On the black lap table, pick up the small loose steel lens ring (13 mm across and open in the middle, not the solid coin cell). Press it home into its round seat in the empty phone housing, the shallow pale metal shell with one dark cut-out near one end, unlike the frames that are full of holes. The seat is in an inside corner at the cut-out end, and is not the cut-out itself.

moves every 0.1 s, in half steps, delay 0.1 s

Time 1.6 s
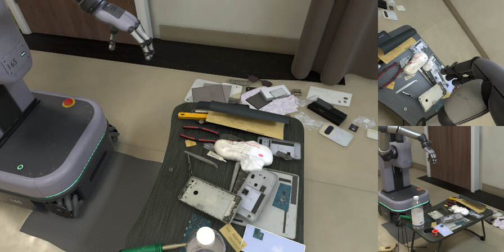C549 R460597398500600500597500474080t513490603i518589604m503590605r489590602e388528352

hold
Rm500499500
Ri498500500m500484499r500491501
Ri496500500m500463488r500464495
Ri496500500m501454468r502447472
Ri497500500m502466463r502458456
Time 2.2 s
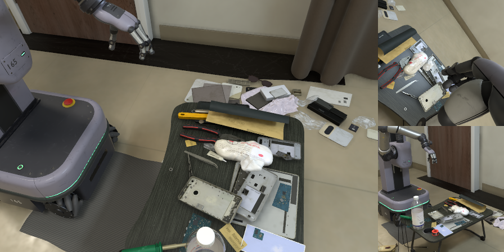C549 R460597398500600500597500474068t513490603i514589604m504551592r489552595e388528352

Rr502482465
Rr501497483
Rm500499494r500499494
Rt500501500m500500496r500500495
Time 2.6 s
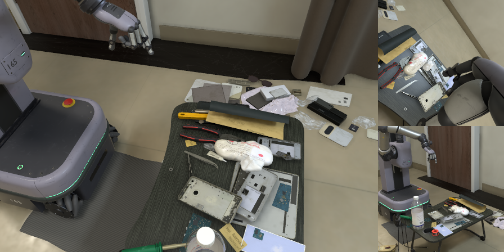C549 R460597398500600500597500474060t513489603i513589604m505536566r492533560e388528352

R505502489500504500500t500508501i500492501
R515508472500512500500t500511498i500489497
R527526451500522500500t500513492i500486490
R538552432500534500500t500513487i500488487
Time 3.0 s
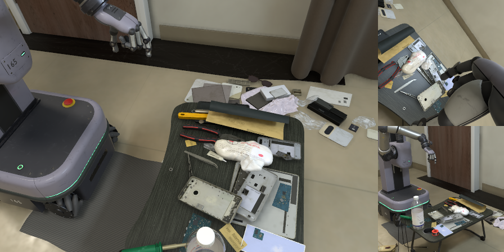C549 R461598396500600501596500471045t513499603i513578603m505537563r491534556e388529351

R541580426500542500500t500510489i500490491
R538602427500546500500t501510494i501490496
R535614435498548499500t501510498i501491499
R529624443498548499500t501512499i501492500
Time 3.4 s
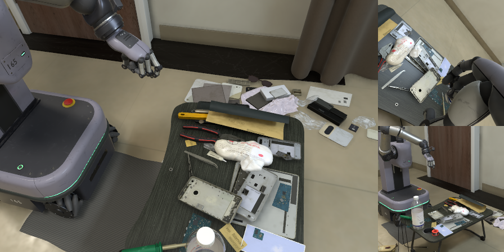C549 R468610385500600501587501451024t514513591i513563592m505537563r491534555e393531352

R526628450498550499500
R522632457498550499500t500502500i500499500
R520634461498550499500t499499499i501493497m500500499r500500499
R519634465498548499500t500498500i501497500m501500500r500501500
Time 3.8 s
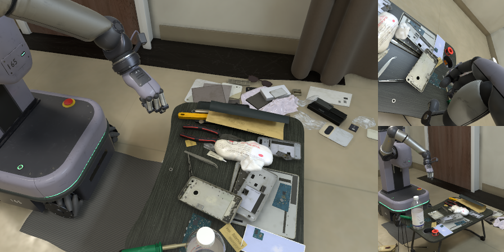C549 R472632376499600500569501428012t514522591i514556591m505537562r491534555e408541359

R517636468500548500500t500502500i500499500m501500500r500500501
R515636472500548500500t501505499i501495499m500500499r500500499e570596535
R515638474498548499500t501513495i502488494m499500497r500500497
R512636475498548499500t500502499i500499499m499500500r500500499
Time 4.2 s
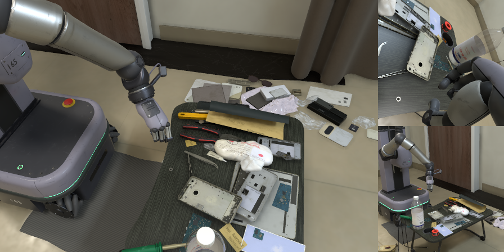C549 R475651372499600501551501414007t514525590i515552590m506537562r491534555e416551362

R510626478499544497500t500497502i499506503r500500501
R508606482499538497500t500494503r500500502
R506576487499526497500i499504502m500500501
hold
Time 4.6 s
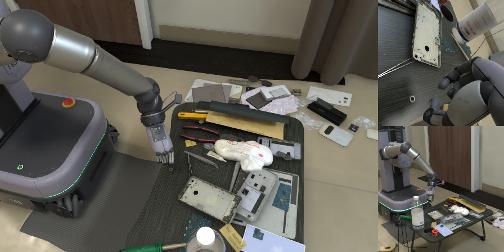C549 R476670368500600500530500405008t514525590i515554592m505536562r491534555e425568366

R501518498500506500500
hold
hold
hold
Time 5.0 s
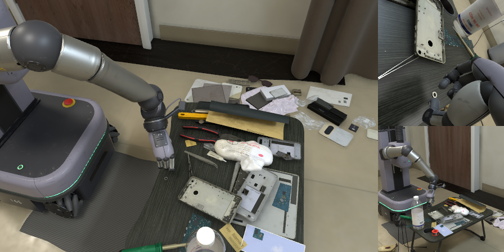C549 R477674368500600500526500403009t515524591i514555592m505536562r491534555e426574367

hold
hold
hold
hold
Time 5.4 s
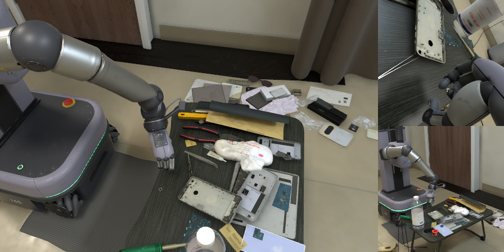C549 R477674368500600500526500403009t515524591i514555592m505536562r491534555e426574367

R500496500
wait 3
R497498496
R490500480
R482500458
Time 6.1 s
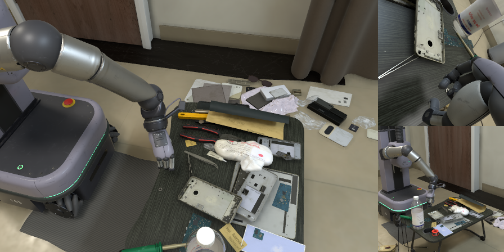C549 R476673367500600500526500403009t515524591i514555592m505536562r491534555e426573366

R473504435
R468508423
R468514426
R473518439
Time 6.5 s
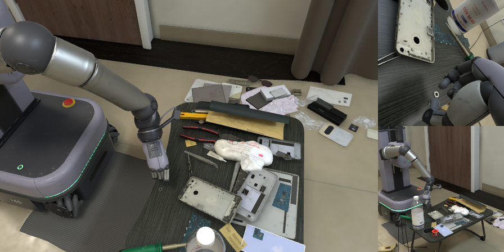C549 R472675357500600500526500403009t515524591i514555592m505536562r491534555e424571360

R483516461
hold
hold
R499500497
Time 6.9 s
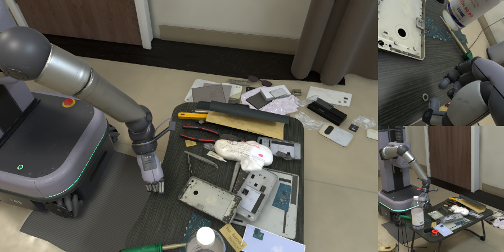C549 R470677352500600500526500403009t515524591i514555592m505536562r491534555e424571358

hold
hold
R500512500
R500524500
R500530500
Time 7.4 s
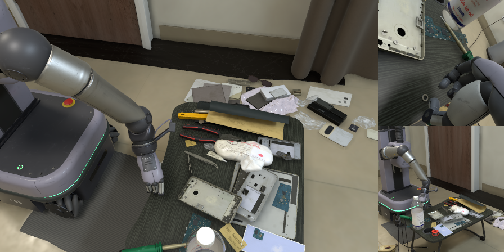C549 R470678352500600500526500403009t515524591i514555592m505536562r491534555e424572358

R500528500
R500522500
R500516500
R500510500
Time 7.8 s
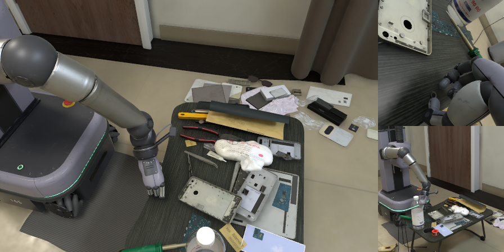C549 R470682351500600500526500403009t515524591i514555592m505536562r491534555e425576358

R500508500
hold
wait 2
Rt500504500i500496501
Rt500505500
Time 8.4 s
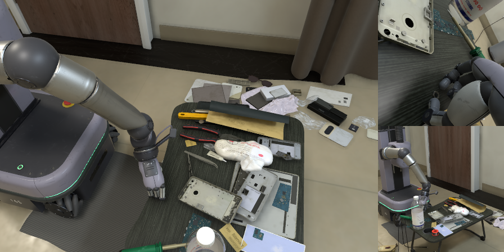C549 R470683351500600500526500403009t514524591i515554591m505536562r491534555e425577358

Ri501495500
Ri501495500
Ri500495500
Rt500501500i500496501
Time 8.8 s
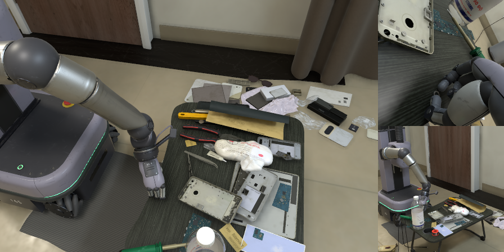C549 R470683351500600500526500403001t514529590i516548591m505536562r491534555e425577359

Rt500498500i500501500
Rt500501499i500499499m500500499r500500499
Rt500503498i500497498m500500497r500500497
R499496502i501496499
R499490502m500500497r500500498
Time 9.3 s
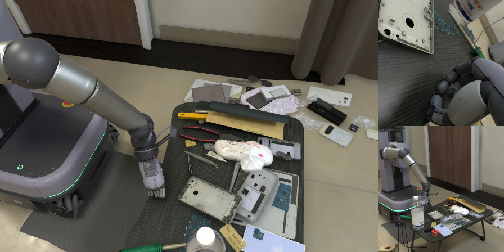C549 R470683351500600500526500403001t514529590i516547591m505536561r491534554e425577358

R499482502m500500497r500500498
R500474500t501504499r500500498
R498468499i500496498m500500497r500500498
R498466499
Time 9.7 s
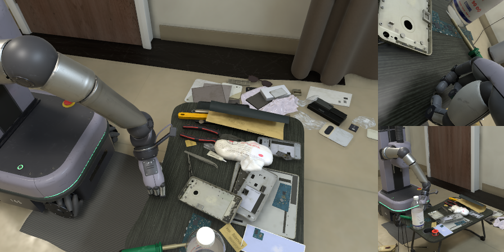C549 R470681351500600500526500403001t514529590i516547591m505536557r492534551e425575358

R500474500r500501498
R499484502m500501499
hold
hold
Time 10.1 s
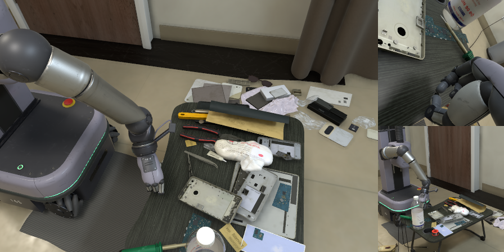C549 R470677351500600500526500403001t515528590i516547591m505537555r491535549e424572358

hold
hold
R512490503504502497500
R528484506508502493500
R552478511516502490500
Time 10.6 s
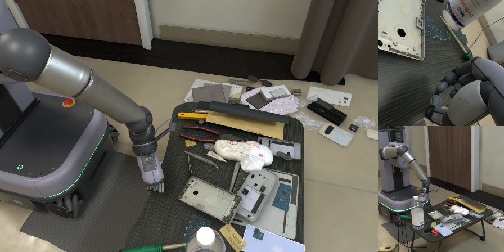C549 R471677352500600501525501403001t515528590i516547591m505537555r491535549e424572357

R573478514520502485500
R588484519526502483500
R593492519526502481500
R580500518523502484500
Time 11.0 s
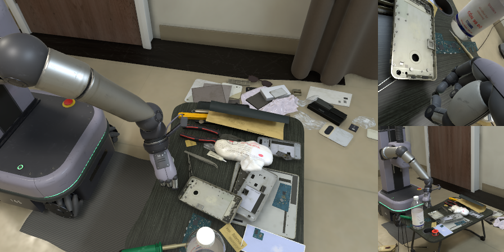C549 R484674355509599513525511404001t515528590i516547591m505537555r491535549e424574355

R560504513517502488500
R537504506511500492500
hold
hold
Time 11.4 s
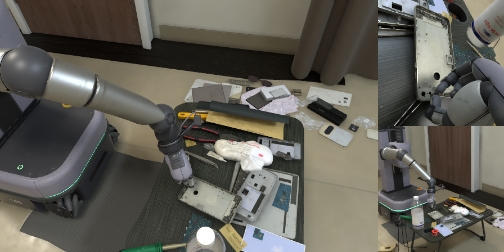C549 R492675356514597521525517405001t515528590i516547591m505537555r491535549e424579354

hold
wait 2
R501508503
R503518504
R505524503
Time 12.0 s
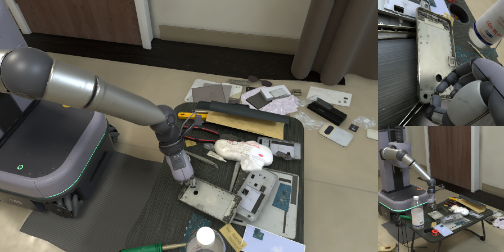C549 R492675356514597521525517405001t515528590i516547591m505537555r491535549e424579354

R504524502
R504518502
R502512501
R502508501
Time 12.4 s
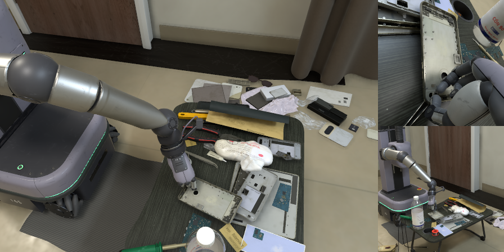C549 R493679357514597521525517405001t515528590i516547591m505537555r491535549e425584356

hold
hold
hold
hold
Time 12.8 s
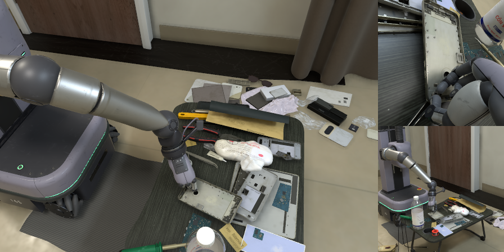C549 R493680357514597521525517405001t515528590i516547591m505537555r491535549e425584356

Rt500502499i500498499
Rt500501500i500499500
Rt500498500i500502500
Rt500497500i500503500
Rt500497500i499505500m500500501r500500501
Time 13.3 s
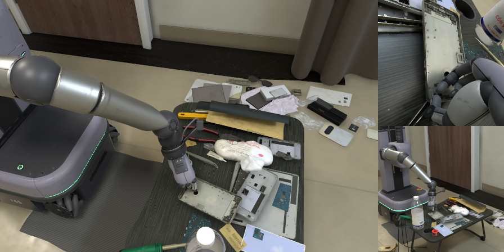C549 R493680357514597521525517405003t515527590i516548591m505537555r491535549e425584356

Rt500499500m500499504r500499503
Rm500499506r500499505
Ri500501500m500500505
R500494500m500500502r500500503
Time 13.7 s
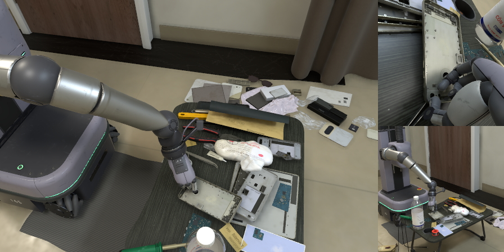C549 R493680357514597521525517405005t515526590i515552592m505536560r492534553e425584356

R497486501m500500502r500500502
R495480502492502498500
R494478504480504495500e509480533
R496482505466506493500e510482558
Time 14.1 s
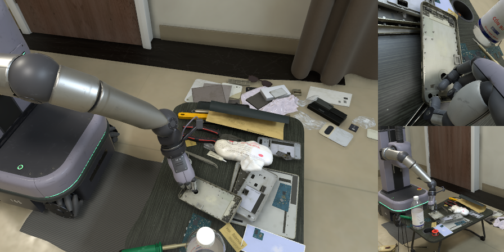C549 R493678357515597518525514404006t515526590i515552592m505536562r492534555e425582357

R496484505458508491500m500500501e514494570
R497484507456508490500
R497484507454510490500
R496484509455510488500
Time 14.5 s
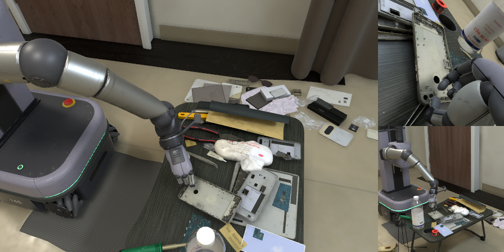C549 R492676357520598496521491403005t515526590i515552592m505536562r492534555e427582367

R496486509455510488500
R497488512455508488500e504540548
R496490514454508490500
R497492512460506490500e499552526
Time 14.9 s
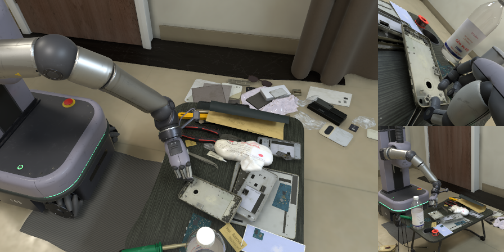C549 R492674357525593472515468407005t515526590i515552592m505536562r492534555e428587376

R498494510e499536517
hold
hold
R499498502498502499500
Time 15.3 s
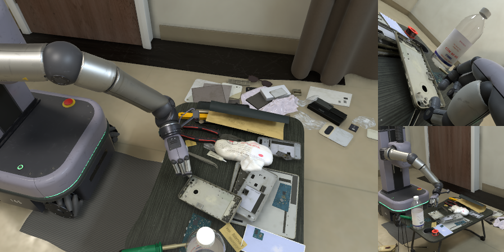C549 R492673358526588461512457410005t515526590i515552592m505536562r492534555e428591378

hold
hold
hold
Rt503502501i500502501m500500501
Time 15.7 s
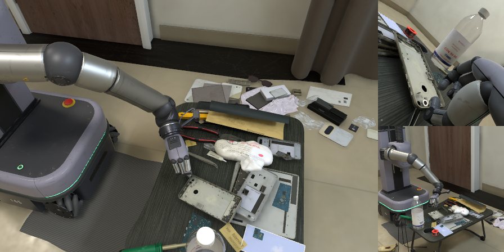C549 R492673358526588461511457411005t515526590i515552592m505536562r492534555e428592378

Rt520512501i498517507m499501512r500499506
Rt535526495i500543505m498525538r499507528
Rt535539484i504554495m498569536r496541545
Rt518544474i506547483m499585511r494578526
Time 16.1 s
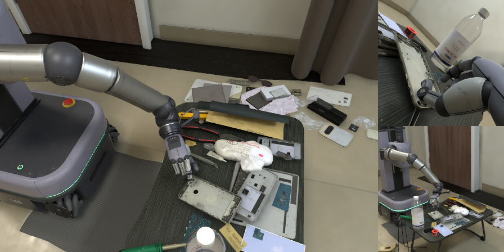C549 R492673358526588461511457411016t549549588i515594598m503562602r490542587e428592378

Rt499538474i508526484m500563488r495576499
Rt489524484i505510492m501526485
Rt492510493i502499502m501505495
Rt496496503i496482515m500482510r500496503
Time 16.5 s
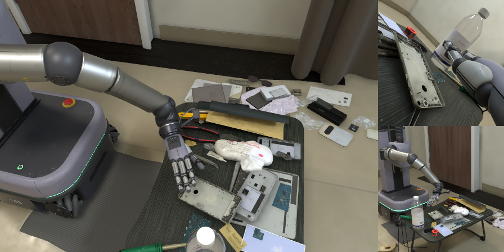C549 R492673358526588461511457411022t549586563i522619584m504623591r485617587e428592378

Rt496482510i492456524m499440511r502464515
Rt488470510i494434518m500423486r505428499
Rt478463503i497442506m502439463r506429467
Rt477469496i500468499r503458455
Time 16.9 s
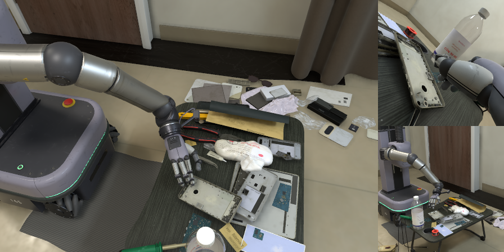C549 R492673358526588461511457411000t535559573i515553608m505544584r490545586e428592378

Rt483479495i500489497m500492480
Rt492491498i500497499
Rt496498498i500496499m501499496
R497500496t498498499i500497499
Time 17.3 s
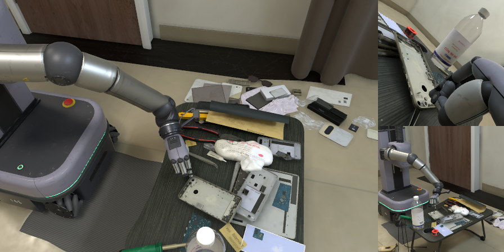C549 R492673358526588461511457411000t519539569i514542605m505537564r491534556e428592378

R494500493i500498500m500500499
R490502489e501498483
R485506484e501500474
R484510482
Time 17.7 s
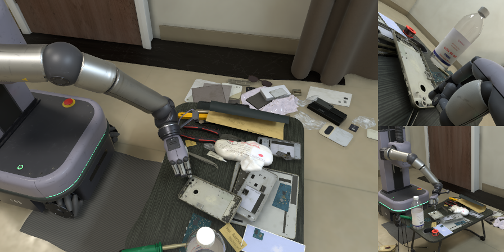C549 R491673357526588461511457411000t518537568i515539604m505536563r491534556e428591377

R486514482
R491516487
R495518491
R498516495
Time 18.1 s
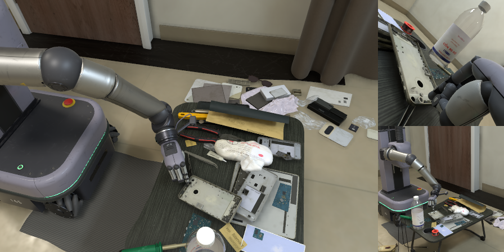C549 R489676355526588461511457411000t518537568i515539604m505537563r491534556e428593374

R501512498
R500508500
R500506500
hold
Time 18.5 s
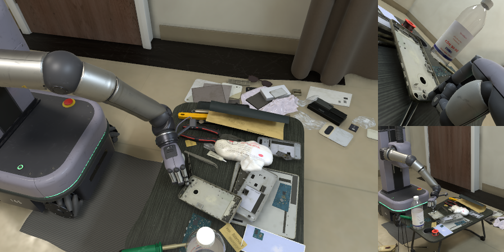C549 R489678354526588461511457411000t518537568i515539604m505537563r491534556e427595374

R500502500i500502501
hold
hold
R501498503
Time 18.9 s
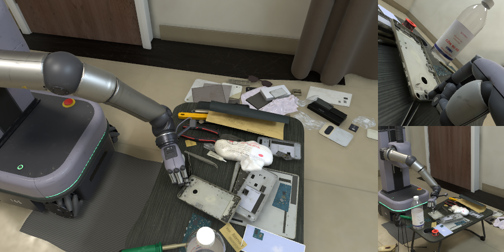C549 R489678354526588461511457411000t518537568i515541605m505537563r491534556e427595374

R502498505
R504498506
R504498506i499500500
R504498506
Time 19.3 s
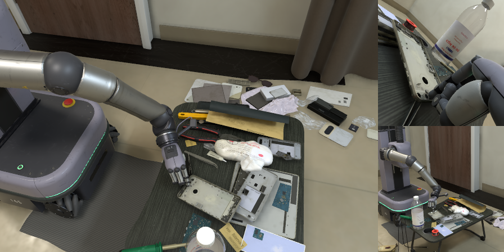C549 R489678355526588461511457411000t518537568i515541605m505537563r491534556e427595374

Ri500499500
hold
hold
Ri500499500
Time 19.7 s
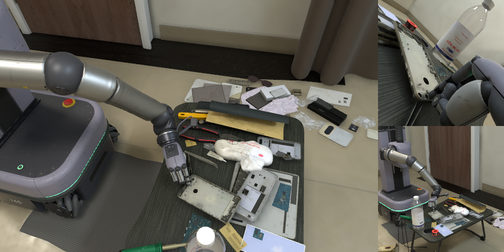C549 R490678355526588461511457411000t518537568i514541605m505537563r491534556e427596375

hold
hold
Ri500499500
R500496500
hold
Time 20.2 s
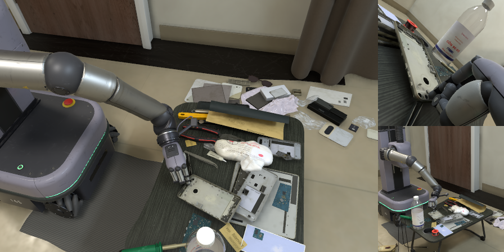C549 R490678355526588461511457411000t518537568i514540605m505537563r491534556e427596375

R501496503
R503498504
R504498506i500501500
hold
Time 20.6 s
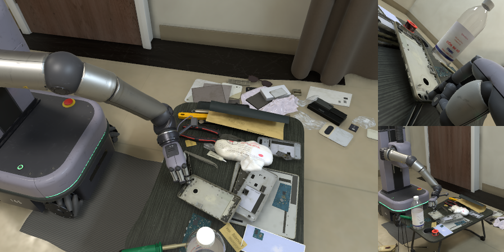C549 R490678356526588461511457411000t518537568i515539604m505537563r491534556e427596375

hold
hold
hold
R500496500
R499494502
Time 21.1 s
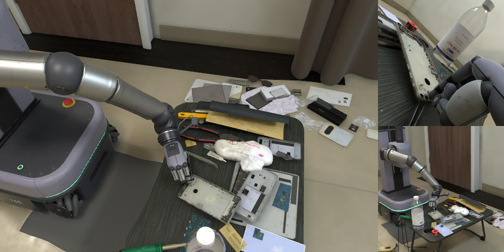C549 R490678356526588461511457411000t518537568i515540604m505537563r491534556e427596375

R503494504
R504496506
R505498509
hold
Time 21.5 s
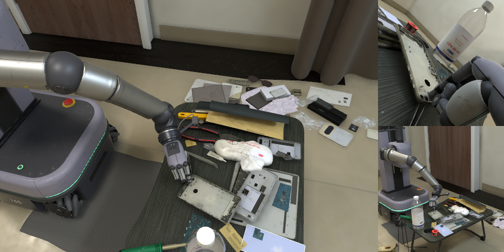C549 R491677357526588461511457411000t518537568i515540604m505537563r491534556e427596376

R505498504
R505498503
R507498503
R507498503
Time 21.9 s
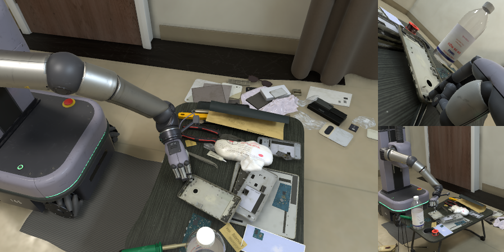C549 R491677357526588461511457411000t518537568i515540604m505537563r491534556e427597376

R507498503
hold
R503496504
R501492503
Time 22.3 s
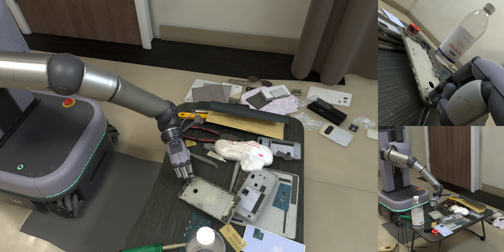C549 R492677358526588461511457411000t518537568i515540604m505537563r491534556e427598377

R499488502
R497484501
hold
R498490499
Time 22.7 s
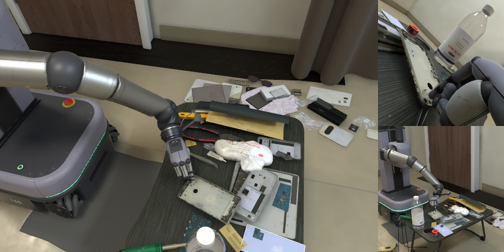C549 R492676358526588461511457411000t518537568i515540604m505537563r491534556e427596376

hold
hold
hold
R496504500
R492508498
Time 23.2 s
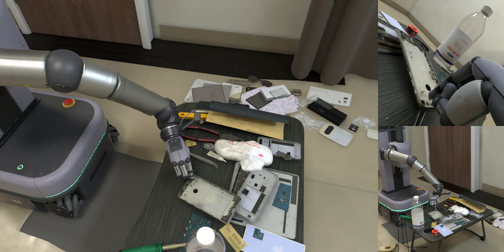C549 R492675358526588461511457411000t518537568i515540604m505537563r491534556e427595376

R490512498
R495510497
R498508499
hold
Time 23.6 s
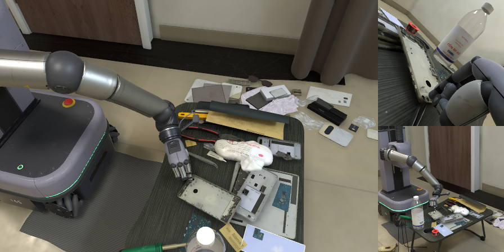C549 R491677358526588461512457411000t518537568i515540604m505537563r491534556e427596376

R502502501
R504500502
R505500503
R505498503i499503501
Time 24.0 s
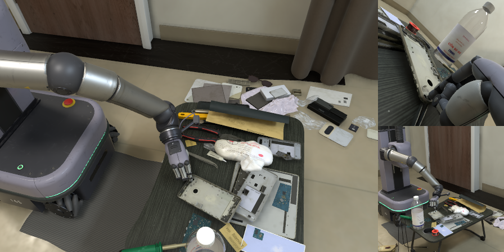C549 R492678358526588461511457411000t518537568i515540604m505537563r491534556e427597376

R505498503
R505498504
R503496504i500502501
R501494503
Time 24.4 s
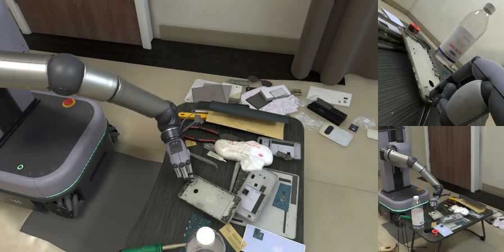C549 R492678358526588461511457411000t518537568i514543605m505537563r491534556e427598377

R500490500
R498488499i500496499
R498488499
hold
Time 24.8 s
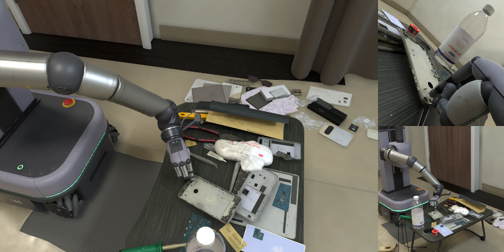C549 R492677358526588461511457411000t518537568i514543605m505537563r491534556e427597377

hold
Ri500499500
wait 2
R494502495
R489504490
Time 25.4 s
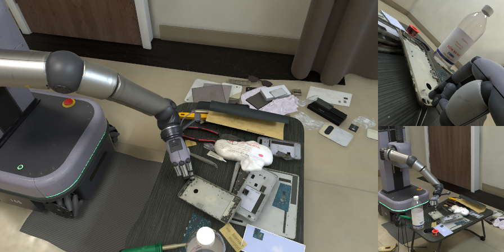C549 R492676358526588461511457411000t518537568i514540605m505537563r491534556e427596376

R486506487
R487508490
R493508492
R496508498
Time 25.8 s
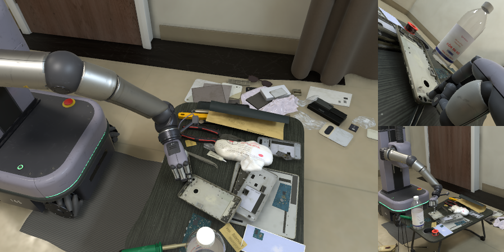C549 R491677356526588461511457411000t518537568i514540605m505537563r491534556e427595375

R500506500
hold
R504500502
R504498502
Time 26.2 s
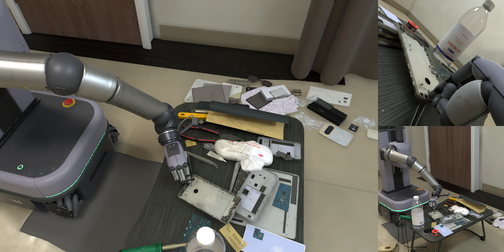C549 R491678356526588461511457411000t518537568i514540605m505537563r491534556e427596375

R505496503
R505496503
hold
R502498501
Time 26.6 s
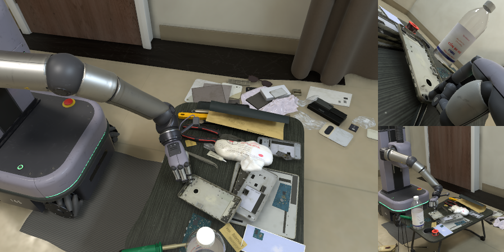C549 R491678356526588461511457411000t518537568i514540605m505537563r491534556e427597376

hold
hold
hold
hold
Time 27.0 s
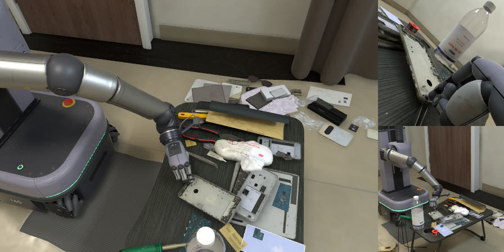C549 R492678356526588461511457411000t518537568i514540605m505537563r491534556e427597376

R503498499
hold
R504498500
R506498501
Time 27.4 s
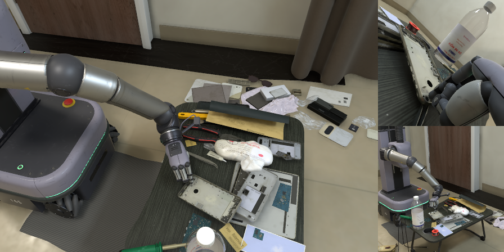C549 R492678356526588461511457411000t518537568i514540605m505537563r491534556e427597376

hold
R505496503
R504494502
R502490501
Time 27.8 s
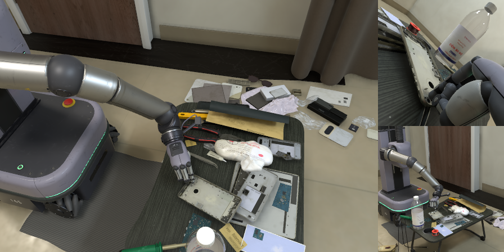C549 R493678356526588461512457411000t518537568i514540605m505537563r491534556e427598376

R498486499
R496482498
hold
hold
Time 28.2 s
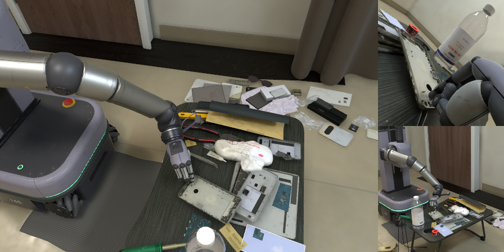C549 R493676356526588461512457411000t518537568i514540605m505537563r491534556e427597376

hold
hold
R494502504
R489506504
R489510506
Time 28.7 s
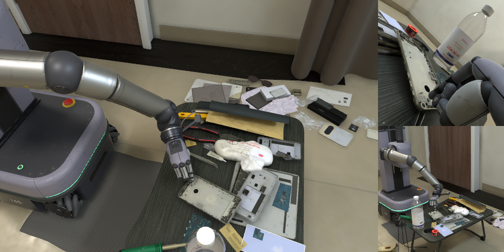C549 R492676357526588461511457411000t518537568i514540605m505537563r491534556e427595375

R491510505
R495510502
R499506502
hold
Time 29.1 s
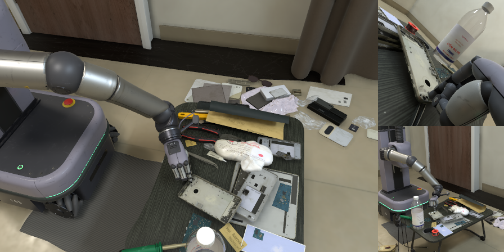C549 R491678357526588461511457411000t518537568i514540605m505537563r491534556e427596376

R501500503
hold
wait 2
R501498503
hold
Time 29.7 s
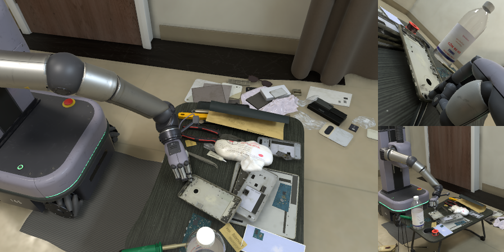C549 R491678357526588461511457411000t518537568i514540605m505537563r491534556e427597376

R504498502
hold
R504498500
R504498500
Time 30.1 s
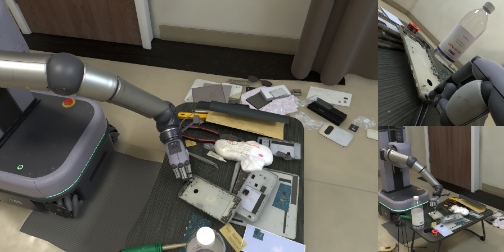C549 R492678357526588461511457411000t518537568i514540605m505537563r491534556e427597376

R504498500
R504498500
hold
hold
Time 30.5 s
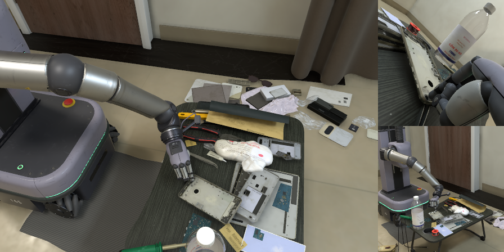C549 R492678357526588461511457411000t518537568i514540605m505537563r491534556e427598376

hold
R498496499
R498492499
R496484498
R496478498
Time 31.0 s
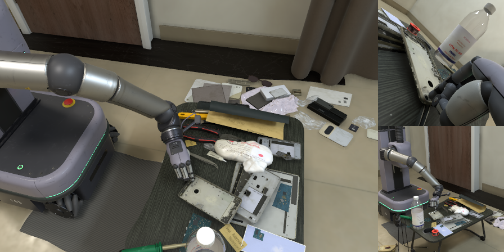C549 R492677357526588461511457411000t518537568i514540605m505537563r491534556e427598376

R496480498
hold
hold
hold
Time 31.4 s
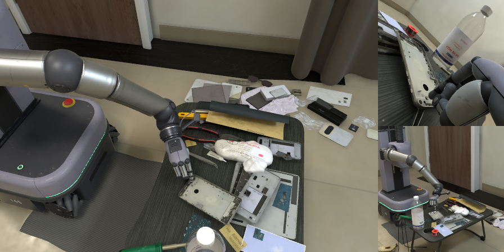C549 R492675357526588461511457411000t518537568i514540605m505537563r491534556e427594375

hold
R506500505
R514502507
R518506508
R519508507
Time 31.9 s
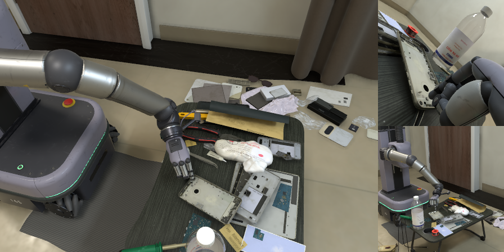C549 R493675357526588461511457411000t518537568i514540605m505537563r491534556e427595376

R513512506
R509512504
hold
R499504502
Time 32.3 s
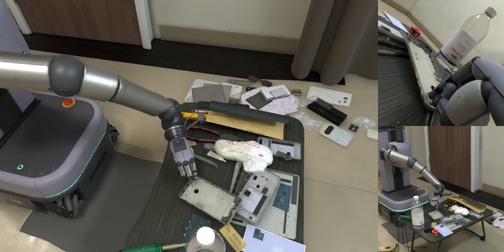C549 R495677358526588461511457411000t518537568i514540605m505537563r491534556e427600377

R496500498
R495500497
R496498498
R498498504
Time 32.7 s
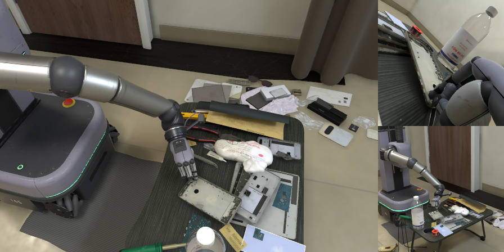C549 R495677358526588461511457411000t518537568i514540605m505537563r491534556e427600377

R499498506
R498498508
R496500505
R495500502
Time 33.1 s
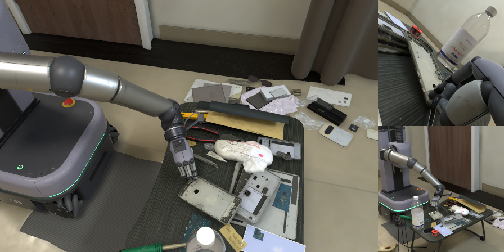C549 R495677359526588461511457411000t518537568i514540605m505537563r491534556e427600378

R491500500
R492500498
R490500498
R491500496
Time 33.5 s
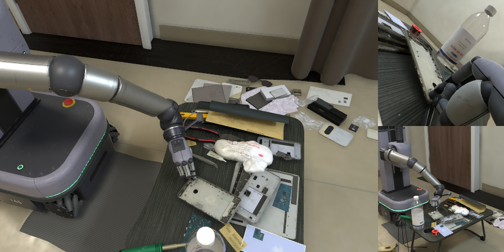C549 R494677359526588461511457411000t518537568i514540605m505537563r491534556e427599377

hold
hold
hold
hold
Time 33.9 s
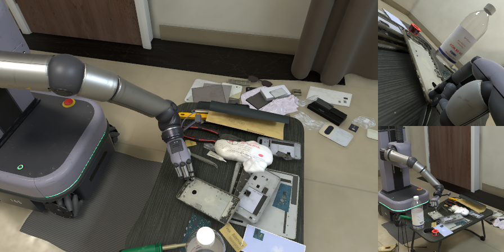C549 R493678358526588461511457411000t518537568i514540605m505537563r491534556e427598377

R501498498
R504498497
R504500497
hold
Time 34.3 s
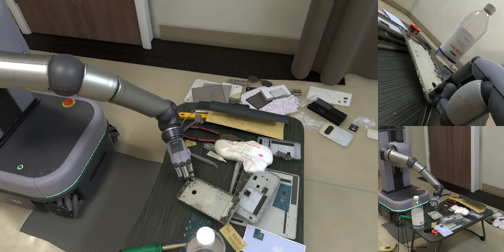C549 R493678358526588461511457411000t518537568i514540605m505537563r491534556e427599377

R499500497
hold
R497500496
R495500496
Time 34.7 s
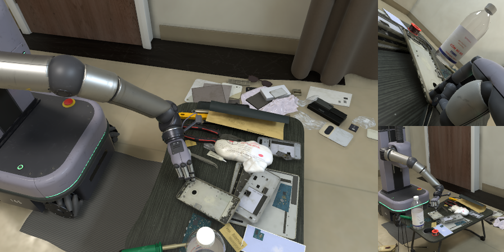C549 R493678358526588461511457411000t518537568i514540605m505537563r491534556e427599377

R496500494
R496498494
hold
hold
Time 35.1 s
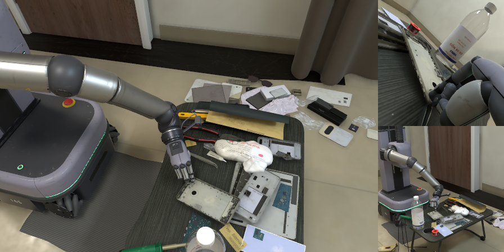C549 R493678357526588461512457411000t518537568i514540605m505537563r491534556e427598376

hold
hold
hold
R502498501
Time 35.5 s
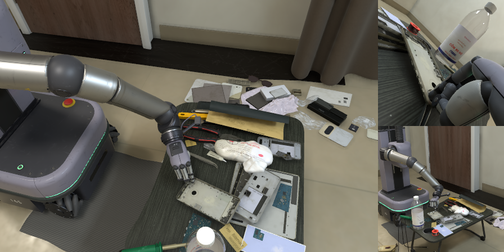C549 R493678357526588461511457411000t518537568i514540605m505537563r491534556e427598376

R501498503
R503498504
hold
hold
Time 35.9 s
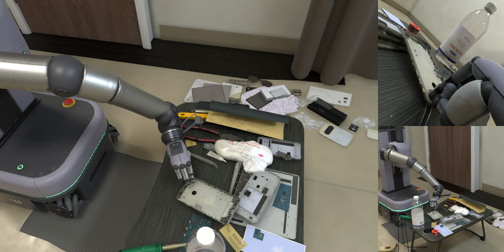C549 R493678357526588461511457411000t518537568i514540605m505537563r491534556e427599376

hold
hold
hold
R501498503
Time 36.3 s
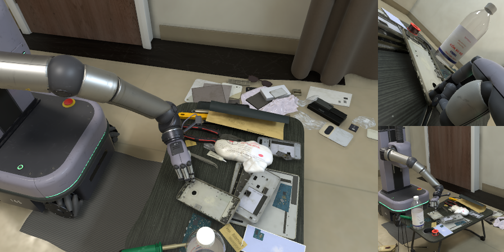C549 R493678357526588461511457411000t518537568i514540605m505537563r491534556e427599376

R500498504
R497498505
R495498506
hold
R495498502
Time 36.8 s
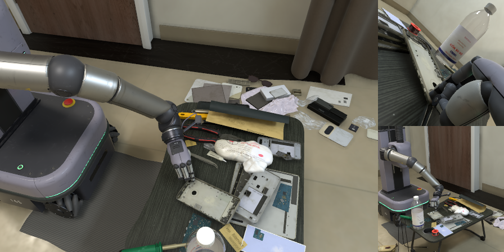C549 R493678358526588461511457411000t518537568i514540605m505537563r491534556e427598376

R496500498
R497500496
R497500496
hold
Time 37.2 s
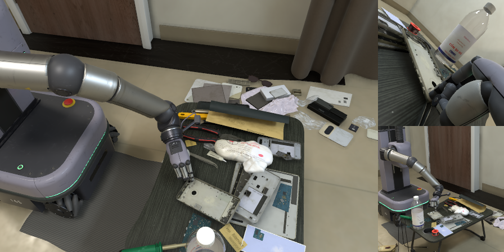C549 R492678358526588461511457411000t518537568i514540605m505537563r491534556e427598376

R498498499
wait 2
R499498502
R498498504
hold
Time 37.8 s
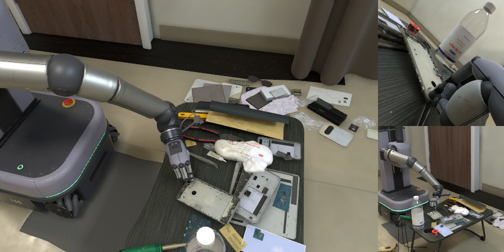C549 R492678358526588461511457411000t518537568i514540605m505537563r491534556e427598376

R496498505
hold
R496498500
R496498498
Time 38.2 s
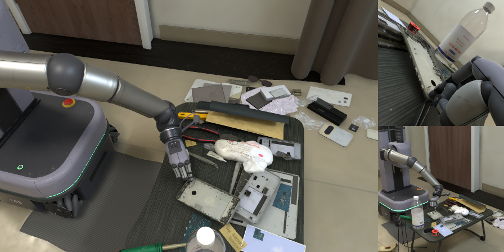C549 R491678358526588461511457411000t518537568i514540605m505537563r491534556e427598376

R495498496
R495498496
R494500493
hold
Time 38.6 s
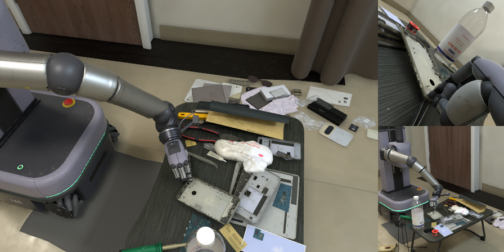C549 R491678357526588461511457411000t518537568i514540605m505537563r491534556e427597376

R496500494
R497498496
hold
hold
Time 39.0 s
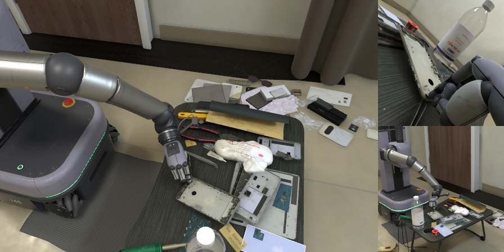C549 R490678357526588461511457411000t518537568i514540605m505537563r491534556e427597375

hold
R498498499
hold
hold
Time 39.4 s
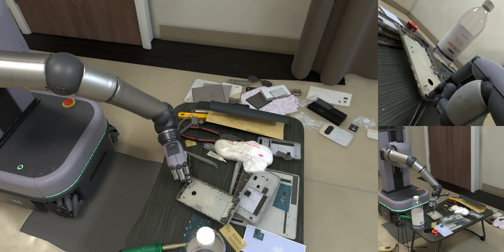C549 R490678357526588461511457411000t518537568i514540605m505537563r491534556e427596375

hold
R500498500
R500494500
R500488500
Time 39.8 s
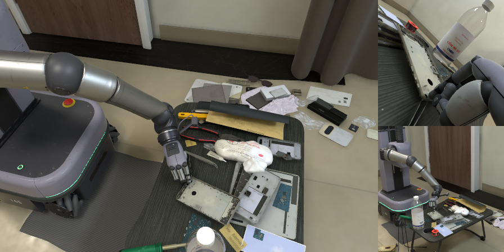C549 R490678356526588461511457411000t518537568i514540605m505537563r491534556e427596375

R498480499
R498476499509508500500
R498474499520518500500
R499474497526526501500
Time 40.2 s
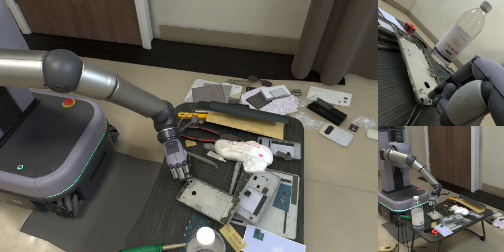C549 R490675356526589462510458410000t518537568i514540605m505537563r491534556e427594374

R497476496530530501500
R497476496530530501500
R495478496533530500500
R495476496533530500500
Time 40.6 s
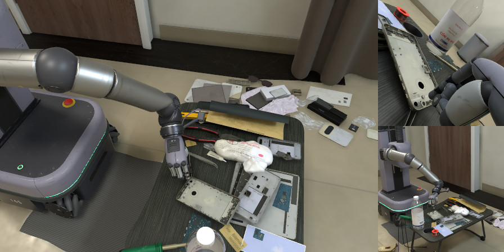C549 R490672356520594473496473404000t518537568i514540605m505537563r491534556e428590370

R494476493533530500500
R494478493532532502500
R495478491530530501500
R496484494522522501500
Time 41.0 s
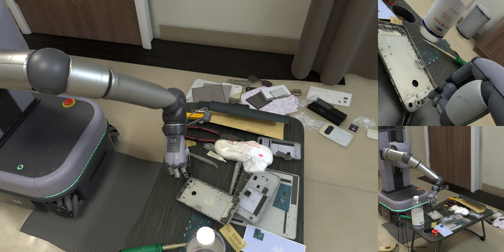C549 R489669356516598488478492403000t518537568i514540605m505537563r491534556e427587364

hold
hold
hold
hold
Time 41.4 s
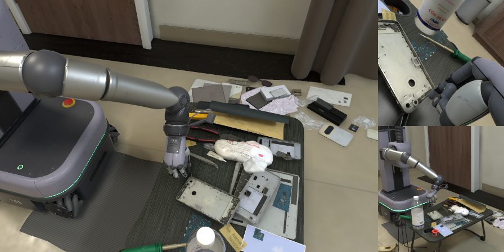C549 R488668355515599493473497404000t518537568i514540605m505537563r491534556e427586362

R498498499
hold
R498496499e499498497
R500496500e498500499
Re497504496
Re496508494
Re495510491
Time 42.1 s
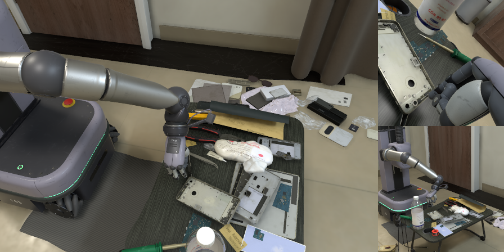C549 R488668355515599493473497404000t518537568i514540605m505537563r491534556e426587362

Re493512490
Re493514492
Re493516492
Re492516494
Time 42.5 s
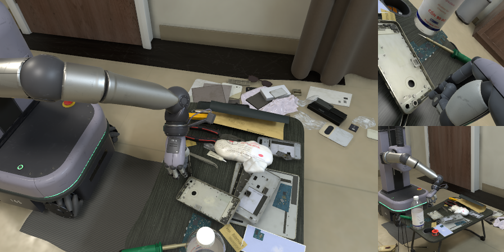C549 R488668355515599493473497404000t518537568i514540605m505537563r491534556e425589360

R500498500e492516494
Re494516495
R500500500
R499500502e496508498
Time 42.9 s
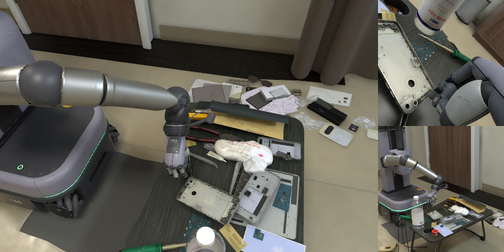C549 R488668355516599493473497404000t518537568i514540605m505537563r491534556e424591359

hold
hold
hold
hold
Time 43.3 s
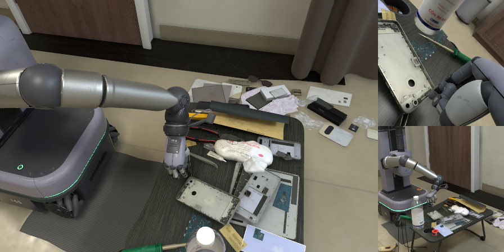C549 R488668355515599493473497404000t518537568i514540605m505537563r491534556e424591359

Ri500501500
Rt500500507i499509502
Rt498491526i498525504
Rt496470535i498539501
Rt495455526i499538497
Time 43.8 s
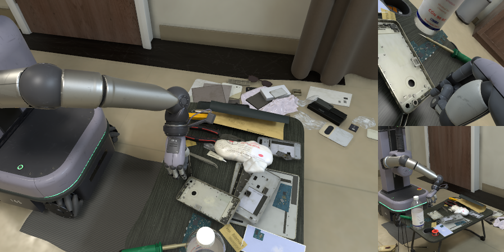C549 R488668355515599493473497404000t517537578i513551607m505537563r491534556e424591359

Rt497465511
Rt499479500
Rt500491498
hold
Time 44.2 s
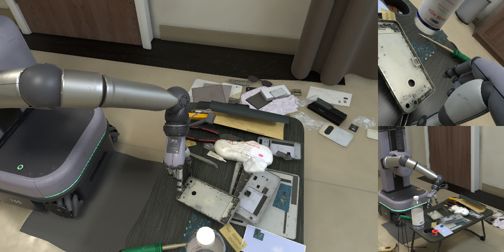C549 R488668355515599493473497404056t513494605i512588604m505537563r491534556e424591359

R500500500503502499500t500506500i501495501
R501502498504510500500t500511498i500489497
R500506496507518499500t500512494i500488493
R500510496510524498500t500513487i500487486
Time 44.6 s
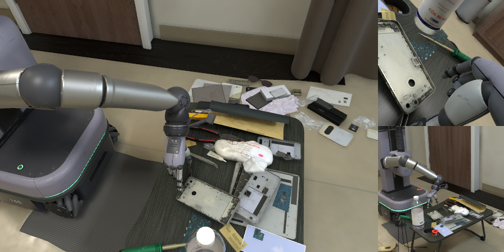C549 R488668355515599494471498404046t513499603i513579603m505537563r491534556e424592359

R499514497511526496500t500511489i501490490
R499514497511526496500t500511493i501490495
R498514499511528496500t500509497i501490499
R497514496511528496500t501512499i501488500
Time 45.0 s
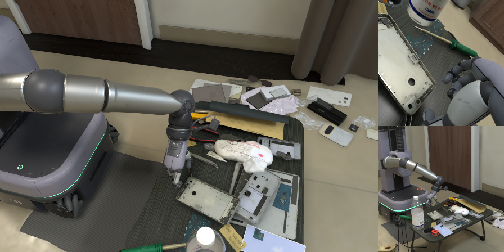C549 R488670355516599497458504409024t513513591i513564592m505537563r491534556e425596359

R497514496510526498500t501510500i501488500
R499516497507518499500t501506500i501495500
R500516500t501504500i501496500
R502516501503504499500t500501500i500498499
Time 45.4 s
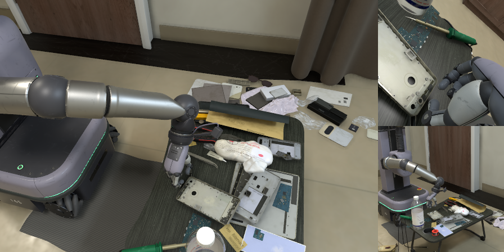C549 R488673354517599500447509416008t514524591i515553592m505536563r491534556e426599359

R502516501t500500498i501491497m500500499r500500499
R504516502t500500499i500499500m501500500
R504516502t500502499i500497499
R502516501t501510496i501493496m500500498r500500498
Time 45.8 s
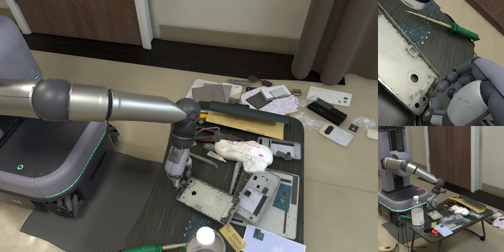C549 R489675354517598500446510416004t514525590i515549591m506536562r491534555e426602360

R502514501t500501500i500500499m499500500r501500500
Rt500500502i499504502
Ri499506503
Rt500499501r500500501
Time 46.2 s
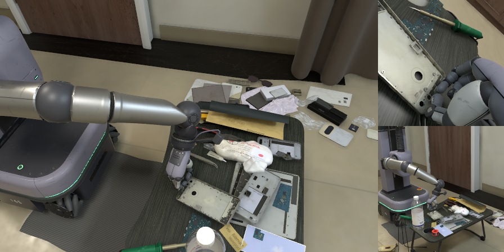C549 R489678354517598500446510416001t515529590i515549591m505536562r492534555e426603361

hold
hold
R500504500500502500500
R502508501
R502512501500504500500
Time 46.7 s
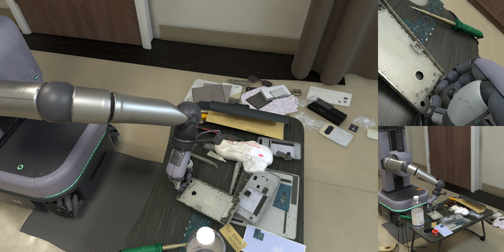C549 R489678354517598500446510417003t515528590i515551592m505536562r492534555e426604361

R502512501
R502508501500504500500
R502506501
R500504500
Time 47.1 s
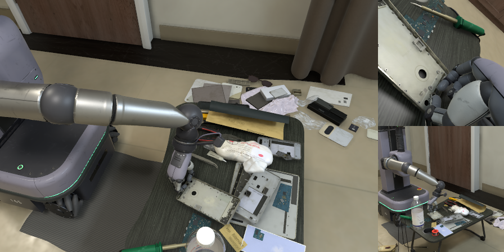C549 R490680354517599500444510418003t515528590i515551592m505536562r492534555e427606362

hold
hold
R500498500
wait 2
R500500500
R500502500
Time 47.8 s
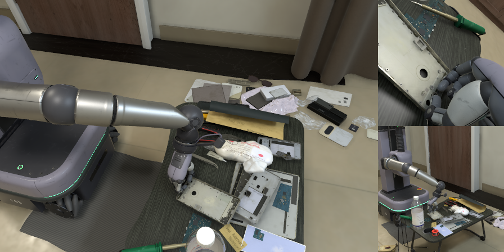C549 R490681354517599500444510418003t515528590i515551592m505536562r492534555e427607362

R502504501
hold
hold
R500500500
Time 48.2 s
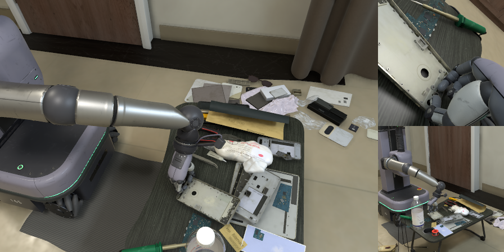C549 R490681354517598500444510418003t515528590i515551592m505536562r492534555e427608363

hold
hold
R500500500495498502500
R500500500491498505500
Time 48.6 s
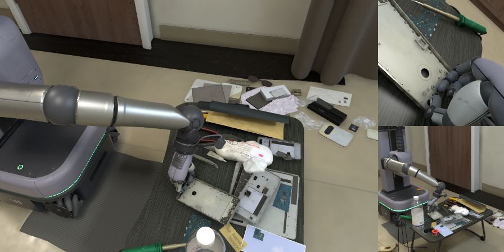C549 R490681354517599500444510418003t515528590i515551592m505536562r492534555e427608363

R499500502491498505500
hold
hold
R500500500
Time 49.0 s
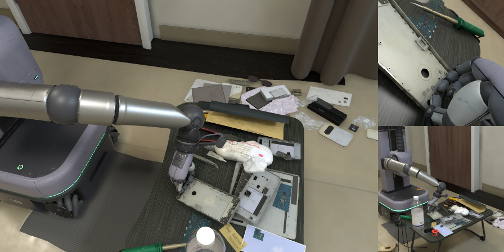C549 R490681354515599497444506417002t515528590i515551592m505536562r492534555e427609365

hold
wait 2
R500500500504500497500
R498500499509498495500
hold
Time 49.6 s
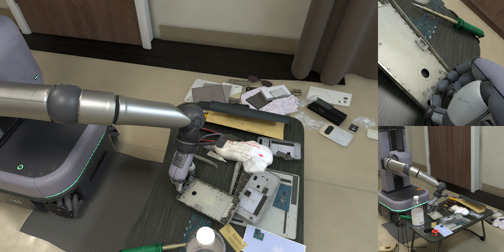C549 R490681354516599498445507417002t515528590i515551592m505536562r492534555e427609364

R498500499506498496500
hold
hold
hold
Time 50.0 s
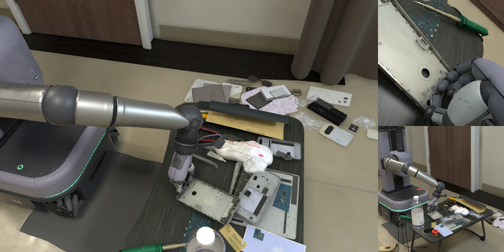C549 R490681354518598501446510417002t515528590i515550591m505536562r492534555e427607362

hold
Rt500505500i500496500
hold
Rt500505500i500495500
Rt500501499i500499500
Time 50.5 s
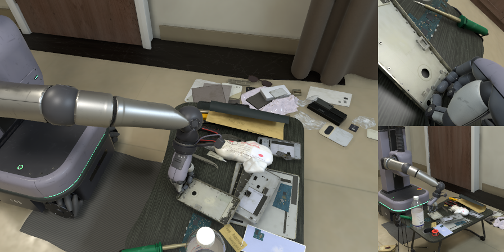C549 R490681354518598501446510417000t515530591i515548592m505536562r492534555e427607362

Rt501503498i501497498m500500499r500500499
Rt501504497i501496497m501500497r500500497
hold
Rm500500497r500500498
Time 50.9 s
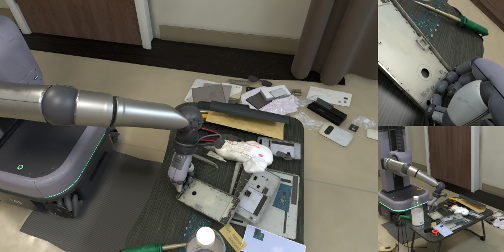C549 R490681354518598501446510417000t515530591i516548591m505536560r492534554e427607362

Rt500505498m500500497r500500498
Rr500500498
Rm500500497r500500498
hold
Rt500504498i500497499m500501498r500501498
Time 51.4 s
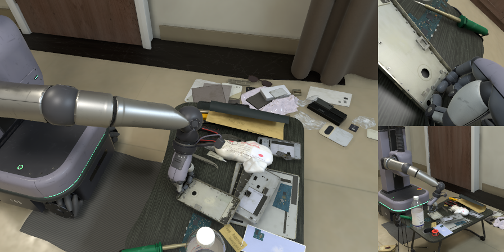C549 R490681354518598501446510417000t515530591i516548591m506536556r492534551e427607362

Rt500503498m500501500
R499496502m500500501r500501500
R499492502m500500502
R497488501
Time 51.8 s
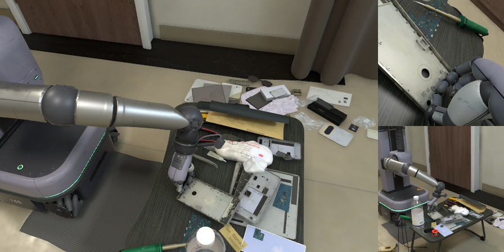C549 R490681354518598501446510417000t514530590i515548592m505537555r492535549e427607362

R498484499
R498482499
R498478499
R497478501
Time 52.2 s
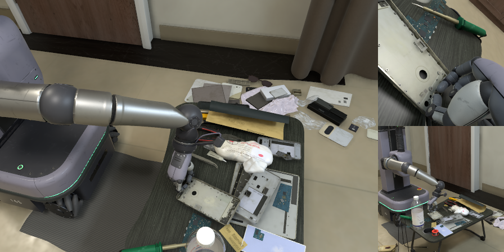C549 R490679354518598501446510417000t514530590i515548592m505537556r492535550e426605361

R496476500
hold
hold
hold
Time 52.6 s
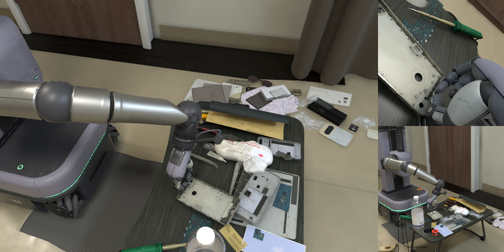C549 R489676354518598501446510417000t514530590i515548592m505537556r492535550e426602360

R500496500
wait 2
R503498504504500497500
R504498506508500493500
R507498508513498491500
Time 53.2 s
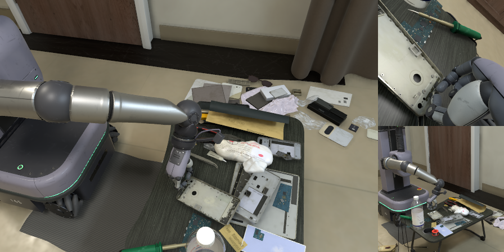C549 R489676354518598502446511417000t514530590i515548592m505537556r492535550e426602360

R509498509517498488500
R511502510519496487500
R509506509519498487500
R509510509516498490500
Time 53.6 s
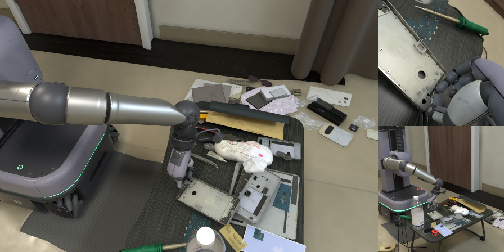C549 R491676356524597510448522418000t514530590i515548592m505537556r492535550e425600356

R506512505
R505512504
hold
R501506503
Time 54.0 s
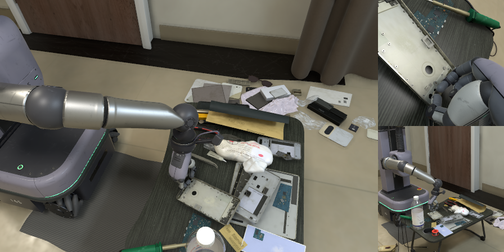C549 R492678357527595516449528419000t514530590i515548592m505537556r492535550e425601355

hold
hold
hold
hold
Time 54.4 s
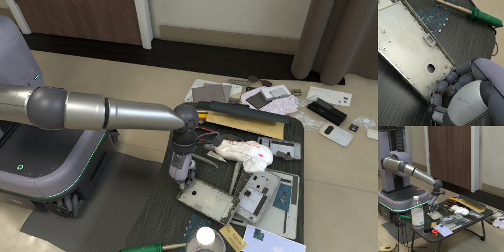C549 R492679357527595516449528419000t514530590i515548592m505537556r492535550e425602355

R500500500t501502499m500500501r500499501
R500502500
R500504500
hold
R500502500
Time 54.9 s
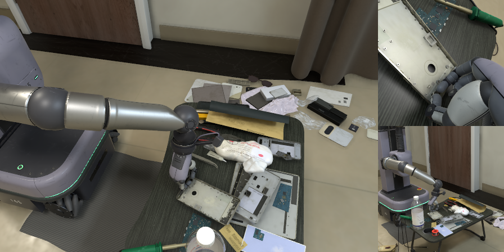C549 R492680357527595516449528419000t515530590i515548592m506537557r492534551e425602355

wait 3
R499500502
hold
hold
R499500502
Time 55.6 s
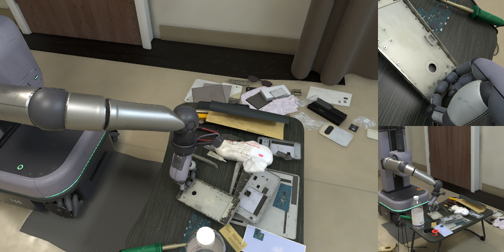C549 R492680357527595516449528419000t515530590i515548592m506537557r492534551e425603355

hold
R499500502
R499500502
hold
hold
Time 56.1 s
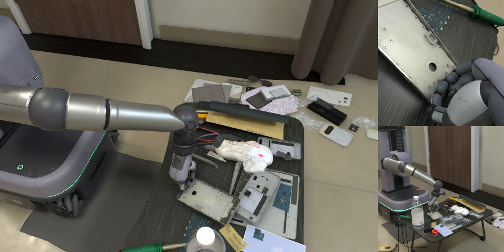C549 R492680357527595516449528419000t515530590i515548592m506537557r492534551e425603355

hold
Rt500502500i501498499
Rt500501500i500499500
R498498499t500499500i500501500
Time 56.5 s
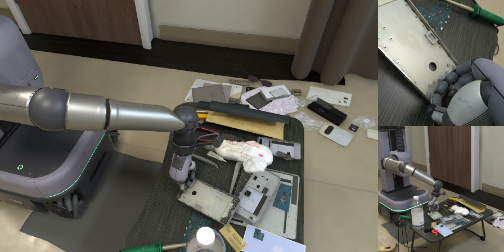C549 R492680357527595516449528419000t515530591i516548592m506537557r492534551e425603355

Rt500497500i499502500
hold
hold
Ri500501500
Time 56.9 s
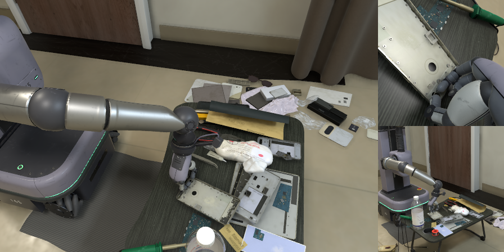C549 R492680357527595516449528419003t515527591i515550592m506537557r492534551e425603355

hold
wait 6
R500496500
hold
hold
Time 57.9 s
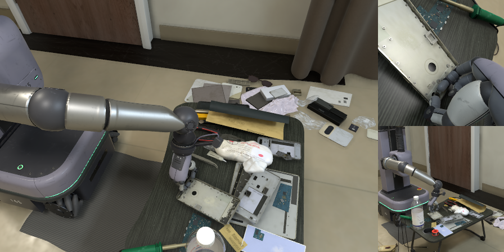C549 R492680357527595516449528419004t515527591i515550592m506537557r492534551e425603355

hold
hold
R500494500
R497488501
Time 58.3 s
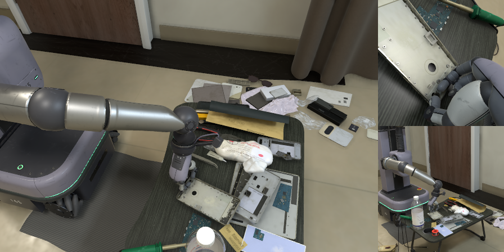C549 R492680357527595516449528419004t515527591i515551592m506537557r492534551e425603355

R496480500
R496472500t500501500i500501500m500500502r500500502
R496468500m500500503r500499503
R496470500m500500504r500499504
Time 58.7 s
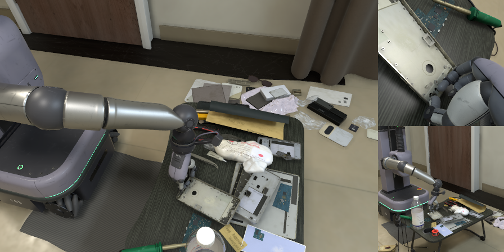C549 R492677357527595516449528419004t515527591i515551592m506537558r492534552e424600354

R496478500
hold
R497494501
hold
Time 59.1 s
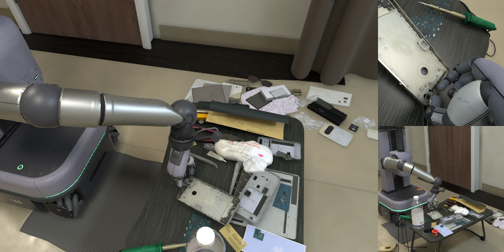C549 R491674357527595516449528419004t515528591i515552592m506537562r492533555e424598353

Rm500500501
hold
Rt499502502i501499501
Ri501497499
hold
Rt500502502i501497499
Rt500502502i501497499
Ri501497499
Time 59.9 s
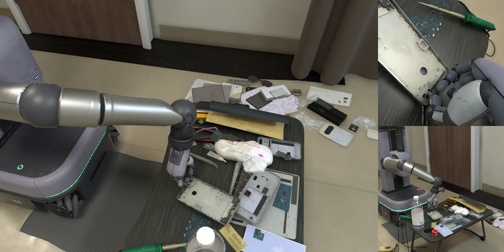C549 R491674357527595516449528419000t514530593i516549591m506537563r492533555e424598353

Rt500502502
Ri500497498
hold
Rt499502501i500498498
Rt499502501i500498498
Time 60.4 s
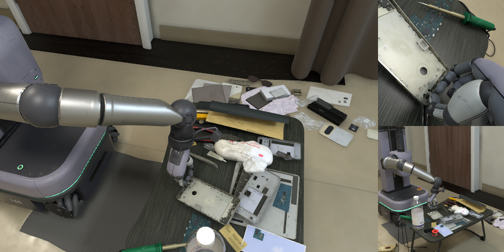C549 R491674357527595516449528419000t514533596i517543588m506537563r492533555e424598353

Rt500502501i501498498
Rt500502501i500498498
Rt500501501i500498498
Rt500500502i500498498
Rt498493503i500498500
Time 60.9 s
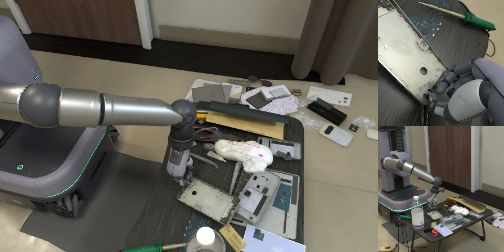C549 R491674357527595516449528419000t514535598i517541586m506537563r492533555e424598353

Rt498493503i500498498
Rt498494502i500498498
Rt498494502i500498498
Rt499495501i500498498
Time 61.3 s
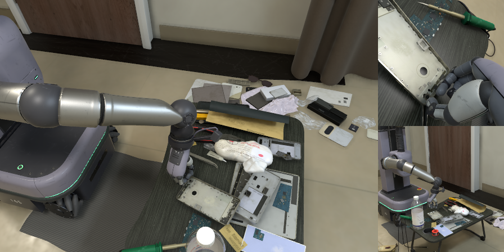C549 R491674357527595516449528419000t512528601i518539584m506537563r492533555e424598353

Rt499495501i500498498
Rt499496501i500498498
Rt500496501i500498498
Rt500497500i500498498
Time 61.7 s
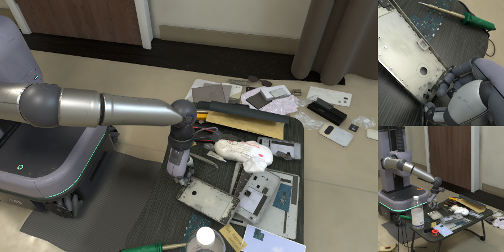C549 R491674357527595516449528419002t510522603i518536581m506537563r492533555e424598353

Ri500498498
Ri500498498
Ri500498498
Ri500498498
Ri500498498
Ri500498498
Rt500501500i500499498
Ri500499498
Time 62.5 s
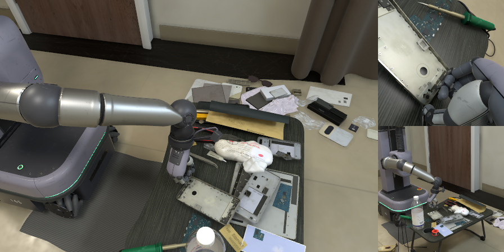C549 R491674357527595516449528419001t511520602i518531576m506537563r492533555e424598353

Ri500499498
Ri500499498
Ri500499498
Ri500499498
Ri500499498
Ri500499498
Ri500499498
Ri500499498
Ri500499498
Ri500499498
Ri500499498
Ri500499498
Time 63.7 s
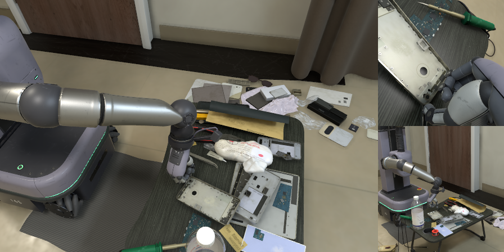C549 R491674357527595516449528419000t511521602i518527568m506537563r492533555e424598353

Ri499499498
R500498500498500499500i499499498
R497496496487502500500i499500498
R496494494472504503500
R494492489463508505500
R495494487457510507500i500500499
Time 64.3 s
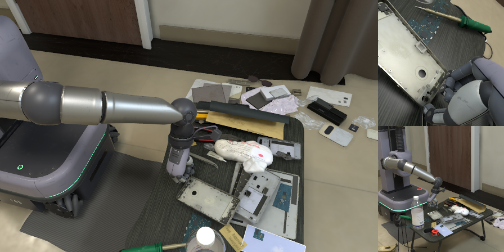C549 R491674356527596508448522417000t511521602i516527566m506537563r492533555e424598355

R496502489458508505500
R498510495463508505500i500500499
R501512498472504503500
R502510501
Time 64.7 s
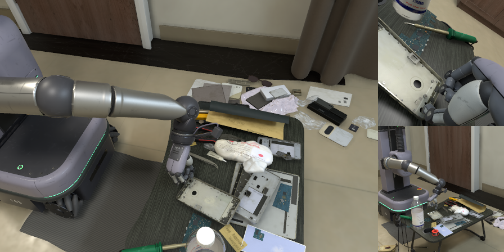C549 R490675353524596485443501418000t511521602i516527564m506537563r492533555e427603364

Ri500500499
hold
hold
Ri500501499
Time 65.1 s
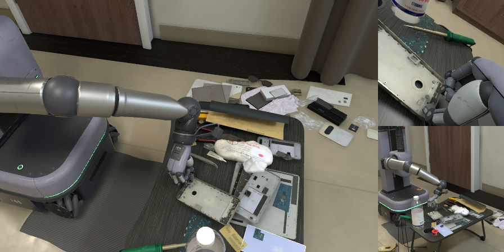C549 R491676353523596482443498418000t511521602i516527563m506537563r492533555e427604366

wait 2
R500502500i500500499
R500504500i500500499
R500506500
R500506500i500501499
hold
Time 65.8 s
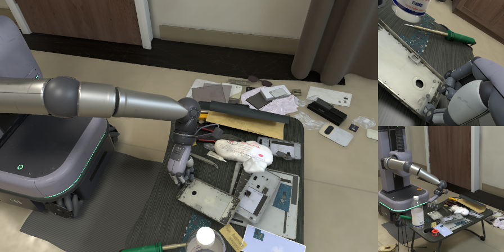C549 R491677353523596482443498418000t511521602i516528562m506537563r492533555e427605366

hold
Ri500501499
hold
hold
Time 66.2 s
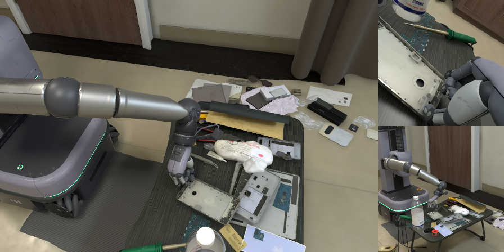C549 R491677353523596482443498418000t511521602i516529561m506537563r492533555e427605366

R500498500t500499500i500500499
Rt499498500
R498496499t499497500
R496498498i500501499
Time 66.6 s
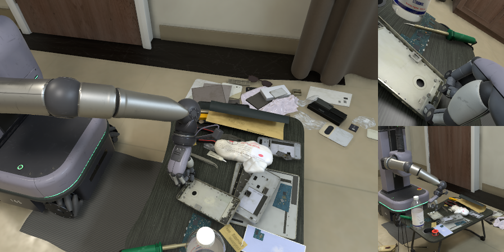C549 R491677353523596482443498418001t510520602i516529560m506537563r492533555e427605366

R495498496t500498500
R494498495t500501500
R495498496t500502500i500501499
hold
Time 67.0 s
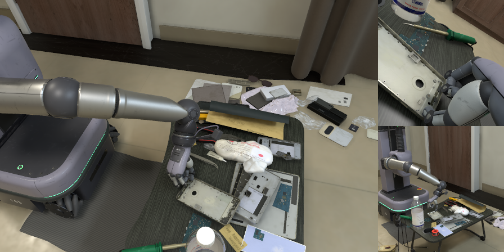C549 R490677353523596482443498418002t510518602i516530559m506537563r492533555e427604365

hold
Rt500501500i500501499
hold
hold
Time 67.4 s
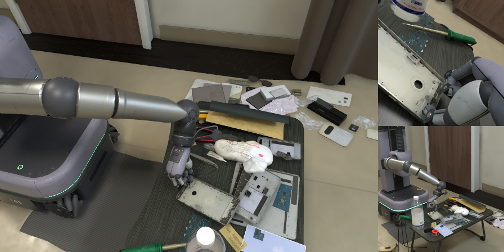C549 R490677352523596482443498418001t510520602i517532557m506537563r492533555e427604365

Ri500501499
hold
R496498498
R495498496i500501499
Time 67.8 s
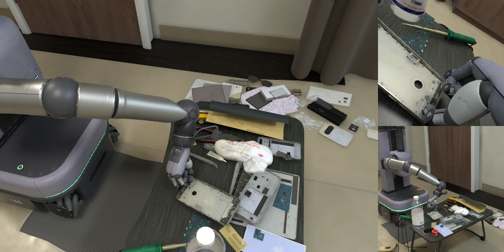C549 R490677352523596482443498418002t510520602i517532556m506537563r492533555e427604365

R494498495
R494500493
hold
R495498496
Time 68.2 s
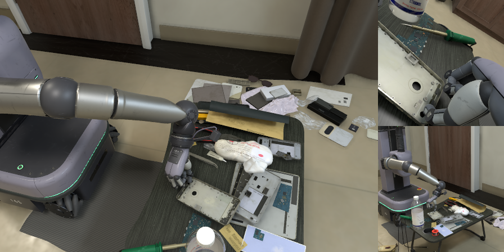C549 R489677351523596482443498418002t510520602i517533555m506537563r492533555e427603364

hold
R498496499
R500494500
R499490502
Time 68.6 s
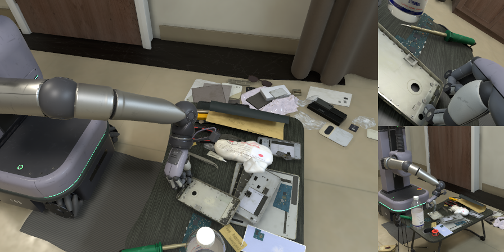C549 R489677351523596482443498418002t510520602i517533555m506537563r492533555e427603363

R499482502
R496476503
R496472500
R496474500
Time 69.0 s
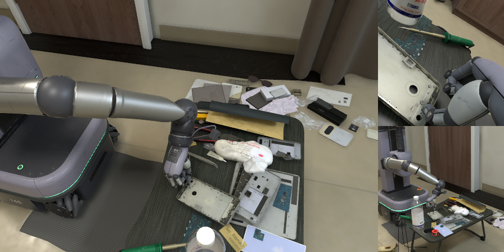C549 R488674351523596482443498418002t510521602i517533555m506537563r492533555e426601362

R496480500
hold
hold
hold
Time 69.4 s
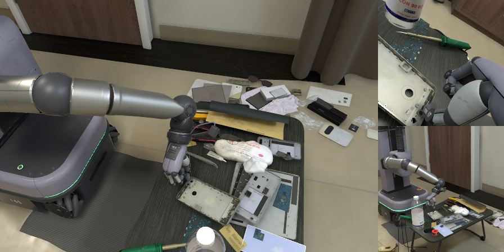C549 R488672351523596482443498418002t510521602i517533555m506537563r492533555e426599362

R501498503504500500500t501492500i501500506
R501498507508500502500t502488495i500516532
R502500510512500503500t503492488i498524535
R502502510514500504500
R502504510515500505500t501503493
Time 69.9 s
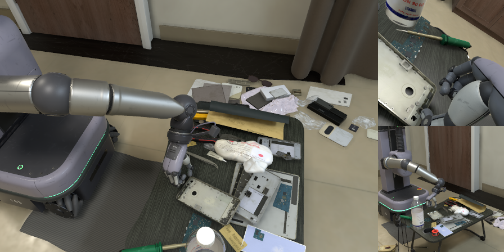C549 R488672352522596486443501418019t513512594i516549588m506537563r492533555e426599361

R503506508515500505500t501508498
R503508508515500505500t500505500i500498500
R504508506514500504500t500507498i501491496m500500498r500501499
R503508504514498502500t500505500i499500500m499500500r500501500
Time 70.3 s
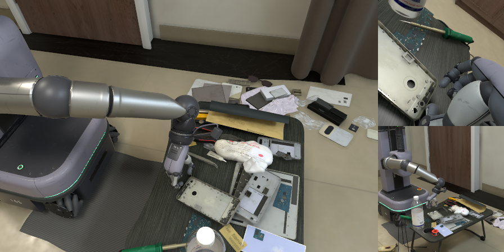C549 R489673354520598493443505418016t514517591i515556592m506537563r492533555e426600361

R502508501514498502500t501507499i500497499m500500499r500500499
R502508501t501501501i499505502m500500501r500500501
R500504500
R499500502502500501500
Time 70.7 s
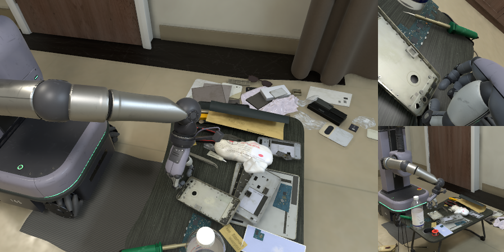C549 R489675354519598500444511418009t514524590i515553591m505537562r492534555e426602360

R500498500
hold
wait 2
R502504501t500504500i501496500
R502512501t500505500i501495500
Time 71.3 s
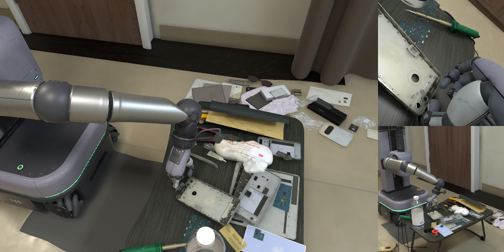C549 R489675354518598501444511418012t515522591i514556592m505537562r492534555e426602360

R502518501
R502520501
R502518501t500502500i500499500
R504514502t500497500
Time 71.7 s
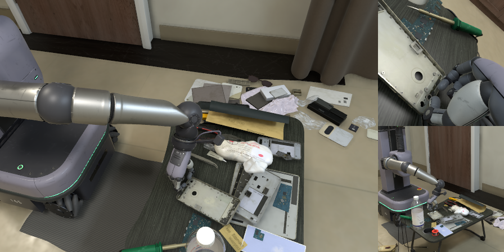C549 R489678354518598501444511418005t515527591i515552592m505537562r492534555e426604360

R502512501t500501498i500495498m500500499r500500499
R502510501t500501500i500499500m500499500r499500500
Rt500503499i500497499m500500499
Rt500501501i500502501m500500501r500500501
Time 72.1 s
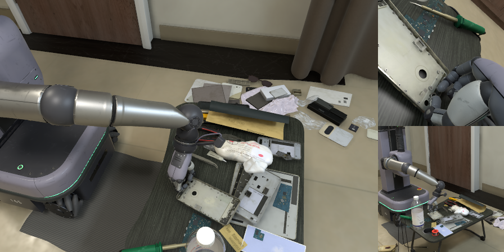C549 R490680354518598501444511418002t515528590i515549591m505536562r491534555e426607362

hold
hold
R500502500
R500504500
R500506500
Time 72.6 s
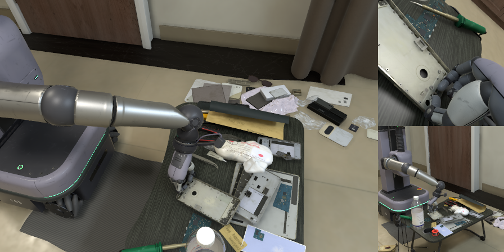C549 R490681354518598501444511418003t515528591i515551592m505536563r492534556e427607362

R500504500
hold
R500500500
R500500500
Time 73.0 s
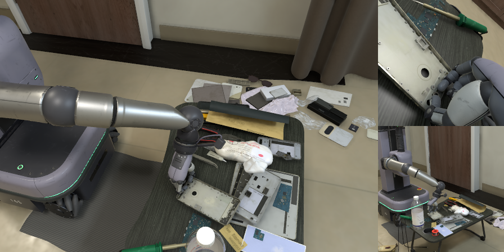C549 R490681354518598501444511418003t515528591i515551592m505536563r492534556e427608362

hold
Ri499500500
hold
Rt500504499i500496500
Rt500505499
Rt500505500i501495501
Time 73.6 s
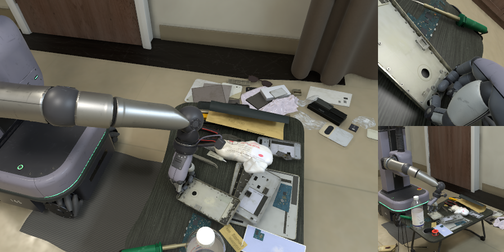C549 R490681354518598501444511418001t515529591i515549591m505536563r492534556e427608362

Rt500500499i500499500
Rt500502498i500497498m500500498r500500498
Rt500504497m500500497
Rt501505498i501496498r500500497
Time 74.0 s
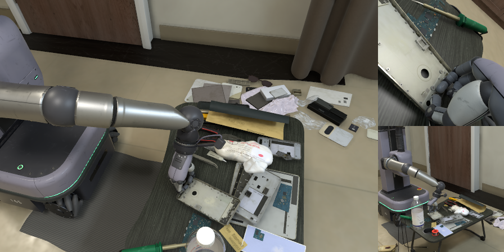C549 R490681354518598501444511418000t515529591i515548592m505537562r492534555e427608362

Rm500500497
Rr500500498
Rm500500497r500500498
hold
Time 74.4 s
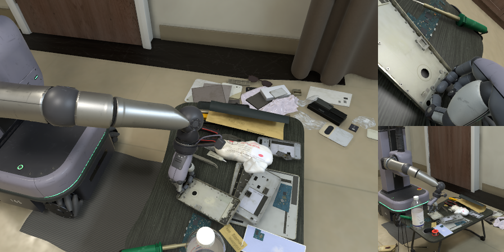C549 R490681354518598501444511418000t515529591i516548592m505537558r492534552e427608362

Rm500500497r500500498
hold
hold
R500496500m500501499r500501498
R500494500
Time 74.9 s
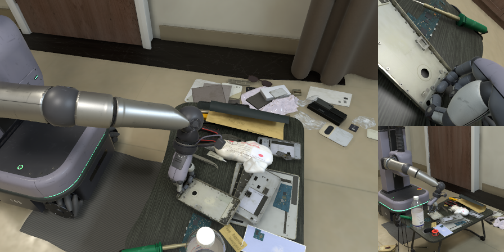C549 R490681354518598501444511418000t515529591i516548592m505537555r492534550e427608362

R498488499
R497486501
R497482501
R497480501
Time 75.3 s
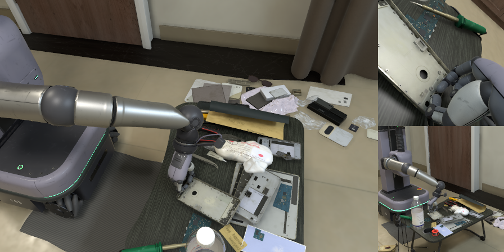C549 R490680354518598501444511418001t515530591i516548592m505538554r492535548e426606361

R498480499
R498482499
hold
R497492501
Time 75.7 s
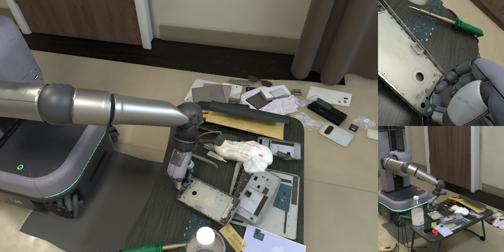C549 R490677354518598501444511418001t515530591i516548592m505538554r492535548e426604361

hold
hold
hold
R490496498500494504500i500497498
R480494495499486511500t500503498i500498499m500500501r500500501
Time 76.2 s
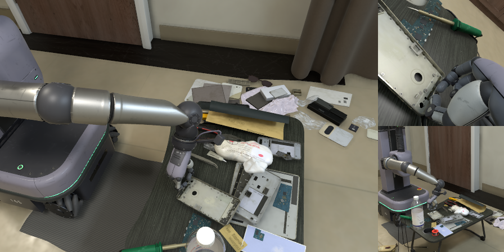C549 R489677354518598501444511418001t515530591i516548592m505538554r492535548e426604360

R466492493498474514500e491462476
R455494492497468521500m500499502r500500502
R448498489496462522500
R445506490498462523500
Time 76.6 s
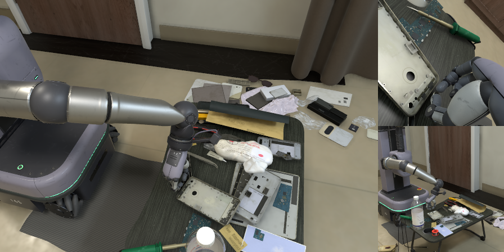C549 R484676353510599502454506411000t515530590i515548592m506537556r492535550e425598356

R448516489498464523500
R453524491498470519500i501496498
R468528494499480513500t501504499
R479528497t501503499m500501499r500500499
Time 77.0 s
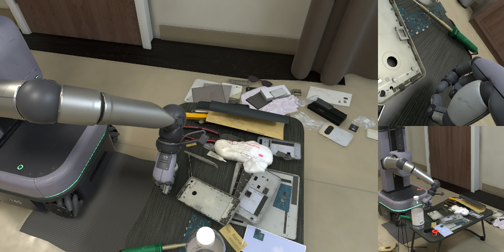C549 R477678352500600501469501405000t515530590i515548592m506537556r492535550e423595353

R489522499i500497499m500501500
R496516500r500499500
R498510499m500500501r500500501
R500508500
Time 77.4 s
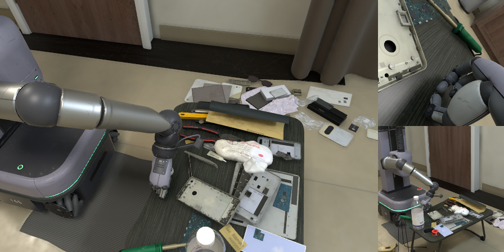C549 R474683351497600501474500404001t515530591i515548592m506537556r492535550e423597352

hold
hold
Ri501497498
hold
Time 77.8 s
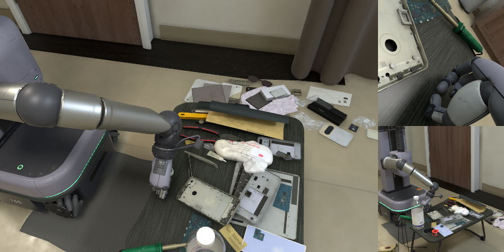C549 R474683351497600501474500404001t515529591i515548592m506537557r492535551e423597352

Rt500504498i501496498m500500499r500500499
hold
Rt500503499i500497499r500500499
R499500502t500501500i500499500
Rt500499500i500501500m500500501r500500501
R499498502t500498500i500502500
Rt500496500i500504500
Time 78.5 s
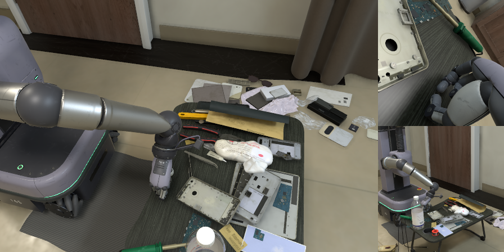C549 R474683351497600501474500404001t515529590i516548591m506537556r492535550e423597352

R500494500
R500490500499500497500
R497488501495500487500i500502500m500500501r500500501
R497490501492500474500m500500503r500499503
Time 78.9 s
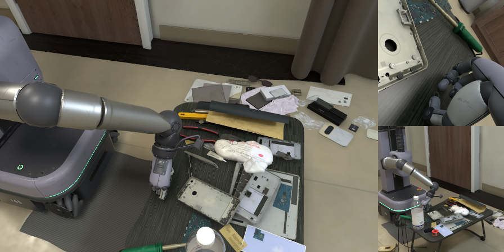C549 R474683351497600501474500404006t515526590i516552591m506537557r492535551e423597352

R495490502490500464500i499501500m500499504r500499503
R492492503491500458500m500499504r500499503
R492492503490500456500
R493494506490500456500
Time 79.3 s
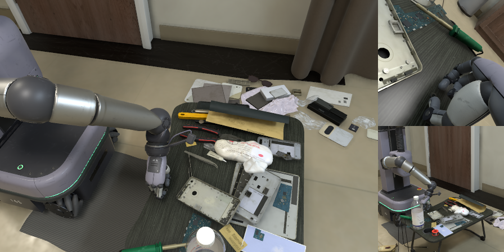C549 R474681351515599496474500404007t515525590i515553591m506536561r492534554e422592351

R494494504487500456500r500500501
R494494504487500456500
R494494504487500456500
R494494504489500457500
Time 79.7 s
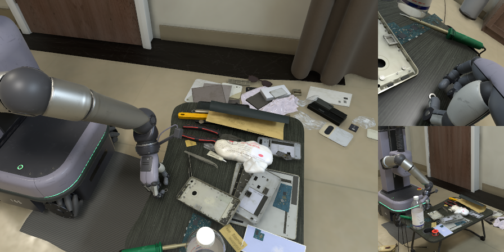C549 R474680351540591489474500404007t515525590i515553591m506536562r492534555e421587352

R496496503493498468500
hold
hold
R500498500499500497500
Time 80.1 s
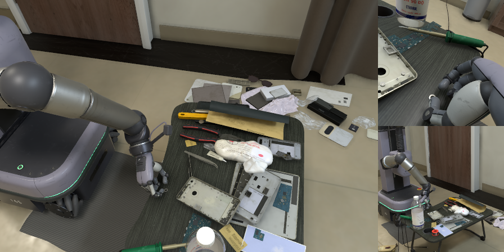C549 R474680351552584487474501403007t515525590i515553591m506536562r492534555e421586353

hold
hold
R500504500
R501510498
R502514496
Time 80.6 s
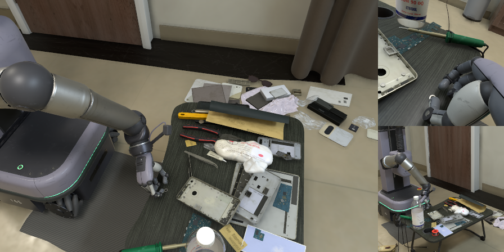C549 R474680351553584486474500403007t515525590i515553591m506536562r492534555e421586353

R502514496
R501512498
R500510500
hold
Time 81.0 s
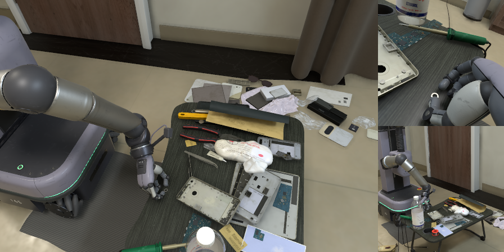C549 R474682351552584486474500403007t515525590i515553591m506536562r492534555e421588353

R500504500
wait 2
Rt499500500
hold
Ri500500501
Rt499501500
Rt499504500i500497500
Ri501495500
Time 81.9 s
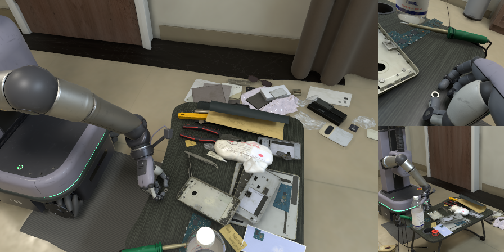C549 R474683351553584486474500403005t515526590i515553592m506536562r492534555e422588353

R500502500
Rt500503500i501495500
Ri500495500
Ri500495500
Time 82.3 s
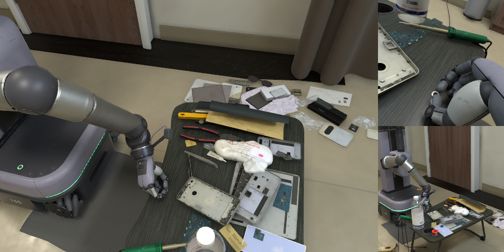C549 R474683351553584486474501403000t515530590i516546592m506536562r492534555e422588353

Rt499503501i500496500
Rt499503500
Rt499504500
Rt499504500
Rt499504500
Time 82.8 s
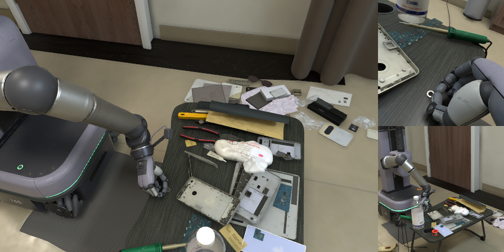C549 R474683351553584486474501403000t515534591i516543592m506536562r492534555e422588353

Rt499500500
Rt500502498i501496497m500500499r500500499
Rt500503498i501495497m500500497r500500497
hold
Rm500500497
Rm500500497r500500498
Rm500500498r500500498
R500498500t500501499i500499499m499500500r500500499
R500494500t499497500i499506500m500499503r500500502
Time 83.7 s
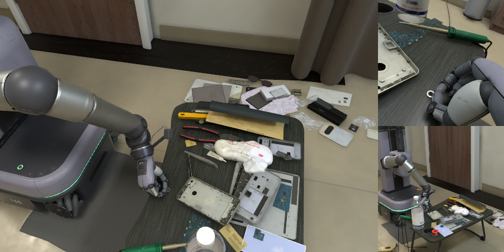C549 R474683351553584486474500403000t515533590i516542591m506536557r492534551e422588353

Rt500494500i499510500r500500504
Rt500494501m500499503r500500504
R504496502499500502500m500500502
R508496502500500504500m500501502
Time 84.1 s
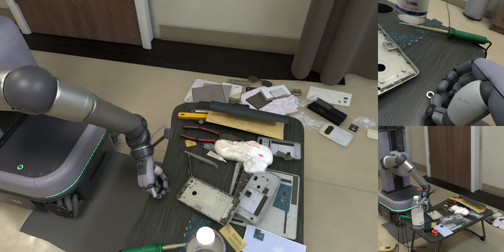C549 R474683351552584486474500403003t515528590i515551591m505535560r492534555e421588353

R511496501
R513498501502500505500
R508500502
R505504503
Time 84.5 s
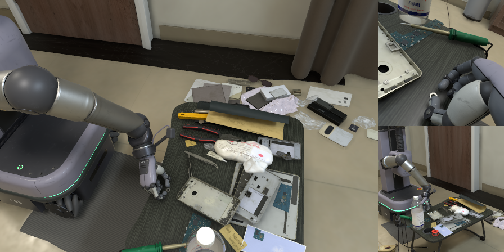C549 R476682351550585487474500403005t515527591i515552591m506536562r492534555e422588353

R502504501
R500504500
hold
R500502500
Rt499500500
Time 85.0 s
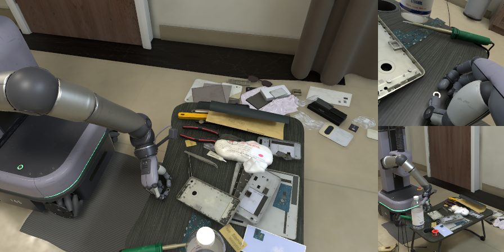C549 R476683351550586487474501403005t515527590i515552591m506536562r492534555e422589354

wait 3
Rt499504500i500496500
hold
Ri500496500
Rt500503500i501496500
Ri501496500
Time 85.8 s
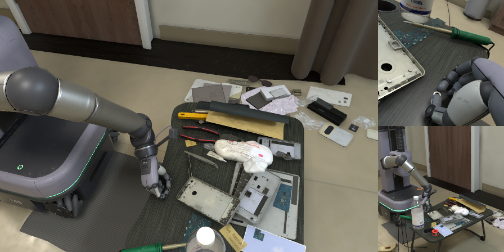C549 R476683351550586487474501403000t515530590i515548591m506536562r492534555e422589354

Rt500500499i500499499
Rt500502498i500497498m500500498r500500498
Rm500500497
Rt500504499i501496499r500500497
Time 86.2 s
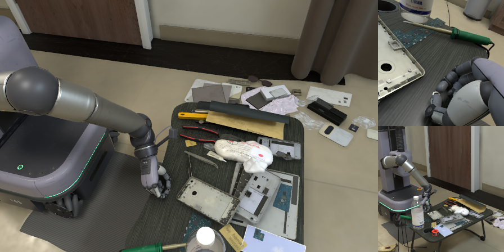C549 R476683351550586487474500403000t515529590i515548591m506536561r492534554e422589354

Rm500500497
hold
Ri500496498m500500497r500500498
hold
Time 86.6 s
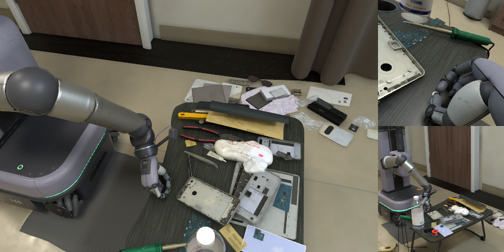C549 R476683351550586487474500403000t515529590i516548592m506536557r492534552e422589354

hold
R499498502m500501498r500501498
R499492502
R499486502
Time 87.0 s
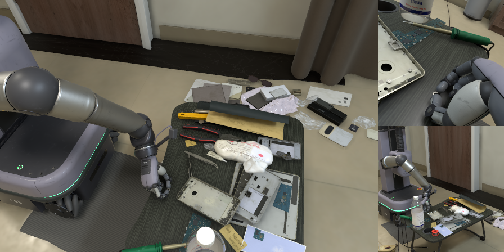C549 R476683351550586487474500403000t515529590i515548592m506536555r492534550e422589354

R500480500r500501499
R500474500t500502499i500498499m500500501
R500472500m500500502r500500501
R500472500
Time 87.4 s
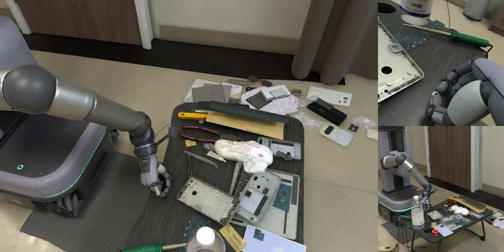C549 R476680351550586487474501403000t515529591i515548592m506537555r492536549e421587353

R500474500
R500480500
hold
hold
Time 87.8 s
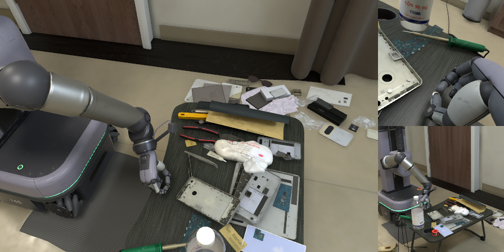C549 R476677351550586487474500403000t515529591i515548592m506537556r492535550e420584353

hold
hold
R498494499501498507500
R496488498503494517500
R495484497504486524500
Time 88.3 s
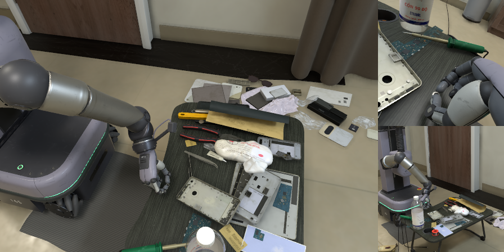C549 R476676351549587487475500403000t515529591i515548592m506537556r492535550e420584352

R493480497505476531500
R493482497504468533500
R494482495504462533500
R495484496502458529500
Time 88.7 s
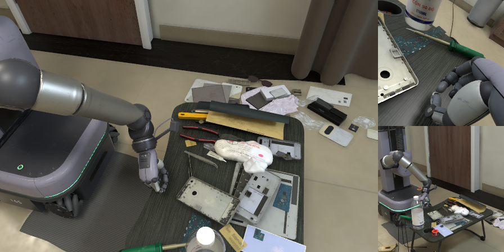C549 R475674351537593494484500401000t515529591i515548592m506537556r492535550e418581350

R495486496501456527500
R498488495500454524500
R498490495499454522500
R498492495498452519500
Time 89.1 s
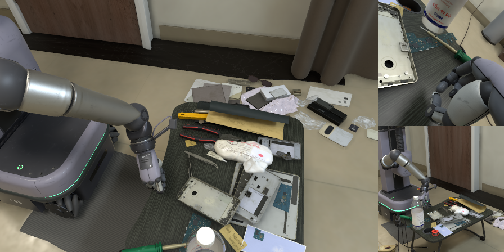C549 R474672350522598502510500401000t515529591i515548592m506537556r492535550e414578345

R497492496495450515500
R497492496496450514500
R499492497495450511500
R499494497495450511500
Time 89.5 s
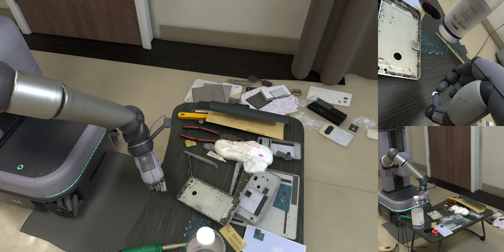C549 R473671349513599504532500405000t515529591i515548592m506537556r492535550e412576343

R499494497495450511500
R499494497493450510500
R500494496494450508500
R501496498492450507500
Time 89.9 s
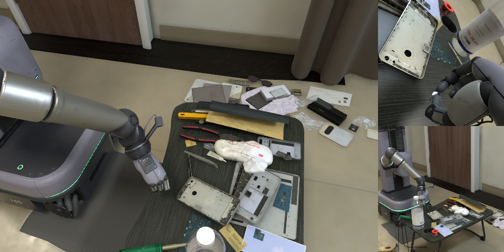C549 R473670349506600504559500419000t515529591i515548592m506537556r492535550e409574340

R501496498492450507500
R501498498492450507500
R499498497492450507500
R499498497493450506500
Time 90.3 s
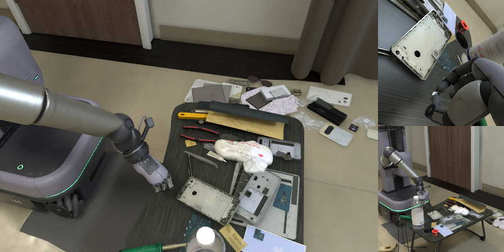C549 R473670348501600501576500435000t515529591i515548592m506537556r492535550e407573339

R499498497491448505500
R501498498492448503500
R500498496492450503500
R499498497492450503500
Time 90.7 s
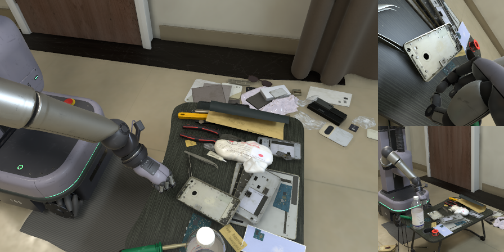C549 R473670348499600496592500461000t515529591i515548592m506537556r492535550e404572336

R499498497492450503500
R499498497493448501500
R499498497493448501500
R499498497493448501500
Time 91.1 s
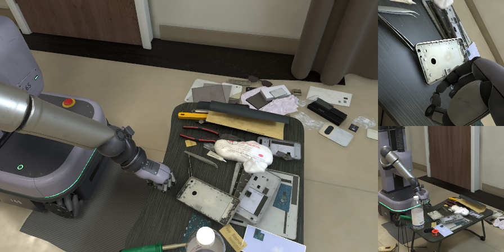C549 R473670347499600492599500488000t515529591i515548592m506537556r492535550e403571335

R499498497491450500500
R499498497492450498500
R499498497490450498500
R499498497488450497500
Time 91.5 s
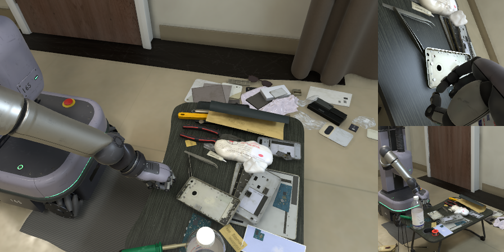C549 R473670346502599488599500515000t515529591i515548592m506537556r492535550e401571334

R498498499486450496500
R497498501481454493500
R496500503476456489500
R496502505471462486500
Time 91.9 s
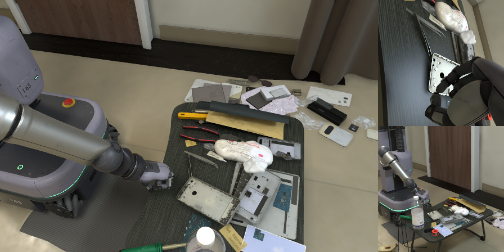C549 R473670346507598483593500537000t515529591i515548592m506537556r492535550e400571333

R496502505468466483500
R496504505465470479500
R496504505464472477500e478540457
R496506505463476471500
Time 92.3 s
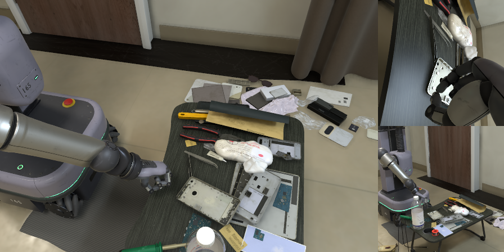C549 R473671346522592468583500556000t515529591i515548592m506537556r492535550e397576327

R496506505463478470500
R494506504462482469500
R496506505462484467500
R496508505462488467500
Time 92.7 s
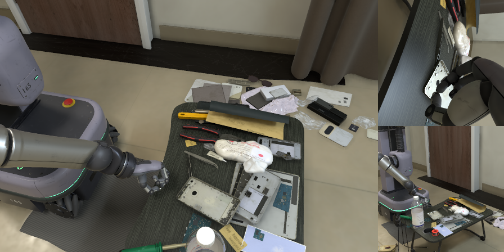C549 R473671346539580454576500565000t515529591i515548592m506537556r492535550e395583321

R496508505463490465500
R496510505463492465500
R495512506464494463500
R495514506462496463500
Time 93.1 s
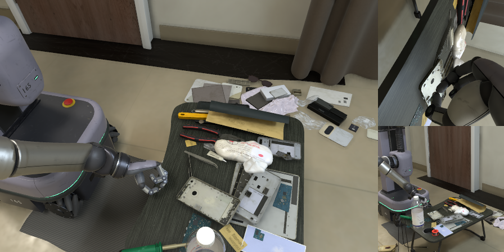C549 R473672346555561443572500569000t515529591i515548592m506537556r492535550e396590319

R496516505462498463500
R494518504462498463500e535558514
R494520504464498463500t501503499m500500501r500500501e534562516
R496518505469500468500
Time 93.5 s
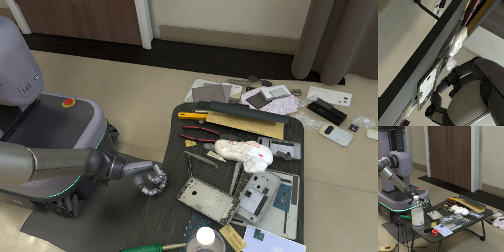C549 R472674346565537434571500570000t515530590i515547592m506537556r492535550e402598321

R496516505475500473500i501497499
R498510504483500483500
hold
R499500502495500496500
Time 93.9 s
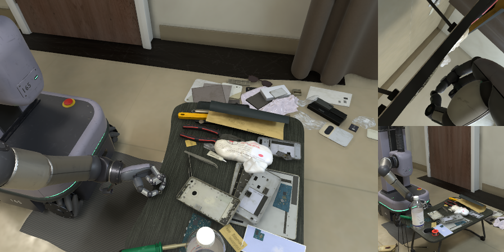C549 R472676346569520431571500571000t515530591i516547592m506537557r492535551e405604323

hold
hold
hold
R500506500
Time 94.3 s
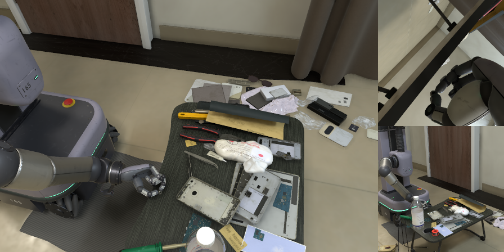C549 R472676347570517430571500571000t515530591i516547592m506537557r492535551e406605324

R500512500
R500516500
R500516500
R500514500
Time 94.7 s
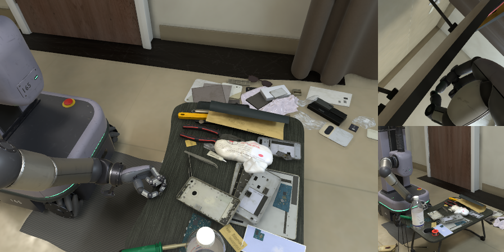C549 R472678346570517430571500571000t515530591i516547592m506537557r492535551e406606324

R500512500
R500508500
hold
R499502502
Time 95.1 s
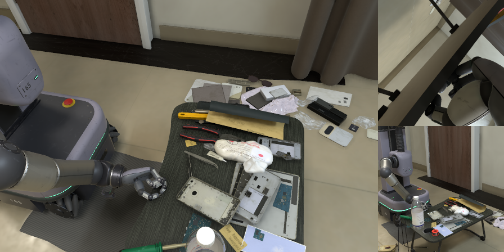C549 R472680346570517430571500571000t515530591i516547592m506537557r492535551e407607325

hold
hold
hold
Rt500501499i500499499
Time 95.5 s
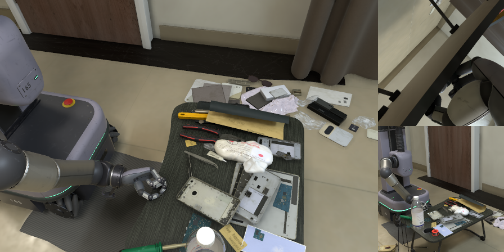C549 R472680346570517430571500571000t515530591i516547592m506537557r492535551e407608325

R500500500t500501500i500500501
Rt500498500i500502500
Rt500497500i500503500
Rt500495500i499506499m500500501r500500501
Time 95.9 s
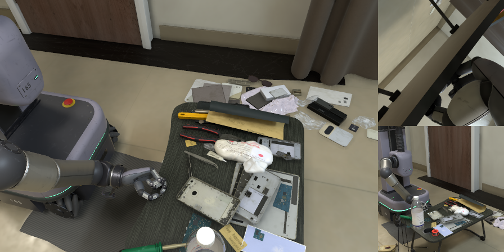C549 R472681346570517430571500571002t515528591i516549592m506537557r492535551e407608325

Rt500497500m500500503r500499503
Rm500500504r500499503
Rr500499503
Rm500500502
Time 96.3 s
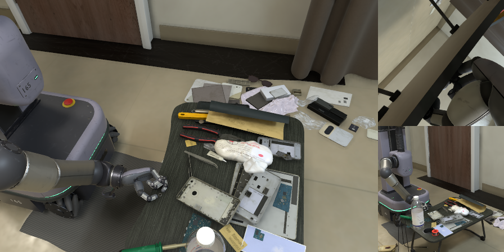C549 R472681346570517430571500571007t515526591i515554592m506537560r492534554e407608325

hold
Rr500500501
Rm500500501
hold
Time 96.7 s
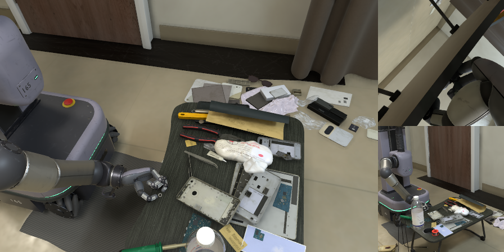C549 R472681346570517430571500571007t515525591i515554592m506537562r492534555e407608325

hold
hold
R500490500506500507500t499498500i499501500
R502482501514500513500
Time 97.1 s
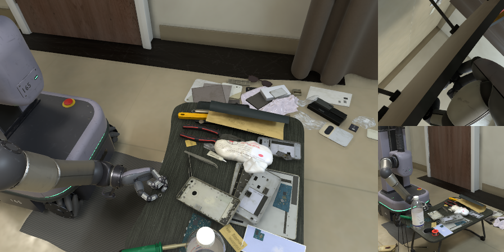C549 R472681346570517430571500571007t515525591i515554592m506537562r492534555e407608325

R502474501523502522500i500501500
R502472501529504529500
R503472499533506533500e464446477
R503474499537508535500
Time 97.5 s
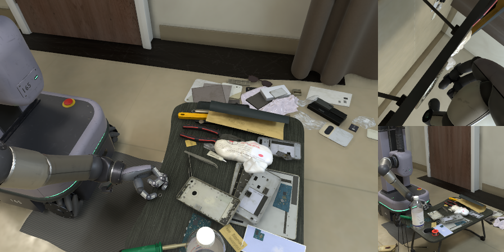C549 R472678346566533432572500570010t514524591i515555592m506537562r492534555e404602323

R503478499539512536500
R502482501538516533500
R502484501538520531500
R502486501537524529500
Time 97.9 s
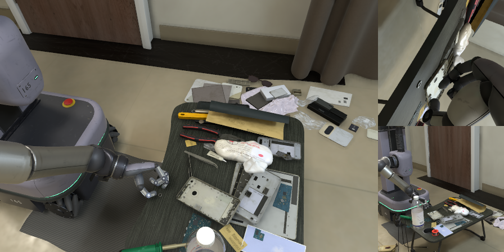C549 R472676346551559438577500564010t514524591i515555592m506537562r492534555e399592320

R503488499538526527500
R503488499536528526500
R503490499537530524500
R503490499536532521500e496478505
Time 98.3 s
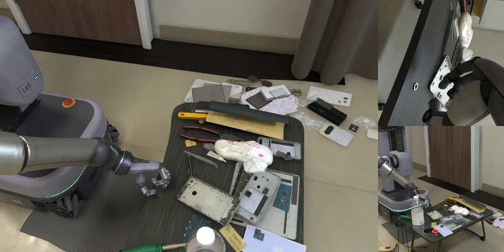C549 R472675346535575445584500554010t514524591i515555592m506537562r492534555e398588321

R503492499537534520500e497482505
R503492499536534517500
R503494499533536513500
R500496500532540511500
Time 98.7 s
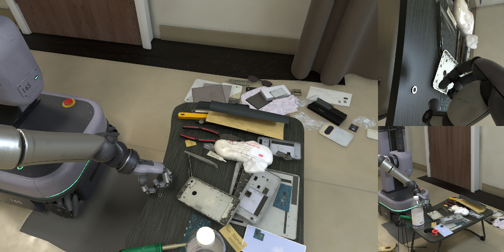C549 R472674346516589458593500536010t514524591i515555592m506537562r492534555e398584322

R500496500530542507500
R500496500528544506500
R501498498524546505500
R501498498522548501500
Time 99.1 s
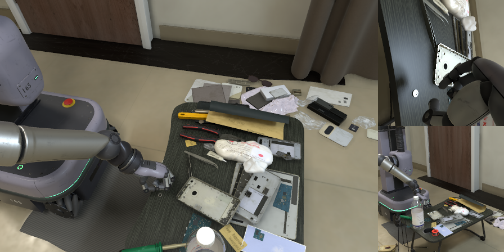C549 R471674346506595468599500516010t514524591i515555592m506537562r492534555e398584323

R500500500520548500500
R499500497518550500500e505514498
R499500497518550500500
R499498497517550497500
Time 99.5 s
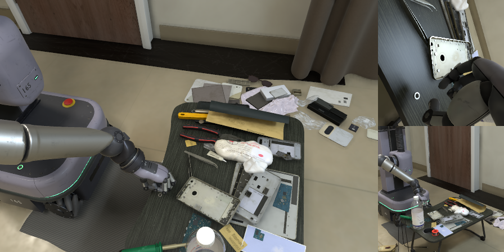C549 R471674347498598478600500490010t514524591i515555592m506537562r492534555e400585323

R498498499515550496500
R498500499513550495500
R497500501511552494500
R498500499511552494500
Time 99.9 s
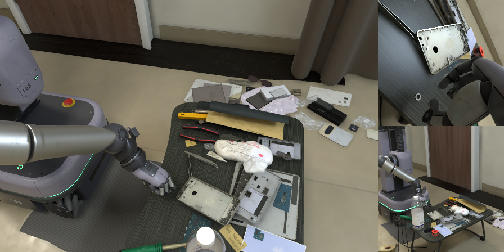C549 R471674346495599488593500464010t514524591i515555592m506537562r492534555e401587323

R497500501509552495500
R499500502507552494500
R499500502507552494500
R497500501504552495500
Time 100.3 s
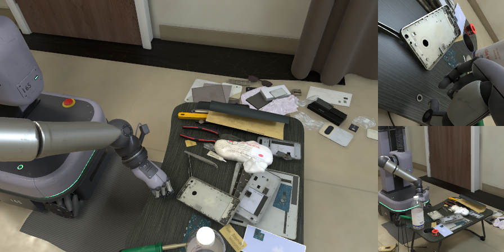C549 R471675347496600495578500437010t514524591i515555592m506537562r492534555e404588326

R497500501504552495500e523514517
R497500501502552496500
R497502501502552496500
R499502502502552496500
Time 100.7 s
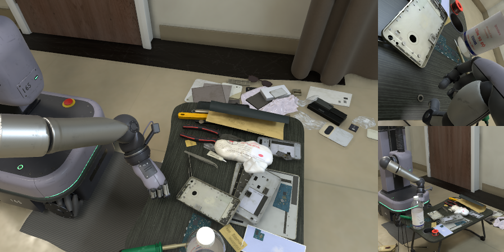C549 R470675347497600498557500418010t514524591i515555592m506537562r492534555e407590329

R499504502502552496500
R498504504502552496500
R499504502502552496500
R498504504500552496500
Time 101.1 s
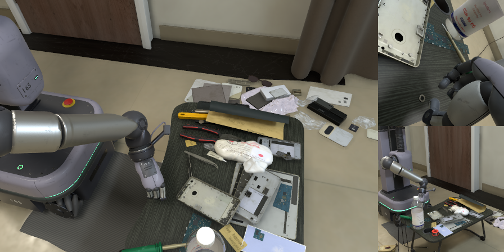C549 R470676347498600500536500407010t514524591i515555592m506537562r492534555e410591331

R498506504499554497500
R498506504499552497500
R499506502500546500500
R499504502500538500500
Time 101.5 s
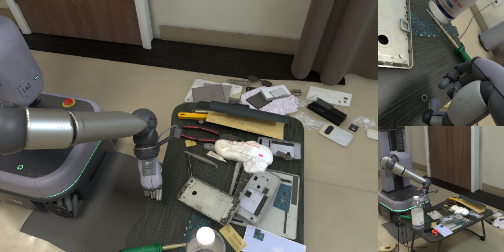C549 R470677347500600500508500400010t514524591i515555592m506537562r492534555e414594335

R499502502
hold
hold
hold
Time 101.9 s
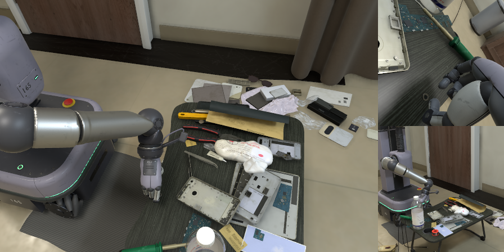C549 R470677347499600500495500400010t514524591i515555592m506537562r492534555e416595337

hold
R500510500
R500520500
R500526500
R500526500
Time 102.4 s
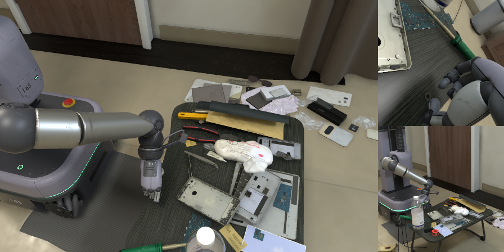C549 R470679347499600500495500400010t514524591i515555592m506537562r492534555e416596337

R500520500
R502516501
R502510501
R500508500
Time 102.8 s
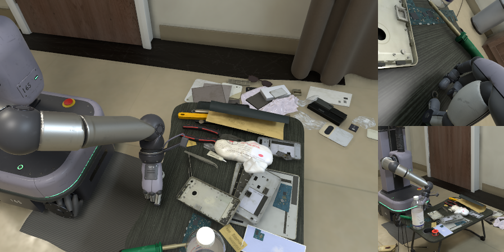C549 R470683347499600500495500400010t514524591i515555592m506537562r492534555e417599338

hold
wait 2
Rt500505500i500496501
hold
R499502502i500496500
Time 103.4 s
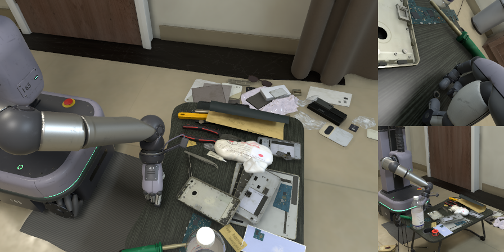C549 R470683347500600500495500400006t514526591i515553591m506537562r492534555e417599338

Ri500495500
hold
Rt500497500i500496501
hold
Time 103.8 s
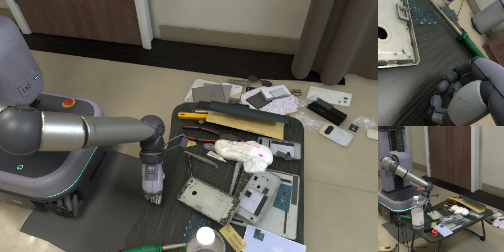C549 R470683347500600500495500400001t514529590i515548591m506537562r492534555e417599338

Rt500501499i500499499r500500499
Rt501505498i501498498m500500497r500500497
hold
Rr500500498
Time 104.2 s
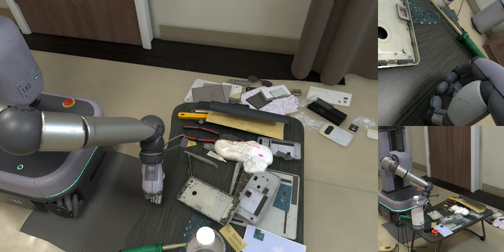C549 R470683347500600500495500400001t514528590i516547590m506537561r492534554e417599338

Ri500497499m500500497r500500498
R500498500r500500498
R500492500m500500497r500500498
R500484500
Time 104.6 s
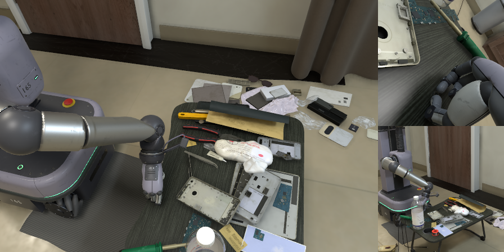C549 R470683347500600500495500400001t514528590i516547591m506537558r492534551e417599338

R500476500m500500497r500501498
R499470502
R499466502
R499470502
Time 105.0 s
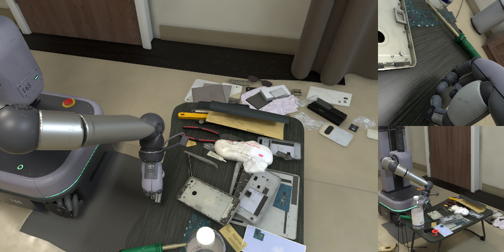C549 R470680347500600500495500400001t515528590i516547591m506537554r492535549e416597338

hold
R500488500
hold
hold
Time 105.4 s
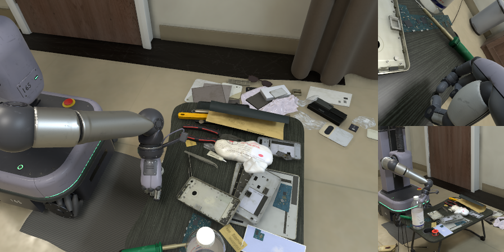C549 R470677347500600500495500400001t515528590i516547591m506537554r492535549e416595337

hold
R507492503502508496500
R516486508505514494500
R531480514510524489500
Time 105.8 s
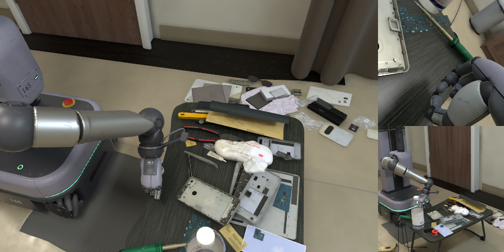C549 R471676348501600501492501400001t515528590i516547591m506537554r492535549e416595338

R542480519513530486500
R551482524514534484500
R555486524515536483500
R559492525517538483500
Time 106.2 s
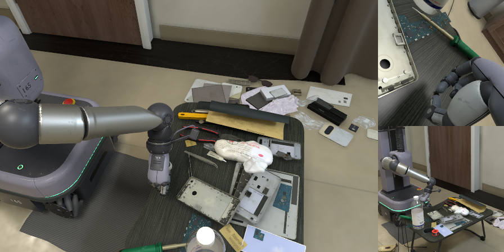C549 R477674350508600506478508403001t515528590i516547591m506537554r492535549e417596340

R559500525517538483500
R556510526517538483500
R553518525515536483500
R542524519514532484500
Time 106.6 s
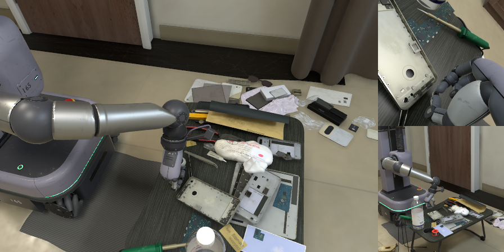C549 R488675355519597513458520411001t515528590i516547591m506537554r492535549e422602347

R531524514510526487500
R518522508509518491500
R511518505505514494500
hold
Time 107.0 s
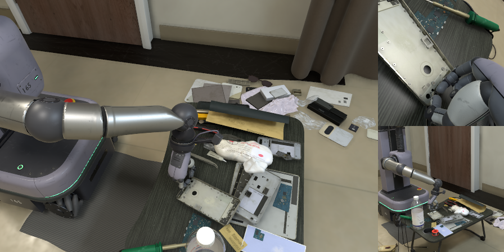C549 R492678357526595515450527418001t515528590i516547591m506537554r492535549e423606351

hold
hold
hold
R499502502
R499506502
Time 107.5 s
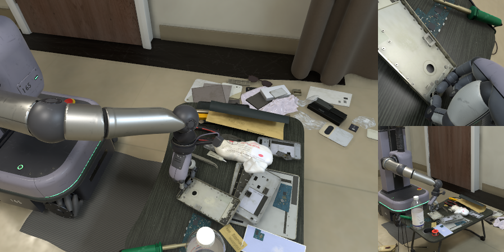C549 R492679357528595515448528419001t515528590i516547591m506537554r492535549e424607351

R499508502
R500506500
hold
Rt500504499i501496498r500501499
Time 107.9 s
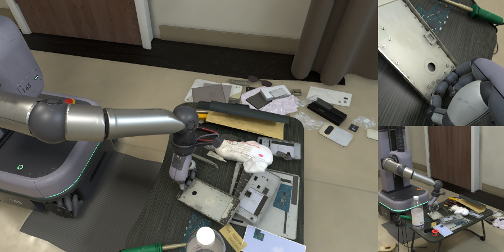C549 R492680357528595515448528419001t515528590i516547591m506537554r492535549e424608352

hold
hold
R498500499
R498502499
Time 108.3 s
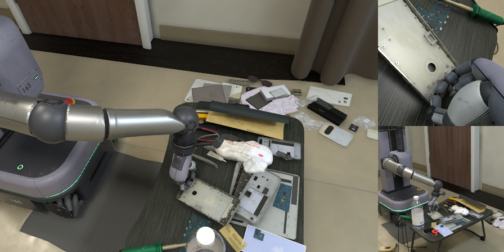C549 R492681357528595515448528419001t514528590i516546591m506537554r492536548e424608352

hold
hold
hold
Rt500503499i500497499
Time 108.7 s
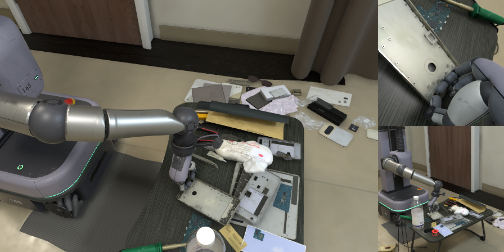C549 R492681357528595515448528419001t514528591i516546591m506537554r492536548e424608352

Rt500501500i500499500
Rt500499500i500501500
Rt500498500i500503500
hold
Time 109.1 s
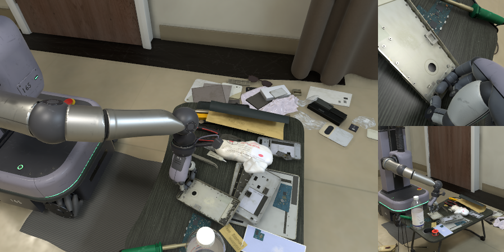C549 R492681357528595515448528419002t514527590i516547591m506537554r492536548e424608352

Ri500502500
hold
R500498500t500498500
R498498499
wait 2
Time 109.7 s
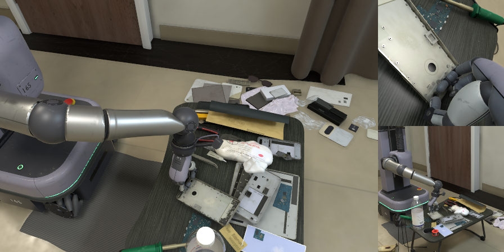C549 R492681357527595515448528419004t514525590i516548591m506537554r492536548e424608351

hold
R499494502i500501501
R499490502t500501500
R497484501t500502500
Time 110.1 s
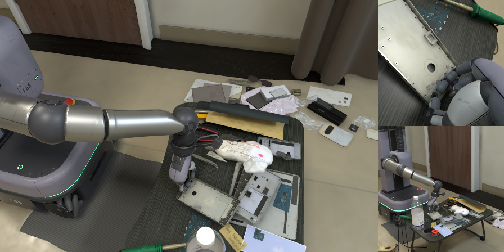C549 R492680357527595515448528419005t514525590i516549591m506537554r492536548e424608351

R497480501498498499500
R497480501488490501500i499501500m500499504r500499504
R498482504476480504500t500501500i499502500m500500505r500498505
R497486505468472507500m500500505r500498505
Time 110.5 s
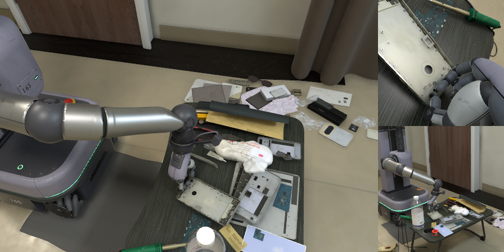C549 R492678357526596512451524416004t514527590i515550591m506536557r492534551e424606351

R499486506464468507500m499500504r500499504
R500486504461466508500m499500503
R500488504459466507500
R499488506459466507500
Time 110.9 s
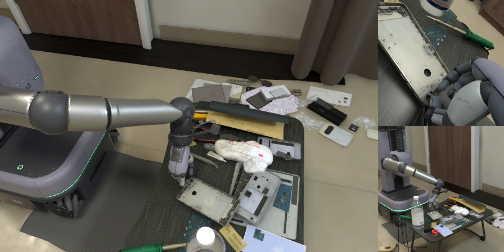C549 R491676357521598497466505406004t514527590i515551592m505536561r492533555e425604356

R497488505460466506500m500500501
R497488505462466506500
R497490505462464506500
R499490506461466508500
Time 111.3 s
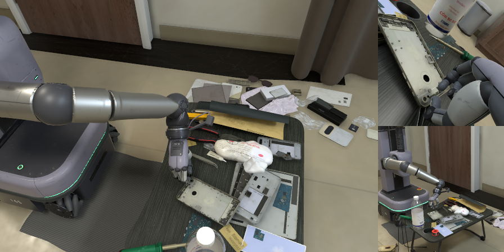C549 R491675357520596483482486403004t514527590i515551592m505536562r492533555e426602359

R498490508459466507500
R500492509459466507500
R499494511462468506500
R500496509473476505500
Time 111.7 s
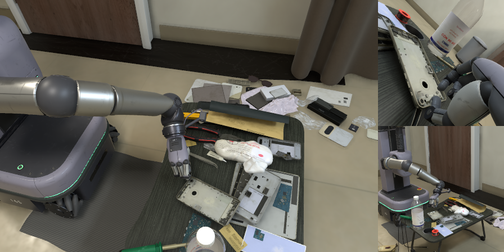C549 R491674357521591464503463407004t514527590i515551592m505536562r492533555e427601364

hold
R499496502493494501500
hold
hold
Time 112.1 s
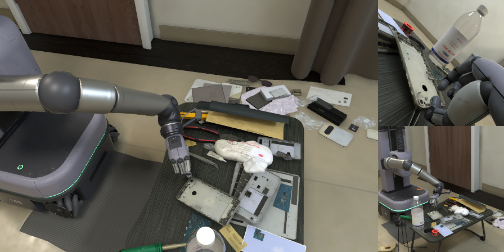C549 R491673358522589460509457410004t514527590i515551592m505536562r492533555e427601365

hold
Rt503502501i499503502m500500501
R500500500t520511502i498514508m500500512r500500506
Rt535525495i500539507m498524538r499506527
Rt536538484i505558492m497568537r496540544
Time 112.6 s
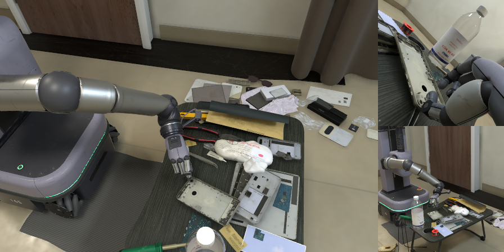C549 R491673358523589459509457410004t534537593i513569600m505538580r491533565e427601365

Rt519544474i508549483m499585512r495577527
Rt497538474i508528483m501564488r495576501
Rt489523484m501527485
Rt494508494i501500501m501506495
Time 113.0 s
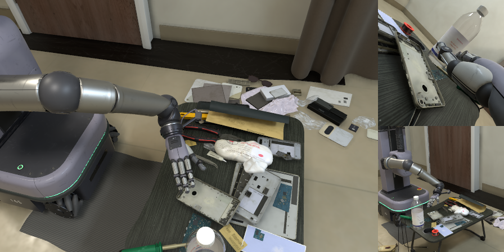C549 R491673358523589459509457410025t553581566i521618584m503621594r486610593e427601365

Rt498495504i495481516m500483510r500497502
Rt495482510i492454524m500443512r502459514
Rt486470510i493433518m501420484r504425496
Rt476463501i498442505m502437461r505431467
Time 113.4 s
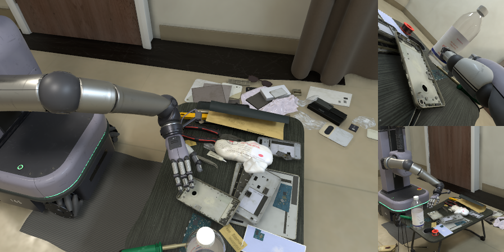C549 R491673358523589459509457410000t545574572i515587604m503582605r487589600e427601365

Rt477470496i501465497m502472462r505462456
Rt484481496i501487497r502491471
Rt492491498m500499494
Rt495496497i500501501
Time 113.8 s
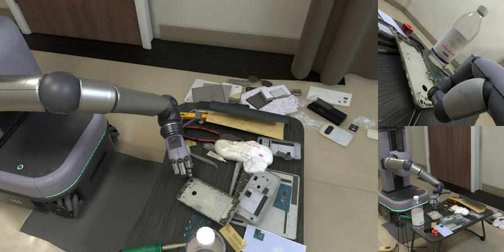C549 R491673358523589459509457410000t524541572i515537604m505537564r492534557e427601365

R500500500i500501501
R500504500t498499498
R500508500
R501510503
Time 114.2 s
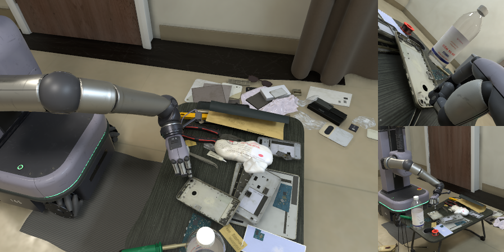C549 R491674358522589459509457410000t520537570i515540604m505536563r492534556e427601365

R501510503t499500498
R502510501
hold
Rt499501499
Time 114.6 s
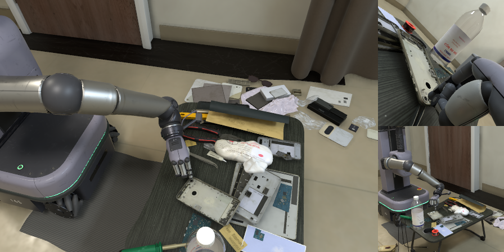C549 R491676358522589459509457410000t518536568i515539604m505536563r492534556e427603366

hold
hold
R499502502
R500506500
R500510500
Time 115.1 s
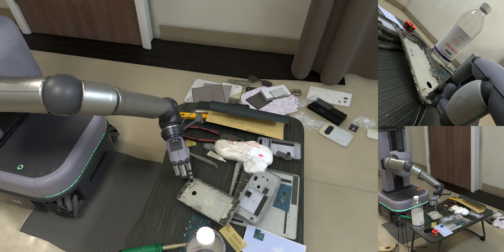C549 R491676358522589459509457410000t518537568i515539604m505536563r492534556e427603366

R500514500
R501514503
R502514505
R501514507
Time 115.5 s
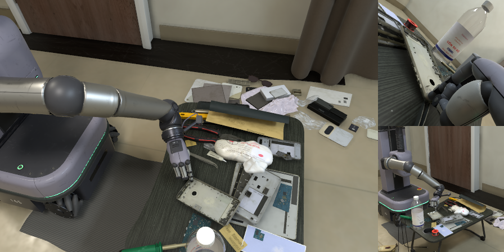C549 R492678358523588459509456410000t518537567i515539604m505536563r492534556e427605367

R500518509i499502501
R500522509
R500524509
R499524506
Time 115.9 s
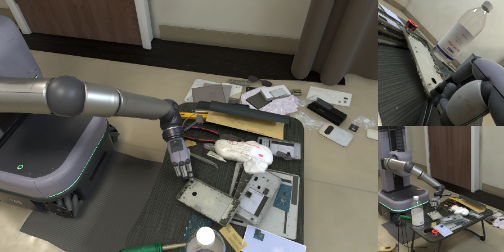C549 R492679359523588459508456411000t518537567i514546606m505536563r492534556e427607368

Ri501494498
Ri501491498
Ri502489497
Ri502488496
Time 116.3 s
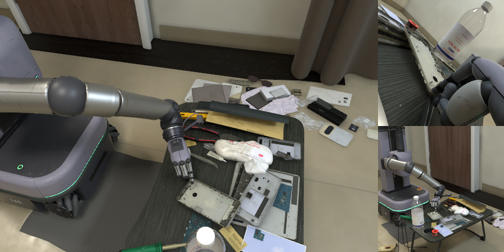C549 R492679360524588458508455411000t518537567i513548607m505536563r492534556e427607369

Ri502487496
R497516501i502487496
R495502496
R494484489i502487496
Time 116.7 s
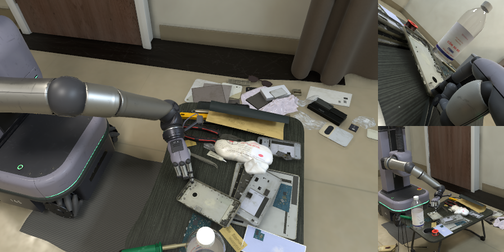C549 R492679359523588458508455411000t518537567i514545606m505536563r492534556e427607368

R493464488i502487495
R491444491e493454468
R489426495i500498499e490444469
R486420498i499503502e488436474
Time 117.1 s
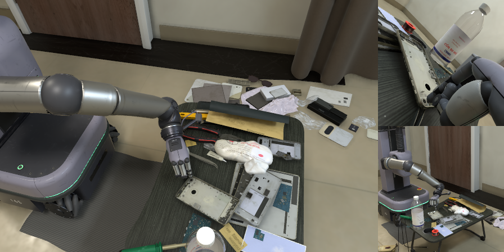C549 R491673358523589459509457410000t518537567i516533602m505536563r492534556e427601364

R487426500i499505502e487440481
R488436501e488452483
R491458500e493472488
Ri500501501e494484493
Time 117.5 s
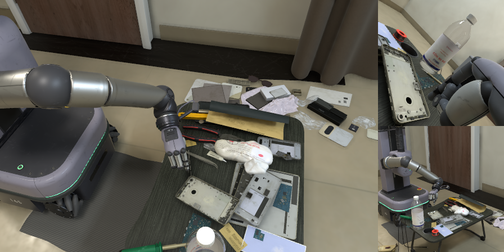C549 R489663358523589460509457410000t518537567i515537604m505536563r492534556e425593361

R497490501
hold
Ri499502501
R500498500
hold
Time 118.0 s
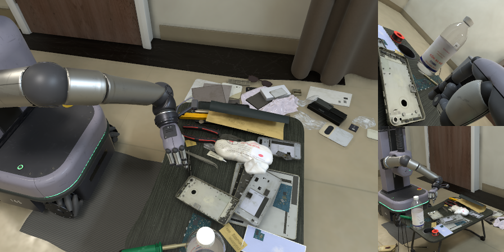C549 R489661358522589459509457410000t518537567i515540604m505536563r492534556e425592361

Rt500500507i499508502m500500503
Rt498493525i498524504m499502517r500498511
Rt496472536i500538502m498519535r499507532
Rt496457528i502539498m499546537r498538545
Rt497462511i503526496m499544523r498552533
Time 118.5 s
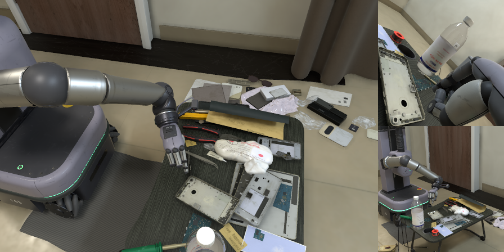C549 R489661358523589459509457410007t516530592i513561608m504539583r491532570e425592361

Rt499476499i503516496m500530506
Ri503509498m500516500r500520500
Rr500511498
Ri501503499
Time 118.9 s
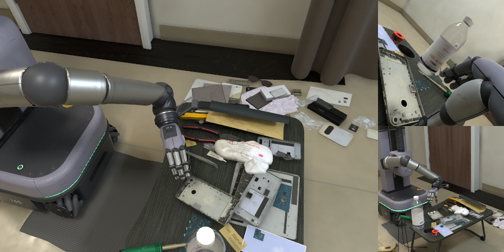C549 R489661358522589459509457410080t513491604i517588605m503587606r490584603e425592361

hold
hold
hold
hold
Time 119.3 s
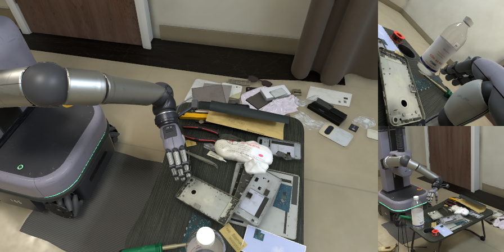C549 R489662358522589459509457410080t513490603i518589604m503590606r489590602e425592361

hold
hold
hold
hold
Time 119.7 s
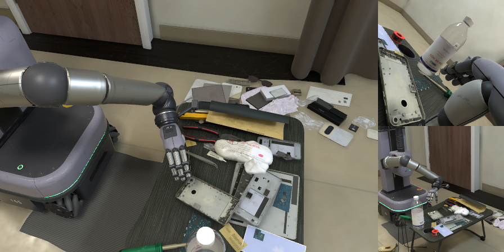C549 R489662358523589459509457410080t513490603i518589604m503590606r489590602e425592361

hold
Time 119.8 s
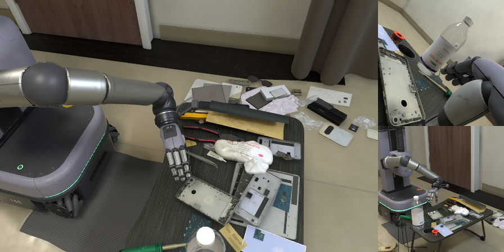C549 R489662358523589459509457410080t513490603i518589604m503590606r489590602e425592361

hold
hold
hold
hold
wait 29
done
